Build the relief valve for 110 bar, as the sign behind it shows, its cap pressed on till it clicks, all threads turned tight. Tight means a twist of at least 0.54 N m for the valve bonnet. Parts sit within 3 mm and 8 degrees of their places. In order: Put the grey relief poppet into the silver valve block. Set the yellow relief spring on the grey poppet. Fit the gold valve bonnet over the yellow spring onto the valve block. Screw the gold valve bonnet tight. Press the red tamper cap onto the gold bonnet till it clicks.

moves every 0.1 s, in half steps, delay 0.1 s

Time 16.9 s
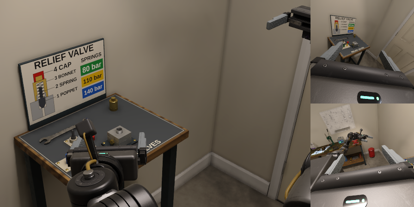C530 R583578471424508436436499577110e669587568 L483614410501518598600493501110e525641316

hold
B503500504
B512500516
B525501532
L494504502 B537502547
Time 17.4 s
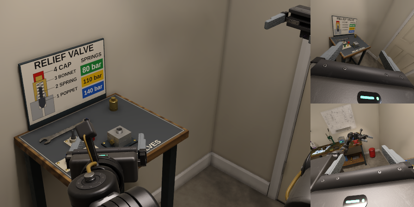C530 R581578471425508434434499575110e665587570 L482613407498518598600493504110e525641315

B546502558
R488502501 B552503564
L498500498 B555503570
B556504571
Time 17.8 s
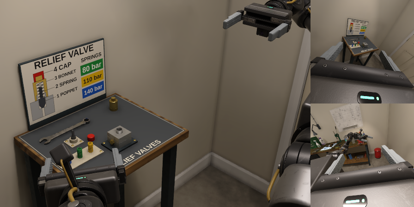C530 R555578472439508421421499561110e624587583 L469614392480519596597493521110e529641309

B554503568
B549503561
B540502550
B530501538
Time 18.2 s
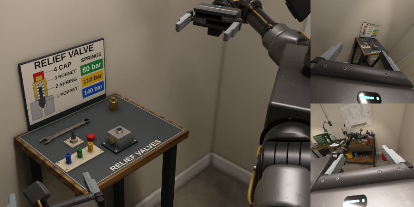C530 R528579468455508411411500545110e573587590 L460614372462519590591493540110e536641302

L508496498 B518501522
R510498501 L508496500 B507501509
R510498503 L506496504
hold
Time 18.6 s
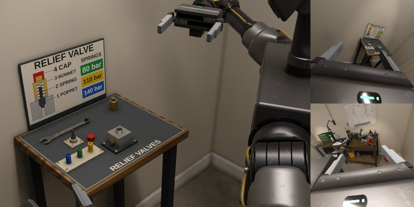C530 R520578465461508408408499540110e553587590 L458614365457518588589493545110e538641300

hold
hold
hold
hold
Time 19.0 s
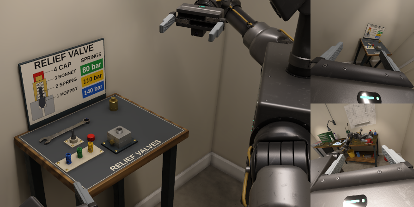C530 R521578465460508409408499540110e554587590 L458614366457519588589493545110e538641300

hold
hold
L500500500
hold
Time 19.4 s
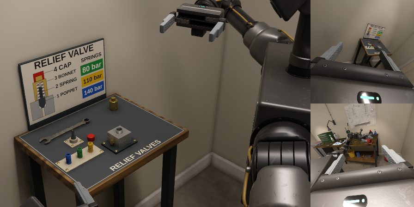C530 R521578465460508409408499540110e554587590 L459614366457518588589493545110e538641300

R498502500 B500500500
R490506503500502498500
R478512507502506496500
R459524514504510494500
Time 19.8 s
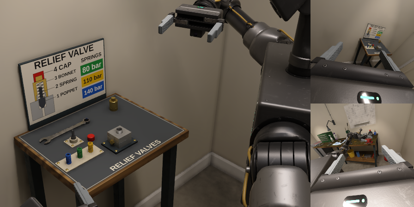C530 R520579466460508409409500540110e554587590 L458614366457518588589493545110e538641300

R443534519507512490500
R426546524507516488500
R416556527507520486500
R412564533509522484500e486518497
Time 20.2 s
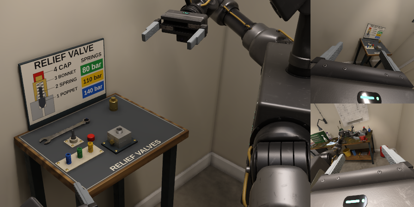C530 R508586469452515413413504549110e552590590 L458614366457518588589493545110e538641300

R408570537509524482500e486516495
R408574539511524483500
R411578541511524483500
R413580545511526483500
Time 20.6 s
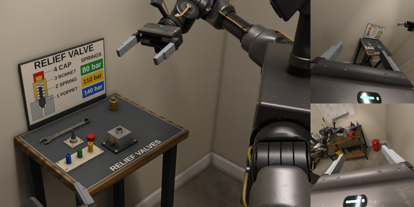C530 R490600477442526423422510562110e549594589 L458614366457519588589493545110e538641300

R417582547509526482500
R421584547509526482500
R425586550511526483500e481516489
R429586552511526483500e481510487
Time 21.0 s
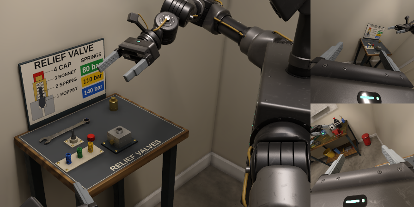C530 R474617486434538436435514575110e545600587 L458614366457519588589493545110e538641300

R433588552511526481500
R437592556511528481500
R438592559513530481460
R442592561513530481460
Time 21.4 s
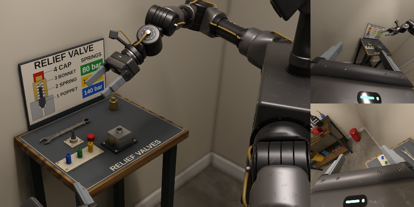C530 R460635497429552452452515586110e541603585 L458614366457518588589493545110e538641300

R448594561513530479460
R452594563511530479460
R458592566511530479460
R462592566513532477462
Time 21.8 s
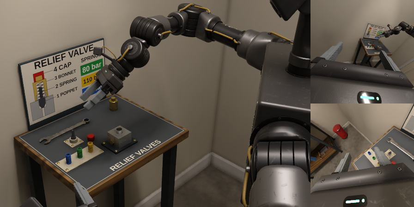C530 R450653509430565471473514595065e535607580 L458614366457519588589493545110e538641300

R466592568513532477500e468506466
R472588564513532479500e466508464
R478582563513530479500
R485570555511526481500
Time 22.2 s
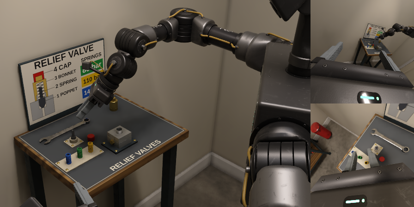C530 R444671522437577491495508600031e529609575 L458614366457519588589493545110e538641300

R489558545509522484500
R492542534509518488500
R495528524506512492500
R497516514504508494500
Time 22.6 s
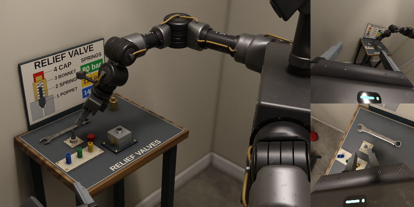C530 R441682530445583504510501600031e524612569 L458614366457519588589493545110e538641300

R500510508
hold
hold
hold
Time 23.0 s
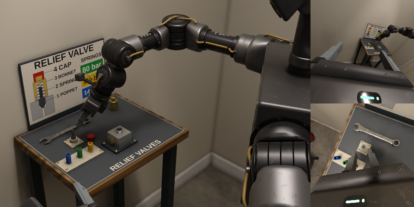C530 R441684532447584507512500599031e523613567 L458614366457519588589493545110e538641300

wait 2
R488516503
R476532507
R469544508
R470544506
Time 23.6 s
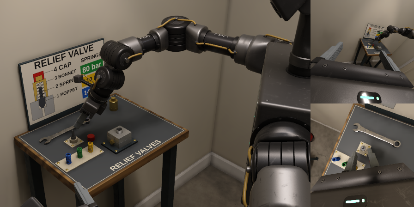C530 R439686532447584507512500599031e522615566 L459614366457518588589493545110e538641300

R476536503
R484524501500500502468
R492514502
R496508500
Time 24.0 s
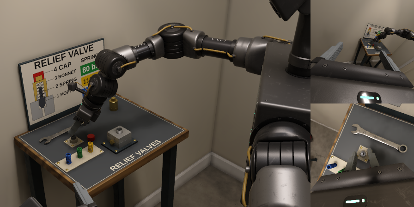C530 R434694533447584507512500599031e520619563 L458614366457519588589493545110e538641300

hold
R500500500
hold
hold
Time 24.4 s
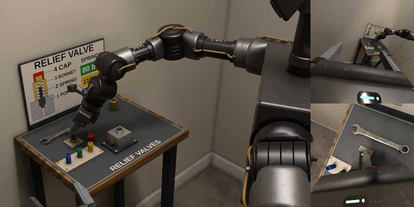C530 R433695533446584507512500599007e520620562 L458614366457519588589493545110e538641300

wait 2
R500490500
R500478500
R500460500
R504446500
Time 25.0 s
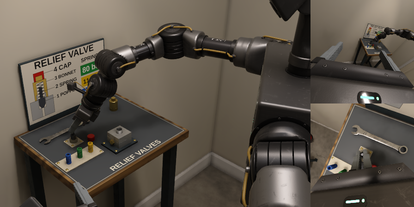C530 R433691533446584507512500599007e520618563 L458614366457519588589493545110e538641300

R518438499
R534440500500502498500
R556450499
R576458498500502500500
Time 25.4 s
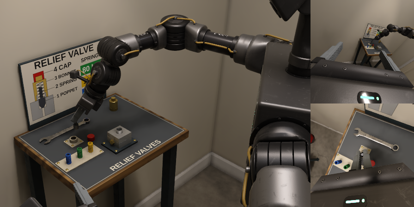C530 R438681533447584507513500599007e522613565 L458614366457518588589493545110e538641300

R596472500500502500500
R608484500e543480551
R610498498500502498500e538472540
R602506498500504498500e530468530
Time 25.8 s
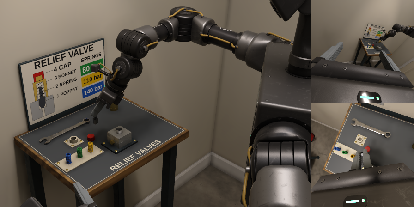C530 R459676533446584508514500599007e531607576 L458614366457518588589493545110e538641300

R582510499e523466519
R562510498e515470511
R542512500e510478505
R526510500e506492504
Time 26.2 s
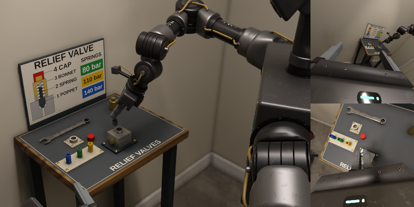C530 R472677532447584509515500599007e534602578 L458614366457518588589493545110e538641300

R512508501
R506506500
hold
hold
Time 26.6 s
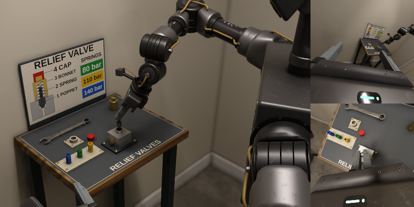C530 R474679532447584509516500599007e535601579 L458614366457518588589493545110e538641300

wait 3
R500510500
R500520500
R500528500
R502528500
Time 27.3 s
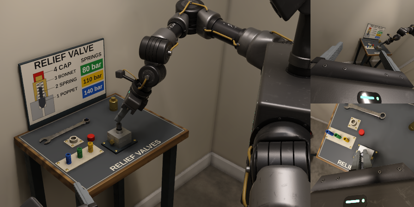C530 R474681532447584509516500599007e534603579 L458614366457518588589493545110e538641300

R502528500
R500526500
R500522500
R500516500
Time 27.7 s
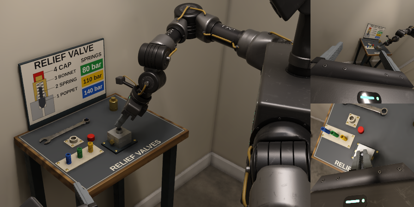C530 R474687532447584509516500599007e534607579 L458614366457519588589493545110e538641300

hold
hold
hold
R500500500500502500510
R500500500500502500509
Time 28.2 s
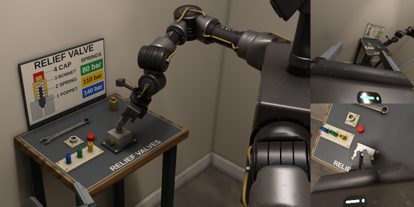C530 R474688532447584509516500599007e534609579 L458614366457519588589493545110e538641300

R500500500500500500500
hold
R502498500500500500517
R502492500
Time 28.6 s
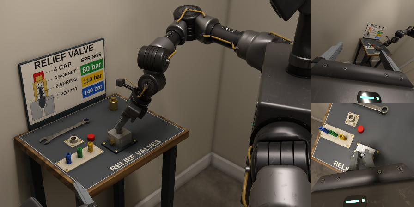C530 R474688532447584509516500599016e534609579 L458614366457518588589493545110e538641300

R500484500
R498474496500498500500
R493466490
R475468477500496500500
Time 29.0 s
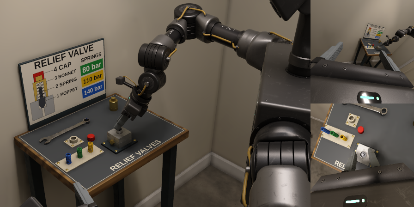C530 R474685532447584509516500599033e534607579 L458614366457518588589493545110e538641300

R460480466500492500500
R448498457500490498500
R445512455500490498500e466504460
R448522459500490500500e470514464
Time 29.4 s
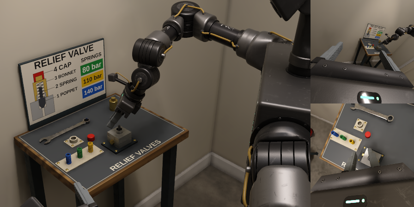C530 R467681526447585506511500599033e529605574 L458614366457518588589493545110e538641300

R458526465500492500500
R471526476498494500500
R481522485
R490516493500498500500
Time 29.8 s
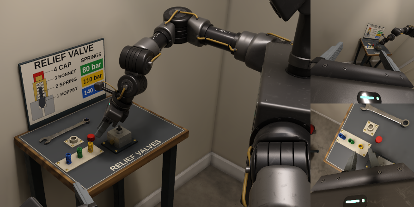C530 R458687519448585503505500600033e523609567 L458614366457518588589493545110e538641300

R496510498
R500504500
hold
hold
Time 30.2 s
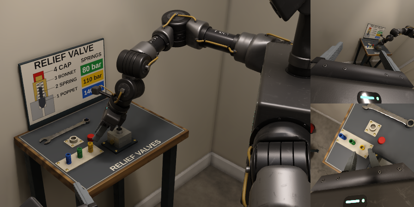C530 R457688518448585503505500600033e523610566 L458614366457519588589493545110e538641300

hold
hold
R490516501
R480530501
R474542500
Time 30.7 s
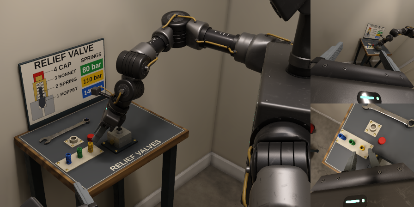C530 R455691518448585503505500600033e522612566 L459614366457518588589493545110e538641300

R474540500
R480532501
R486522501500498502479
R492512502
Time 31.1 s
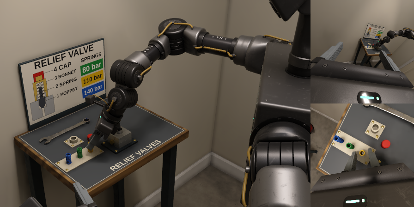C530 R451697518448585503505500600033e521616564 L458614366457519588589493545110e538641300

hold
R498502500
R500500500
hold
R500500500500500500496
hold
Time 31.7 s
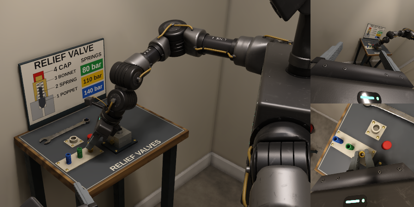C530 R451699518447585502504500600016e521618564 L458614366457518588589493545110e538641300

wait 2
R500490500
R500478500
R500458500
R504442502
R512430507500502498500
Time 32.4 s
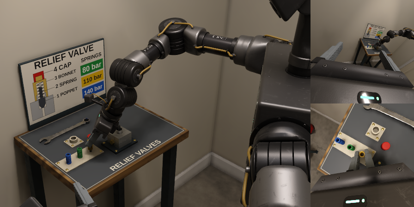C530 R451695518447585502504500600016e521615564 L458614366457519588589493545110e538641300

R523430513500504498500
R543438525500506500500e524448527
R560450538500508500500
R570468544500510500500
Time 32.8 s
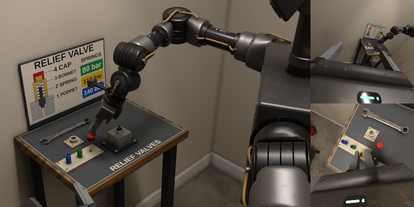C530 R455681521447585503506500600016e524606567 L458614366457518588589493545110e538641300

R572482544500510498500
R564498540500510498500
R552506533500508498500
R537510522500506500500
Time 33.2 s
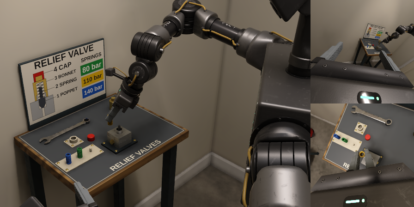C530 R468677529448585507513500599016e532601576 L459614366457518588589493545110e538641300

R525510513500504500500
R514508509
hold
hold
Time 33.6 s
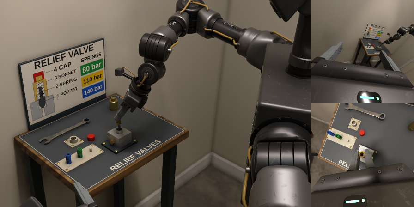C530 R474679532448585508516500599016e535602579 L458614366457518588589493545110e538641300

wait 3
R500500500
hold
hold
R500502500
R502508500
R502510500
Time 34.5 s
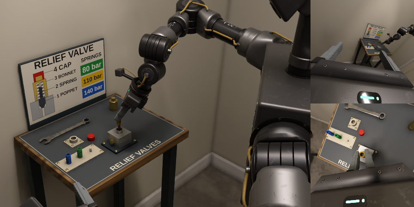C530 R474679533448585508516500599016e535603579 L458614366457518588589493545110e538641300

R500510500
R500508500
R500510498
R500512498
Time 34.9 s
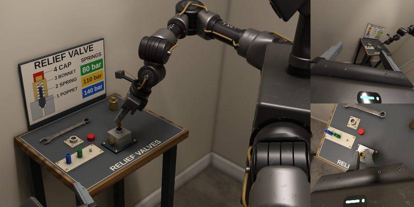C530 R474681533448585508516500599016e534604579 L458614366457519588589493545110e538641300

R500512500
R500512502
R502512502
R502512500
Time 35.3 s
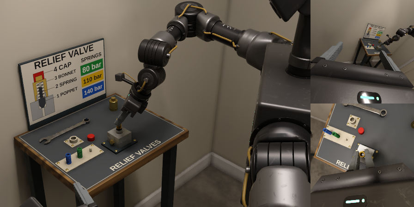C530 R474684532448585508516500599016e534606579 L458614366457519588589493545110e538641300

R502512500
R500512500
R500512500
R500510500
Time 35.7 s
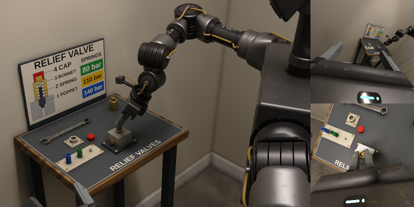C530 R474686532448585508516500599016e534608579 L458614366457519588589493545110e538641300

R500506500
hold
R500500500
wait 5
R500500500500500500510
R500500500500500500509
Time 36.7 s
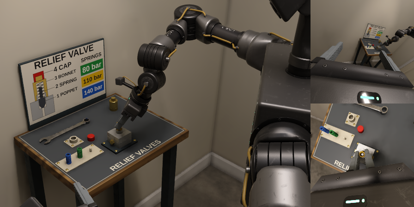C530 R474687532448585508516500599016e534608579 L458614366457518588589493545110e538641300

hold
hold
R502496500500500500504
R502490500
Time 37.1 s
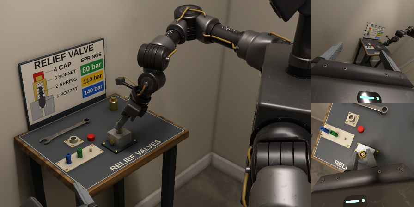C530 R474687532448585508516500599025e534608579 L458614366457518588589493545110e538641300

R502478500
R502466500500498498500
R504458508502496496500
R501458520505492490500
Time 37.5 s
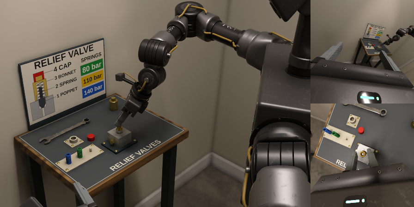C530 R475681533449586508515499599029e535604580 L458614366457518588589493545110e538641300

R498466542505486486522
R494476562507480480500
R489488582507476478500
R486496595507474476500
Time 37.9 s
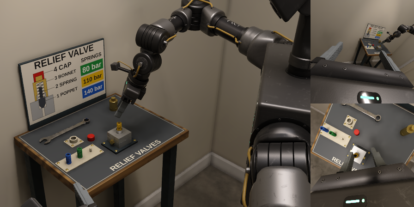C530 R474676541457590507504495600051e539601583 L458614366457518588589493545110e538641300

R484506607508472474500
R481512613508468472500e508492504
R481516619506466472500
R481516619506466472500
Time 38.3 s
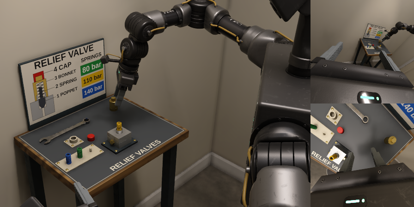C530 R471677563473596504483491598051e543600586 L458614366457518588589493545110e538641300

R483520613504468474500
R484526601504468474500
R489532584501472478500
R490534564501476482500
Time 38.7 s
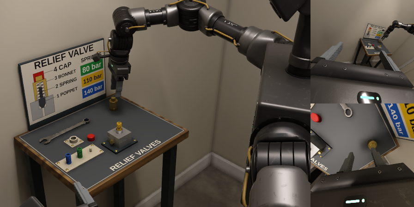C530 R468682584490599501461495592051e536600580 L458614366457519588589493545110e538641300

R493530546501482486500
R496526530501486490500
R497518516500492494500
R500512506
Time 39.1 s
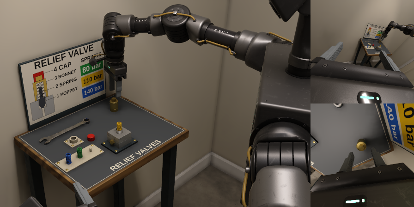C530 R467688592499600499450500586051e523607566 L458614366457519588589493545110e538641300

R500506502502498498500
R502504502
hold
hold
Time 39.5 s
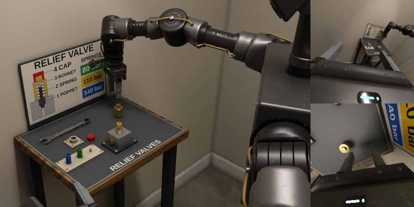C530 R467689593500600500449500586051e522608565 L458614366457519588589493545110e538641300

hold
hold
R504500494
R507500484
R514500471
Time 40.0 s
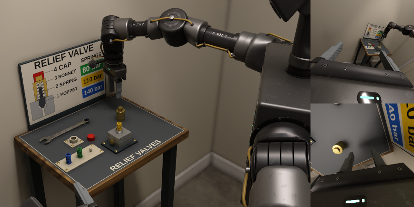C530 R467689592500600500449500586051e523607567 L458614366457519588589493545110e538641300

R516500459500498500500
R519498455
R517496457500498500500
R516498463498498500500e521482521
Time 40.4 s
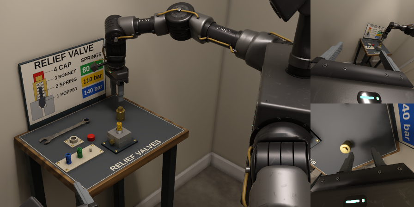C530 R470689585500600501448500586051e528605572 L458614366457518588589493545110e538641300

R514500469e517480515
R509500479
R505500488
R502500494
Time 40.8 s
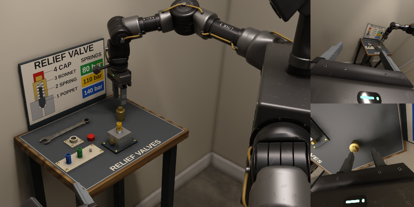C530 R472689579500600500448500585051e531602575 L458614366457518588589493545110e538641300

hold
R500500500
hold
hold
R503508480
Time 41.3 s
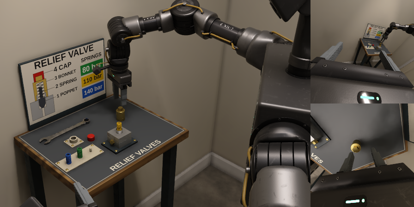C530 R472689578500600500448500585051e531602575 L458614366457518588589493545110e538641300

R506516464
R506534468500498500500
R503548486
R502548496
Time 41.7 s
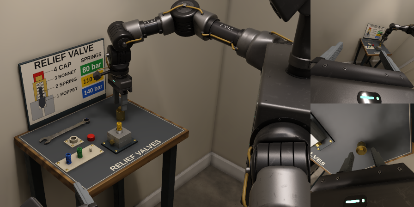C530 R473693573500600500447500585051e531603576 L458614366457518588589493545110e538641300

R500536500500500500469
R500520500
hold
hold
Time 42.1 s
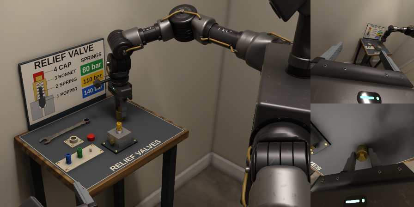C530 R473700573500600500447500585033e530608576 L458614366457519588589493545110e538641300

hold
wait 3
R500490496500498500500
R501480490500492500500
R501460478500478500500
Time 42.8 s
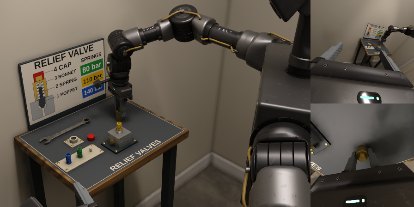C530 R473699573500600500447500585032e530608576 L458614366457519588589493545110e538641300

R502444470500464500500
R502424460500448502500
R503418452500434500500
R505422440500422500500
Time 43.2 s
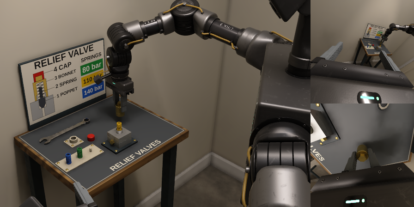C530 R473689567500600500429500571032e531600575 L458614366457519588589493545110e538641300

R504434428500414500500
R505450416500410500500
R505462408500408498500
R505480408500416498500
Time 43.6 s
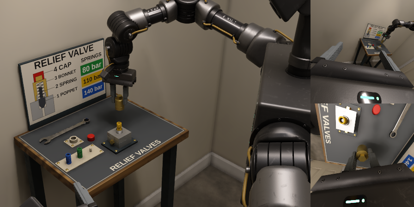C530 R474676554499600500402499521032e531589571 L458614366457519588589493545110e538641300

R505494416500426500500
R504504432498442500500
R505508450498456500500
R504508468500472500500
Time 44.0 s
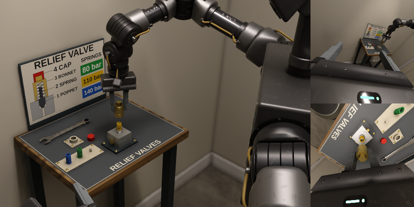C530 R475674537500600500405500470032e527585564 L458614366457518588589493545110e538641300

R501506480500484500500
R501504488500492500500
R500504494
hold
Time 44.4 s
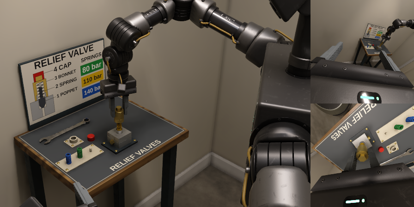C530 R475676532500600500410500457032e525585562 L458614366457519588589493545110e538641300

hold
hold
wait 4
R502500502
R502506502
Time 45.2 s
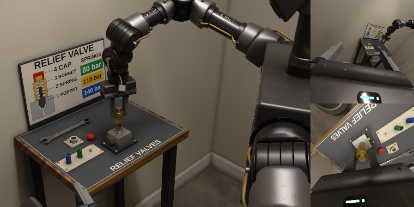C530 R475676532500600500410500456032e525585562 L458614366457519588589493545110e538641300

R500510500
R500512500
R500510500
R502510500
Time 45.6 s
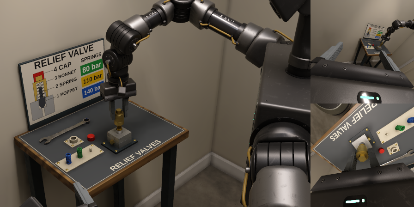C530 R475679532500600500410500456032e525587562 L458614366457519588589493545110e538641300

R502510500
R500508500
R500506500
R500506500
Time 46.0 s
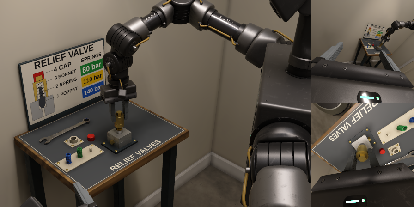C530 R475680532500600500410500456032e525588562 L458614366457519588589493545110e538641300

R500508500
R500508500
R500510500
R500510500
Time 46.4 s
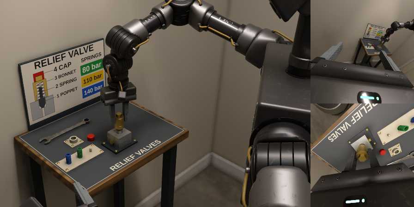C530 R475682532500600500410500456032e524589562 L458614366457519588589493545110e538641300

R502510498
R502510498
R502512500
R500512502
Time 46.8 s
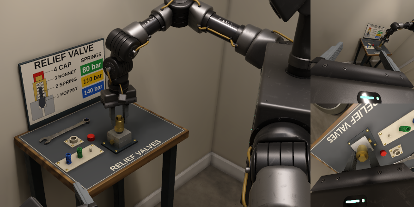C530 R476685532500600500410500456032e524591562 L458614366457519588589493545110e538641300

R500508500
R500498500
hold
hold
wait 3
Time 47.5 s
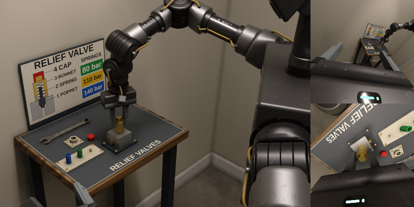C530 R475686532500600500410500456032e523591562 L458614366457519588589493545110e538641300

R500498500500546500500
R500498500500592500500
R500498500500620500500
R500498500500622500500e500516506
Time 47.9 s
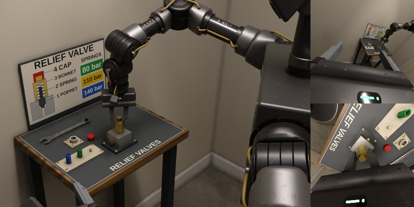C530 R475686532500600500400500494032e523593563 L458614366457519588589493545110e538641300

R500498500500624500500e500504502
R500498500500622500500
R500498500500622500500e500500500
R500498500500622500500e502500502
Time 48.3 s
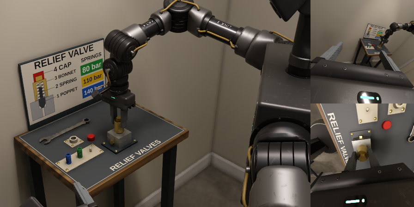C530 R475686532500600500435500576032e523596564 L458614366457519588589493545110e538641300

R500498500500624500500e500490496
R500498500500622500500
R500498500500622500500e502494500
R500498500500624500500e500500500
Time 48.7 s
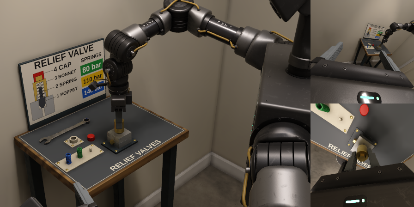C530 R475686532500600500514500599032e523595564 L458614366457519588589493545110e538641300

R500498500500622500500e500500500
R500498500500622500500e500498500
R500498500500622500500e500500500
R500498500500622500500e500494498
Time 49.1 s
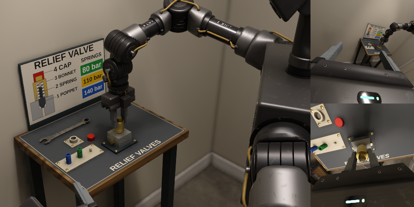C530 R475686532500600500576500565032e523595564 L458614366457518588589493545110e538641300

R500498500500622500500
R500498500500624500500e500496498
R500498500500624500500
R500498500500622500500e500496498
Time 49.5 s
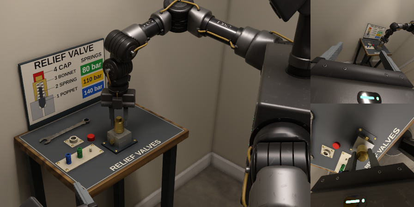C530 R475686532500600500597500478032e523596564 L458614366457519588589493545110e538641300

R500498500500622500500e500498500
R500498500500622500500e500498500
R500498500500624500500e500498500
R500498500500624500500
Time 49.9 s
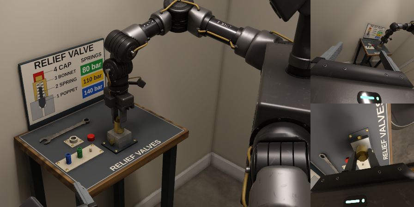C530 R475686532500600500549500413032e523596564 L458614366457519588589493545110e538641300

R500498500500622500500e500496498
R500500500500608500510
R500500500500530500500e500488496
R500500500500444500500
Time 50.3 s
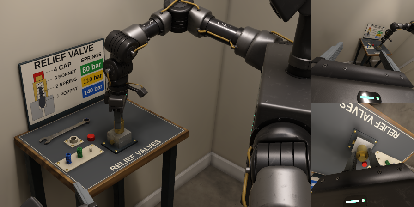C530 R475686532500600500489500401033e523596564 L458614366457518588589493545110e538641300

R500500500500390500500
R502500500500378500500e501476490
R500498500500378500500
R502500500500378500500
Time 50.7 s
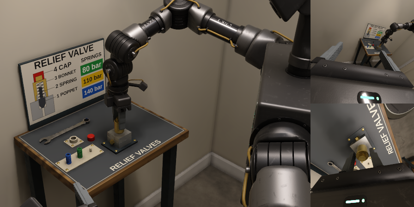C530 R475686532500600500553500415042e523592563 L458614366457519588589493545110e538641300

R500500500500378500500e499474484
R500500500500378500500e501482490
R500498500500376500500
R502500500500378500500e500500500
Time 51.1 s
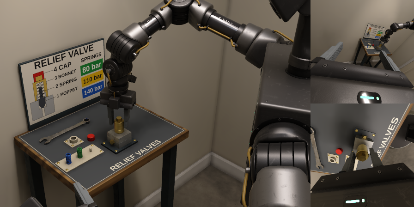C530 R475686532500600500600500493042e523587560 L458614366457518588589493545110e538641300

R500500500500378500500
R500500500500378500500e500510506
R500500500500376500500
R500500502500378500500e502506506
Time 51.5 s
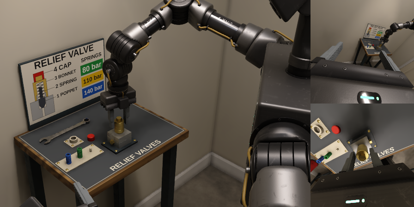C530 R475686532500600500580500561042e523587560 L458614366457518588589493545110e538641300

R500500502500378502500
R502500500500378500500e502502504
R502500500500378500500
R500500500500378500500e500504502
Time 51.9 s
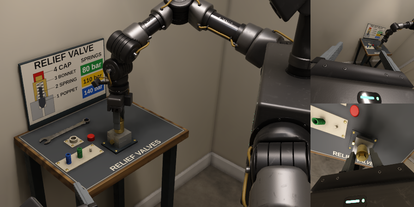C530 R476686532500600500509500600042e523588560 L458614366457518588589493545110e538641300

R500500500500376500500
R500500500500376500500e500504502
R500500500500378500500
R500500500500378500500e502504504
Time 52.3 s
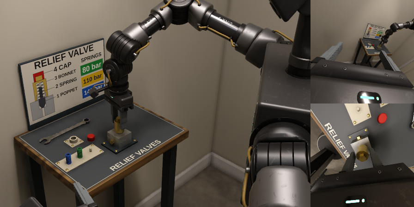C530 R475686532500600500432500573042e523587560 L458614366457518588589493545110e538641300

R500500500500378500500
R500500500500378500500e502502504
R500498502500378500500
R500500500500394500478
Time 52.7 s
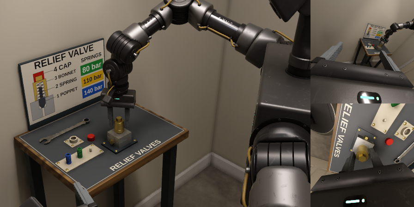C530 R475686532500600500400500499042e523587560 L458614366457518588589493545110e538641300

R500500500500470500500
R500500500500556500500
R500500502500608500500
R500500502500620500500
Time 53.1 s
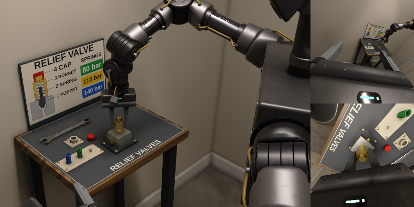C530 R475686532500600500400500504033e523589560 L458614366457518588589493545110e538641300

R500500502500622500500
R500500502500622500500
R502500502500624500500
R502500500500624500500
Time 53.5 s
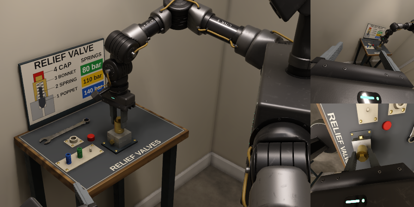C530 R475686532500600500436500577033e523594563 L458614366457518588589493545110e538641300

R502500500500622500500e502510506
R502500500500622500500e502500502
R502500500500622500500e502500502
R502500500500622500500e502498502
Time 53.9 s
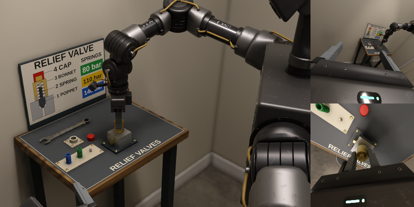C530 R475686532500600500514500599033e523596564 L458614366457519588589493545110e538641300

R502500500500622500500
R502500500500622500500e500498500
R502500498500622500500
R502500498500622500500e500490496
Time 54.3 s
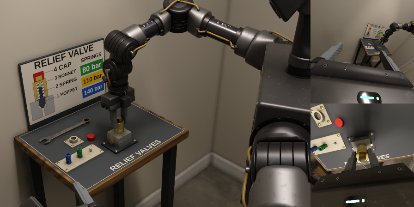C530 R475686532500600500576500565033e523596564 L458614366457519588589493545110e538641300

R502500498500624500500
R502500498500622500500e500496498
R500500498500622500500e500500500
R500500498500622500500e500500500
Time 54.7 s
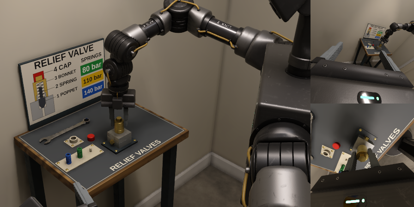C530 R475686532500600500597500478033e524595564 L458614366457519588589493545110e538641300

R500500498500622500500e498500498
R500500498500624500500
R500500498500622500500e500500500
R500500498500624500500e498502498
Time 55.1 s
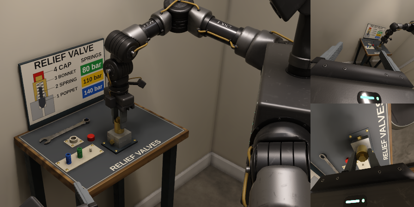C530 R476686532500600500558500418033e523596564 L458614366457519588589493545110e538641300

R500500500500622500500e498502498
R500500500500614500500e500500500
R498500500500576500500
hold
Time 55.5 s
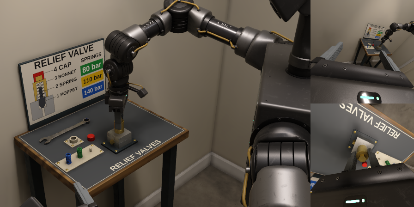C530 R476686532500600500483500401033e523596564 L458614366457519588589493545110e538641300

R498500500500508500500
hold
hold
R498500500500452500510
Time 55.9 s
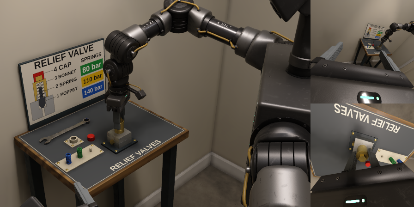C530 R476686532500600500475500403033e523596564 L459614366457518588589493545110e538641300

R498500500500406500500e500478492
R498500500500378500500
R500500500500376500500
R502498500500378500500e501474488
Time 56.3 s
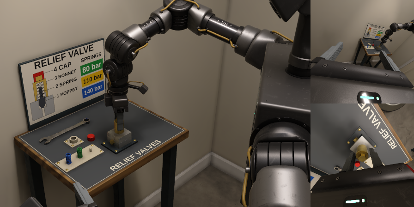C530 R475686532500600500544500410043e523592562 L458614366457518588589493545110e538641300

R502500500500380500500
R500498502500378500500
R500500500500378500500e500488494
R500500500500376500500
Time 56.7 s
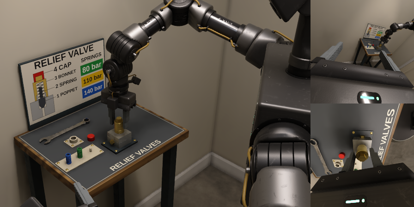C530 R475686532500600500592500462043e523589561 L458614366457518588589493545110e538641300

R502500500500376500500e500500500
R500500500500378500500
R500500500500378502500e500506504
R500500502500378502500
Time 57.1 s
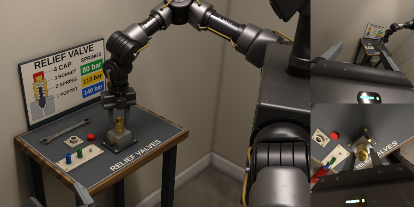C530 R475686532500600500590500543043e523588560 L458614366457519588589493545110e538641300

R502500502500378500500e502506506
R500500500500378500500
R500500500500378500500e500504502
R500498500500376500500
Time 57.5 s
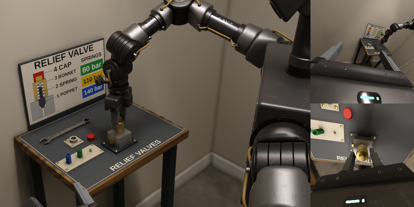C530 R475686532500600500519500598043e523588560 L458614366457519588589493545110e538641300

R500500500500378500500e500504502
R500500500500376500500
R500500500500378500500e502504504
R500500500500378500500
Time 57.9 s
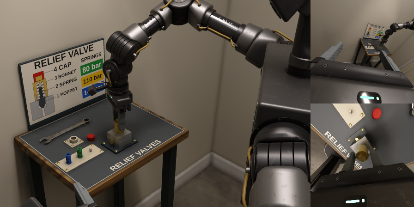C530 R475686532500600500448500586043e523588560 L458614366457519588589493545110e538641300

R500500500500380500500e502504504
R500500500500378500500
R502500500500376500500e502502504
R502500500500378500500
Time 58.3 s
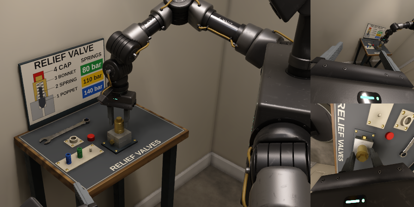C530 R475686532500600500402500520043e523588560 L458614366457519588589493545110e538641300

R500500500500394500478
R500500502500470500500
R500498502500554500500
R500500500498608500500
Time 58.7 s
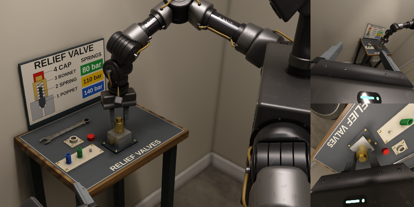C530 R475686532500600500401500483033e523587560 L458614366457518588589493545110e538641300

R500500500498622500500
R500500500500624500500
R500500500500624500500
R500500500500622500500
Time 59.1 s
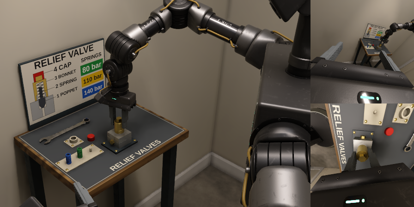C530 R475686532500600500422500562033e523593562 L458614366457519588589493545110e538641300

R502500500500622500500
R502500500500622500500e502514508
R502500500500622500500e500498500
R502500500500622500500
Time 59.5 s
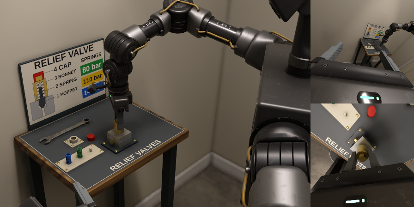C530 R475686532500600500483500598033e523596564 L458614366457519588589493545110e538641300

R502500500500622500500e500496498
R502500500500624500500
R502500500500622500500e500500500
R502500500500624500500e500500500
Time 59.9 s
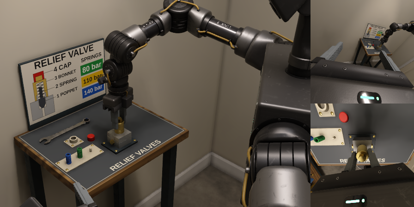C530 R475686532500600500561500579033e523596564 L458614366457519588589493545110e538641300

R502500498500622500500e500494498
R502500498500624500500e500500500
R500500498500622500500e500500500
R500500498500622500500e500500500
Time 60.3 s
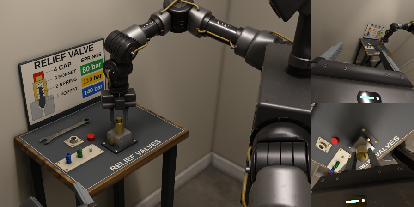C530 R475686532500600500600500498033e523596564 L458614366457519588589493545110e538641300

R500500498500622500500
R500500498500622500500e500500500
R500500498500624500500e500500500
R500500500500624500500e500494498
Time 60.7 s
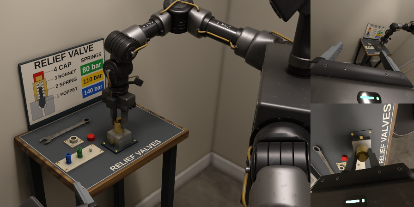C530 R476686532500600500573500432033e523596564 L458614366457519588589493545110e538641300

R500500500500622500500e500500500
R500500500500622500500
R500500500500608500510e500508502
R500500500500530500500
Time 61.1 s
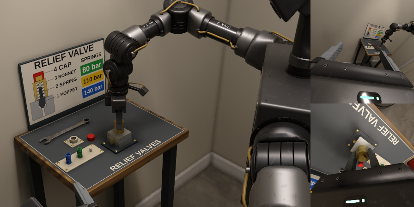C530 R476687532500600500500500400033e523597564 L458614366457518588589493545110e538641300

R500500500500444500500e500482494
R500498500500392500500
R500498500500378500500e499474488
R500500500500378500500
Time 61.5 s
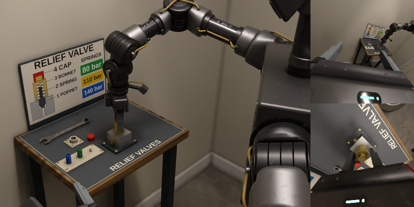C530 R475686532500600500534500406043e523595563 L458614366457518588589493545110e538641300

R500500500500378500500e499474486
R500500500500376500500
R500498502500376500500
R500500500500378500500e500490494
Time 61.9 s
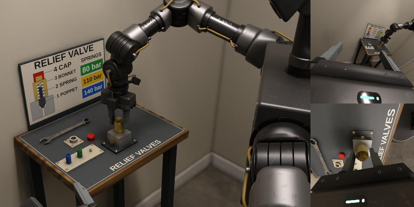C530 R475686532500600500593500462043e523590561 L458614366457518588589493545110e538641300

R500500500500378500500
R500500500500378500500e500500500
R500500500500378500500
R502500500500378500500e500506504
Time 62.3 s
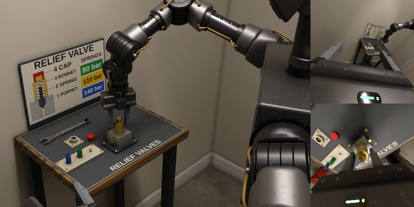C530 R475686532500600500590500543043e523588560 L458614366457518588589493545110e538641300

R502500500500376500500
R500500500500378500500e502502504
R500500502500378500500
R500500502500378500500e502502504
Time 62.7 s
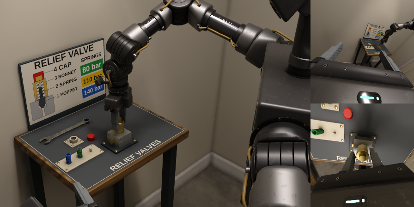C530 R475686532500600500529500596043e523588560 L458614366457518588589493545110e538641300

R500500500500378500500
R500500500498378500500e502504504
R500500500500376500500
R500500500500378500500e502504504
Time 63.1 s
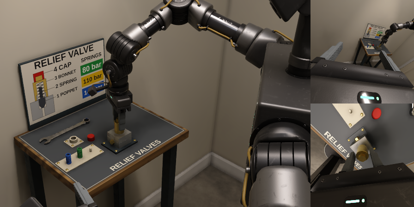C530 R475686532500600500449500586043e523588560 L458614366457519588589493545110e538641300

R500498500500378500500
R500500500500378500500e502502504
R500500500500378500500e502506506
R502500500500378500500
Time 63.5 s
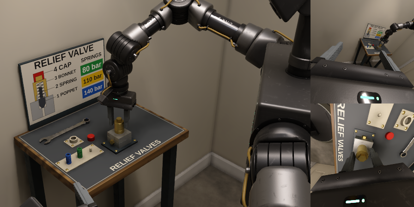C530 R475686532500600500401500510043e523588560 L458614366457518588589493545110e538641300

R500500502500384500500
R500500500500422500500
hold
hold
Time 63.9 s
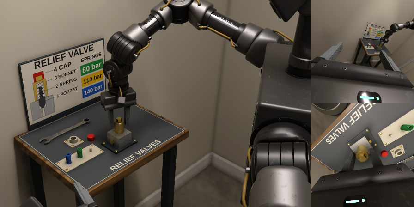C530 R475687532500600500410500456043e523586559 L458614366457518588589493545110e538641300

hold
R500498502500546500478
R500498500500592500500
R500500500500620500500
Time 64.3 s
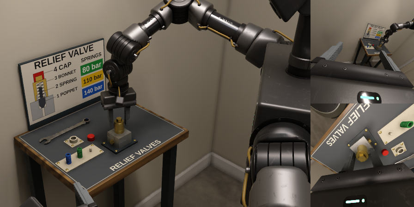C530 R475686532500600500404500473036e523587559 L458614366457518588589493545110e538641300

R500502500500622500500
R500502500500622500500
R500502500500624500500
R500502500500622500500
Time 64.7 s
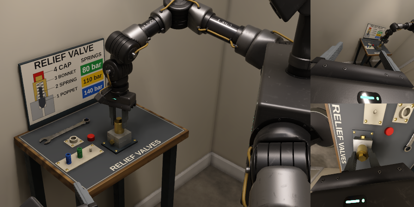C530 R475686532500600500415500553033e523592562 L458614366457519588589493545110e538641300

R500502500500622500500
R500502500500622500500e502510506
R500502500500622500500e502504504
R500502500500622500500e500494498
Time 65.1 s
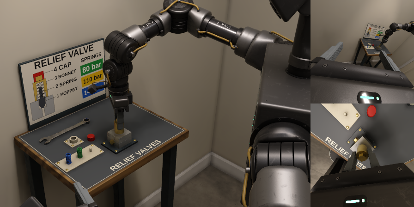C530 R475686532500600500483500598033e523596564 L458614366457519588589493545110e538641300

R500502500500622500500
R500502500500622500500e500500500
R500502500500624500500e500500500
R500502500500622500500e500500500
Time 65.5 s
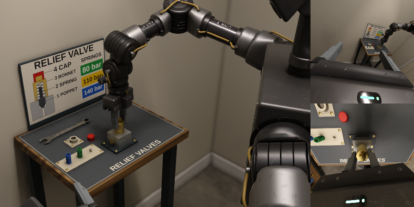C530 R475686532500600500561500579033e523596564 L458614366457518588589493545110e538641300

R500502500500622500500e500500500
R500502500500622500500
R500502500500622500500e500496498
R500502500500624500500
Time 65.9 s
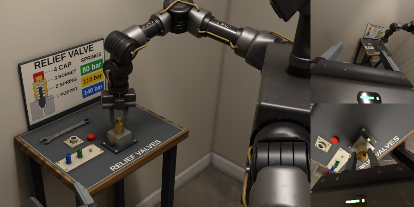C530 R475686532500600500600500509033e523596564 L458614366457518588589493545110e538641300

R500502500500624500500e500500500
R500502500500622500500e500500500
R500502500500622500500e498494496
R500502500500622500500e500500500
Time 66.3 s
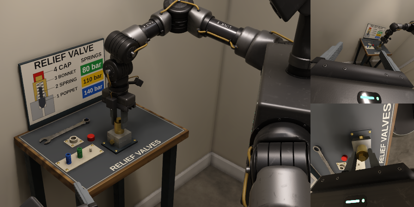C530 R475687532500600500573500432033e523596564 L458614366457518588589493545110e538641300

R500502500500622500500e500506502
R500502500500622500500e498502498
R500502500500608500510
R500502500500532500500
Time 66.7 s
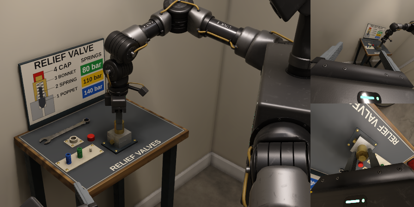C530 R475687532500600500491500400033e523596564 L458614366457518588589493545110e538641300

R500502500500448500500e500484494
R500500500500396500500
R500498500500382500500
R502498500500382500500
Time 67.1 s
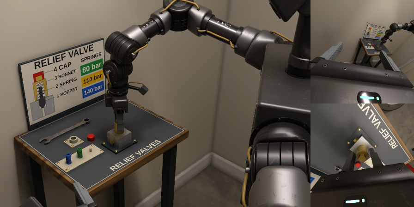C530 R475687532500600500532500405043e523594563 L458614366457519588589493545110e538641300

R500498500500382500500e501472488
R500500500500382500500
R500500500500382500500
R502500500500382500500e500494496
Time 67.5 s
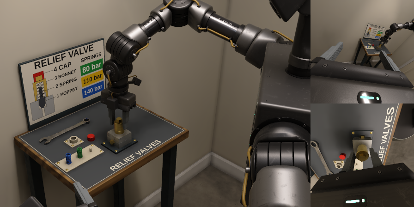C530 R475687532500600500591500458043e523589561 L458614366457519588589493545110e538641300

R500498500500382500500
R500500502500382500500e500502502
R500500500500384500500
R500500500500382500500e500506504
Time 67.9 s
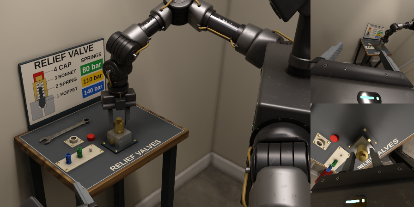C530 R475687532500600500593500536043e523588560 L458614366457518588589493545110e538641300

R500500500500382502500
R500500500500382502500e502502504
R500500500500382500500
R500500500500382500500e500502500
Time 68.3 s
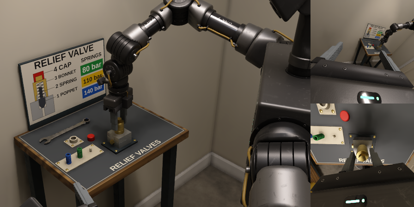C530 R475687532500600500530500595043e523588560 L458614366457518588589493545110e538641300

R500500500500384500500
R500500500500384500500e502504504
R500498500500382500500
R502500502500382500500e502506506
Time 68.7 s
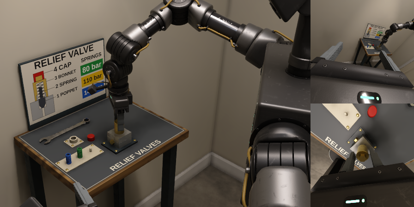C530 R475687532500600500462500592043e523588560 L458614366457518588589493545110e538641300

R502500502500382500500
R500500500500384500500e500506504
R500500500500382500500
R500500500500382500500e500504502
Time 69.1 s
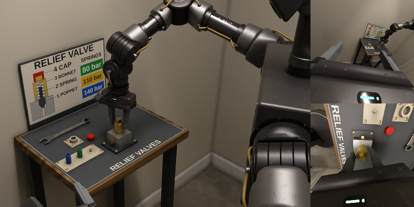C530 R475687532500600500407500537043e523588560 L458614366457518588589493545110e538641300

R500500500500382500500
R500500500500382500500
R500500500500390500500
R500498500500428500500
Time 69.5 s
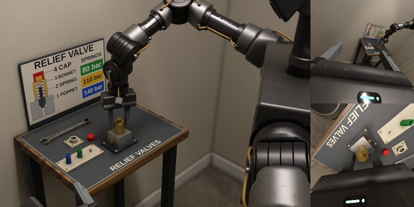C530 R475687532500600500413500451043e523586559 L458614366457519588589493545110e538641300

R500498500500468500500
hold
hold
hold
R500500500500544500478
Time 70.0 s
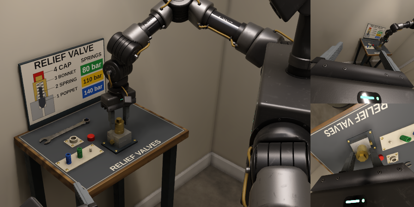C530 R475687532500600500421500439043e523585558 L458614366457519588589493545110e538641300

R500500500500588500500
R500500500500614500500
R500500500500614500500
R500500500500614500500
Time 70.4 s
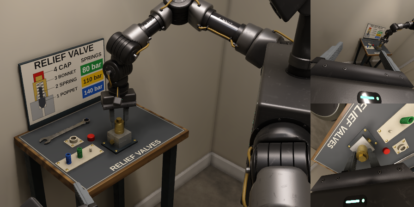C530 R475687532500600500402500481033e523588560 L458614366457518588589493545110e538641300

R500500500500614500500
R500500500500614500500
R500500500500616500500
R502500500500616500500
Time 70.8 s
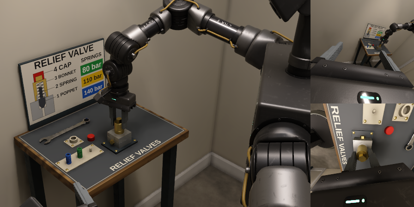C530 R475687532500600500417500556033e523593562 L458614366457519588589493545110e538641300

R502500500500616500500
R502500500500616500500e502504504
R502500500500616500500e502498502
R502500500500616500500e500492498
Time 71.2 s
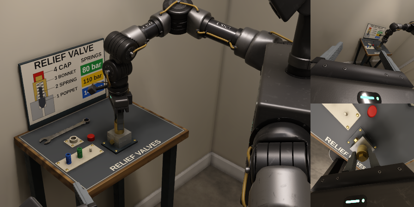C530 R475687532500600500481500598033e523597564 L458614366457519588589493545110e538641300

R502500500500614500500e500500500
R502500500500614500500e500500500
R502500500500616500500e500500500
R502500500500616500500
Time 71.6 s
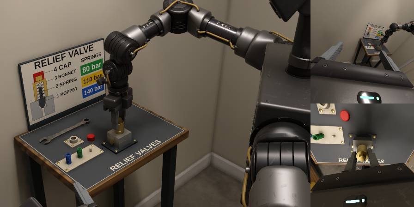C530 R475687532500600500556500583033e523596564 L458614366457519588589493545110e538641300

R502500500500616500500e500496498
R500500498500614500500
R500500498500610500500e498496496
R500500498500584500500e498494496
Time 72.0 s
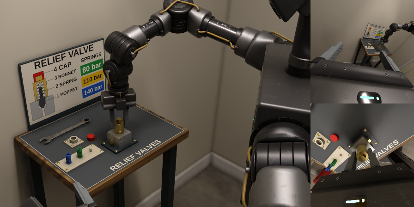C530 R475687532500600500598500519033e523596564 L458614366457519588589493545110e538641300

R500500498500558500500
R500500500500540500500
R500500500500536500500
R500500500500534500500
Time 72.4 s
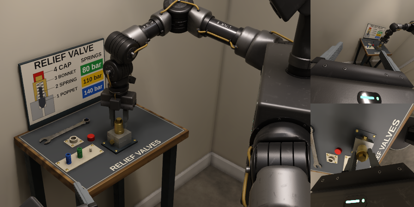C530 R475687532500600500595500470033e523597564 L458614366457519588589493545110e538641300

R500500500500534500500
R500500498500534500500e498502498
R500500498500534500500e498490494
R500500498500534500500
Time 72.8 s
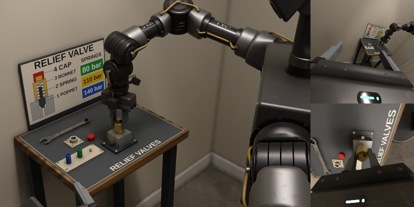C530 R475687532500600500586500449033e523597564 L458614366457519588589493545110e538641300

R500500498500534500500e498490494
R500500500500536500500
R500500500500536500500
R500500500500538500500
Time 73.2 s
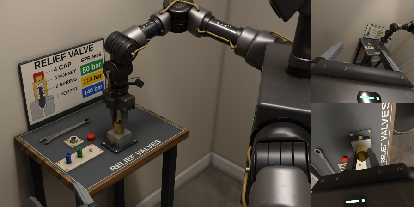C530 R475687532500600500574500433033e523596564 L458614366457519588589493545110e538641300

R502500500500536500500
R502500500500530500500
R502500500500522500500
R500500500500496500500
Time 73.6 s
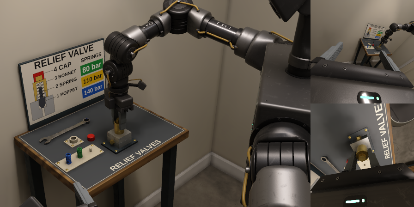C530 R475687532500600500559500419032e523597564 L458614366457519588589493545110e538641300

hold
hold
hold
hold
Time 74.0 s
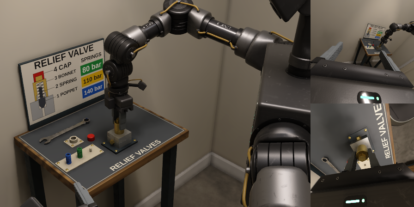C530 R475687532500600500559500419032e523597564 L458614366457518588589493545110e538641300

R500500500500496500510
R500500500500496500509
hold
hold
R500498500500498500506
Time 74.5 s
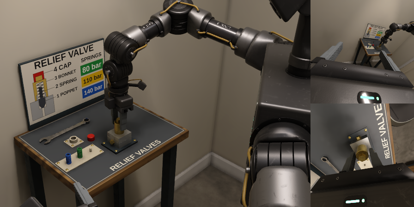C530 R475687532500600500560500420041e523597564 L458614366457518588589493545110e538641300

R502492500500494502500
R500484500500486502500
R500472500502472504500
R498462500502460506500
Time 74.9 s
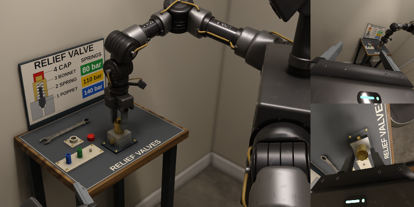C530 R475685532499600500565501424047e524595564 L458614366457519588589493545110e538641300

R498452502504446508500
R496446502506434508500
R488452503508422508497e514450495
R476466507509412511500
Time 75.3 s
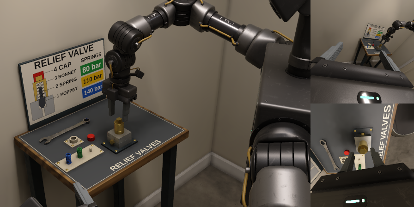C530 R475677532494600501586506449047e526589565 L458614366457518588589493545110e538641300

R459486508513402511500
R447504511517396511500
R439524514519392511500
R435538516523388513500e483508479
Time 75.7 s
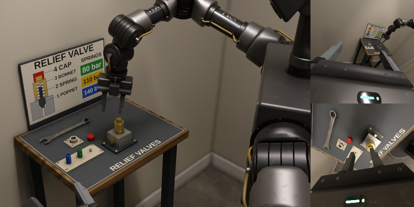C530 R468673534486599503598514511044e526584563 L459614366457518588589493545110e538641300

R439554514525386511500e479522481
R447562513529390512500e479540489
R461564508527404510500e482556501
R474558506523424509500e490550507
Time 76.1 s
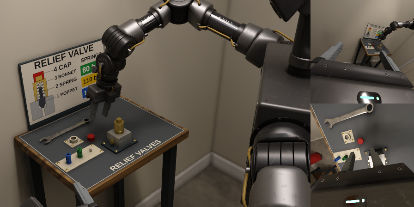C530 R456682537475597505562512578044e522588559 L458614366457518588589493545110e538641300

R486546505518444507500e494534506
R494534504514460505500e496528506
R498522500508474502500e500522508
R498514500504486502500e500522508
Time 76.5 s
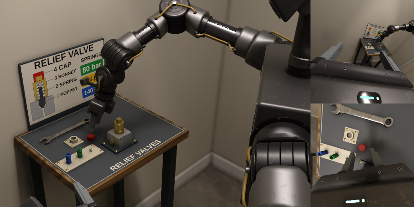C530 R452692538469595506524502597044e521596560 L458614366457519588589493545110e538641300

hold
hold
R502498498500500500500
hold
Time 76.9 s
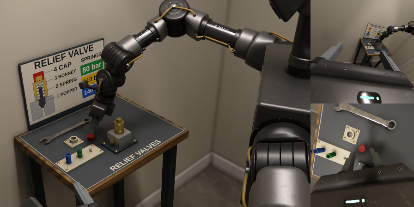C530 R452694538468594506517500598044e521598561 L458614366457519588589493545110e538641300

hold
hold
R498504502
R494516502
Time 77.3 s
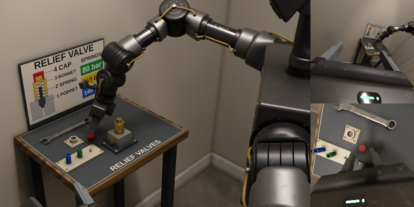C530 R452694537468594506517500598044e521598561 L458614366457519588589493545110e538641300

R488530501
R484538501e488538491
R484538501e490546495
R490532503e494536498
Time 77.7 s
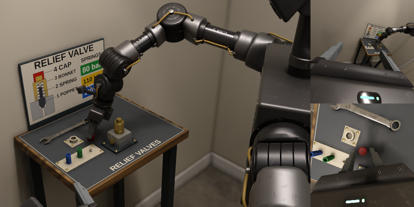C530 R449699538468595506517500598044e519603560 L458614366457518588589493545110e538641300

R494524504500500500468e494526496
R496514502
hold
hold
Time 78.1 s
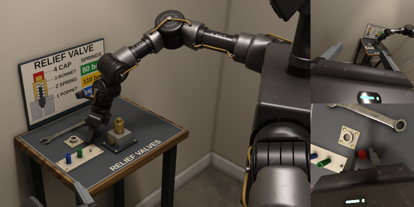C530 R448704538468595506517500598026e518609559 L458614366457518588589493545110e538641300

R500500500
hold
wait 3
R504490500
R508476500
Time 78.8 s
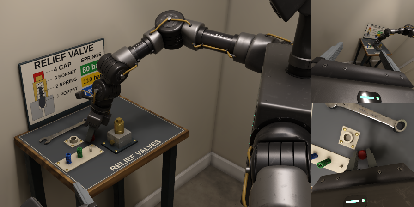C530 R448704538468595506517500598025e518608559 L458614366457518588589493545110e538641300

R512454499
R518436497
R526418494
R535410492500498498500
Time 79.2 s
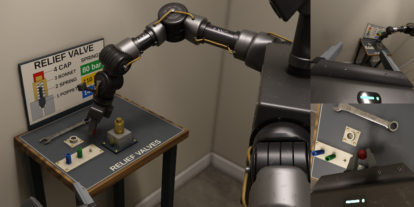C530 R451694537468594506517500598025e520603561 L458614366457518588589493545110e538641300

R549412489
R563426488e537438526
R569446488e537448526
R569466488
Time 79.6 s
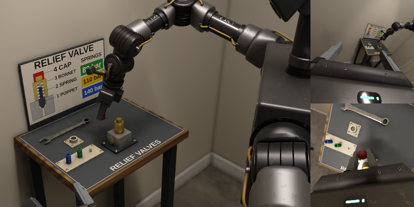C530 R461678535468595506517500599025e526591566 L458614366457518588589493545110e538641300

R561486488
R549498491
R532506494
R522508495
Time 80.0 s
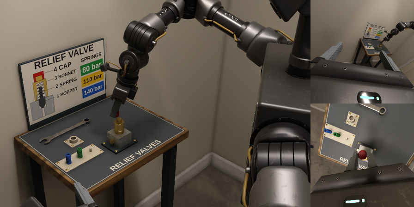C530 R472675533468595506517500599025e532586571 L458614366457518588589493545110e538641300

R512508497
hold
hold
hold
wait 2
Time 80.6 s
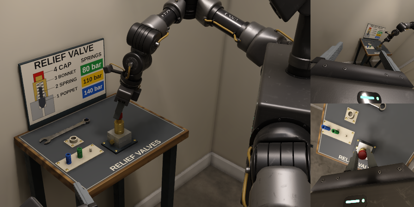C530 R474676532468595506517500599025e532586571 L458614366457518588589493545110e538641300

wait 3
R500502500
R502508500
R502510500
R502510500
R500508502
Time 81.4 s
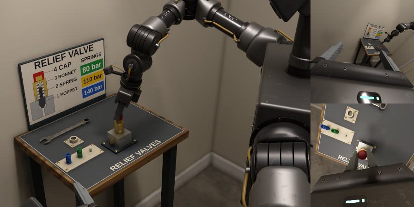C530 R474678532468595506517500599025e532587571 L458614366457518588589493545110e538641300

R500510500
R500500500
hold
hold
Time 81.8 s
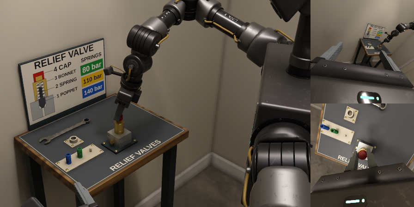C530 R474678532468595506517500599025e531587571 L459614366457518588589493545110e538641300

hold
hold
hold
R500496500
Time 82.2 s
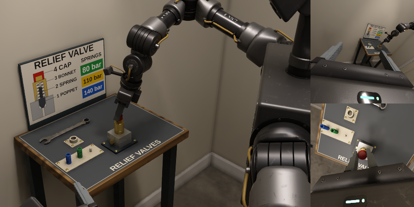C530 R474678532468595506517500599025e532587571 L458614366457518588589493545110e538641300

R500494500
R502494500
R502494500
hold
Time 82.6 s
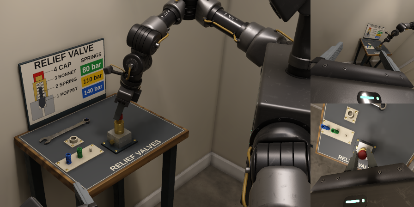C530 R474677532468595506517500599025e532587571 L458614366457518588589493545110e538641300

hold
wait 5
R500502500
R500504502
R500506502
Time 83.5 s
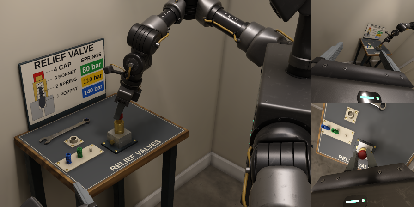C530 R474677532468595506517500599025e532587571 L458614366457518588589493545110e538641300

R500508502
R500510500
R500510500
R500500500
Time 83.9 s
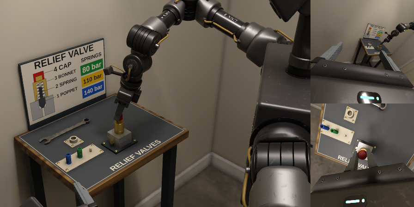C530 R474678533468595506517500599025e532588571 L458614366457518588589493545110e538641300

hold
hold
hold
hold
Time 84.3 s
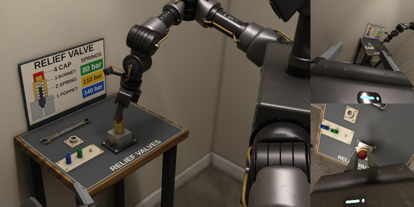C530 R474678533469595506517500599025e532588571 L458614366457518588589493545110e538641300

hold
R500502500
R500504500
R500504500
hold
R502502498
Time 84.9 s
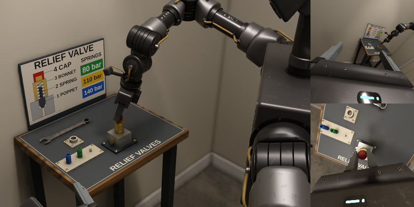C530 R474678533469595506517500599025e531588571 L458614366457518588589493545110e538641300

hold
R502500500
hold
R502498502
R500500504
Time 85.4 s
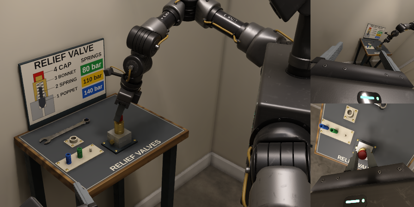C530 R474679532468595506517500599025e531588571 L458614366457519588589493545110e538641300

R498500504
R496500502
R496500500
R496500498
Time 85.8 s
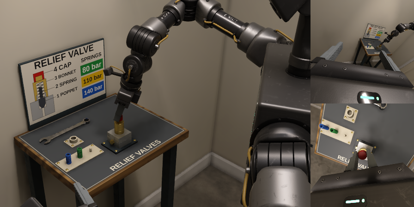C530 R474679533469595505516500599025e532588572 L458614366457518588589493545110e538641300

R498500496500500502500
R500500496
R502500498
R504500498
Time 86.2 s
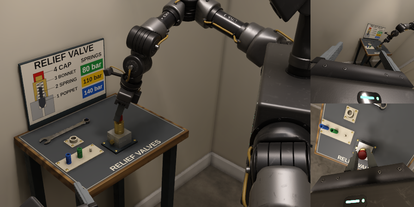C530 R474679532468595506517500599025e531588571 L458614366457519588589493545110e538641300

R504500500
R504500502
R502500504
R500500504
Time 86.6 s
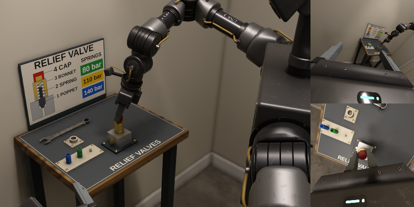C530 R474679532468595505516500599025e532588572 L458614366457519588589493545110e538641300

R498500504
R496500502
R498500500
hold
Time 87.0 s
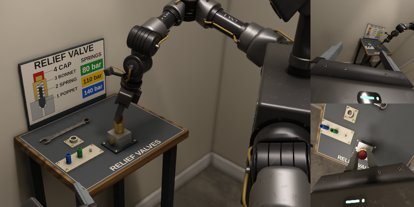C530 R474679533468595505516500599025e532588572 L459614366457518588589493545110e538641300

R500500500
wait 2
R500502500
R500506500
R500508500
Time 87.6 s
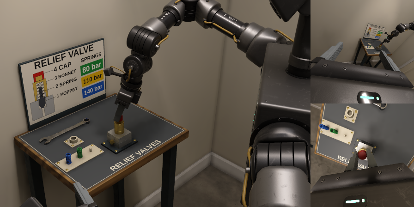C530 R474679533468595505516500599025e532588572 L458614366457518588589493545110e538641300

hold
R500502500
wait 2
R500504500
R500508500
R500510500
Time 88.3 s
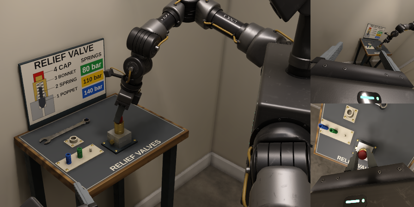C530 R474680533468595505516500599025e531589572 L458614366457518588589493545110e538641300

R500514500
R500518500
R500520500
hold
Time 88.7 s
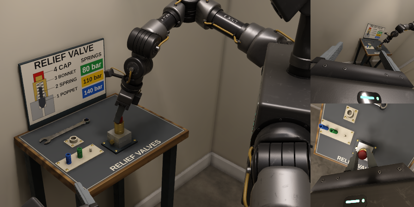C530 R474680532467594506517500599025e531590572 L459614366457518588589493545110e538641300

hold
R500522500
R500524500
R500526500
R500528500
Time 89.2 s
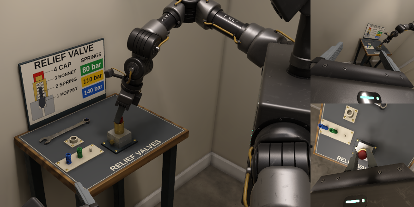C530 R474680532467594506517500599025e531590572 L459614366457518588589493545110e538641300

hold
hold
R500518500
R500508500
R500502500
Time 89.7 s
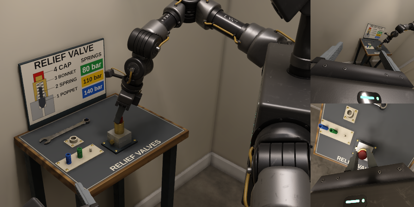C530 R474680532467594506517500599025e531590572 L459614366457518588589493545110e538641300

R500500500
R500498500
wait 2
R500498500500500500511
hold
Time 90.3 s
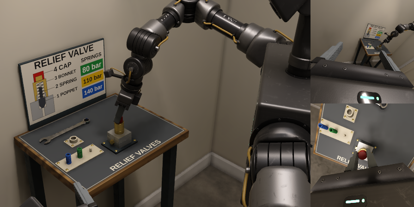C530 R474680533468595505516500599025e531590572 L458614366457519588589493545110e538641300

hold
hold
hold
R500500500
R500494500500500500540
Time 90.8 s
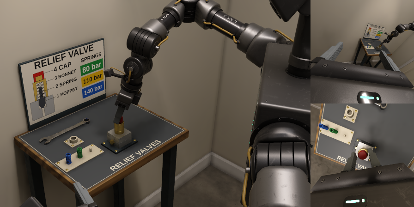C530 R474680533468594506516500599036e531589572 L458614366457518588589493545110e538641300

R500486500500500500540
R504470500500500500540
R510454499500500500540
R518438497500500500531e522450499
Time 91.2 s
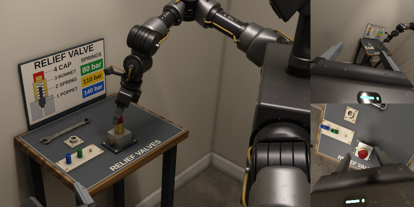C530 R474676532468594505516500599086e533586572 L458614366457519588589493545110e538641300

R526424498e528444500
R530422496e532444502
R530428496
R526440496
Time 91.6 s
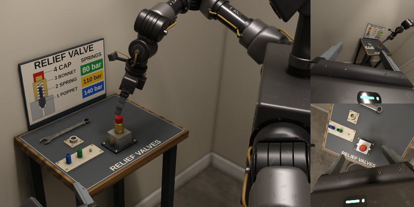C530 R479663532468594506516500599110e537578572 L458614366457518588589493545110e538641300

R522454497
R516468497
R510482499
R506492500
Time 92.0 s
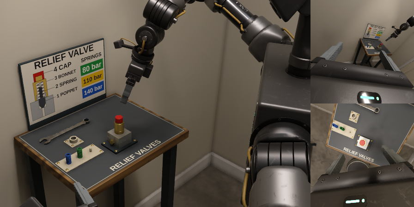C530 R483653531468594505516500599110e542571573 L458614366457518588589493545110e538641300

hold
hold
R500500500
hold
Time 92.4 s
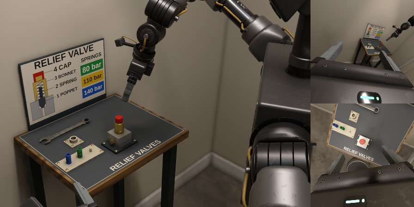C530 R484652531468594506516500599110e543571573 L458614366457519588589493545110e538641300

hold
hold
hold
hold
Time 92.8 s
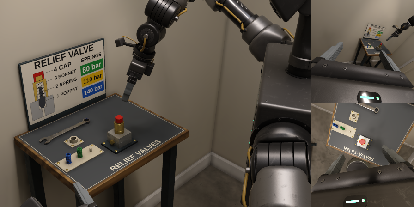C530 R484652531468595506516500599110e543571573 L458614366457518588589493545110e538641300

hold
hold
hold
hold
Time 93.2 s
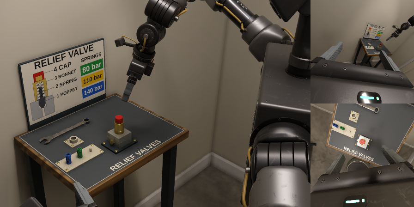C530 R484652531468595506516500599110e543571573 L458614366457518588589493545110e538641300

done
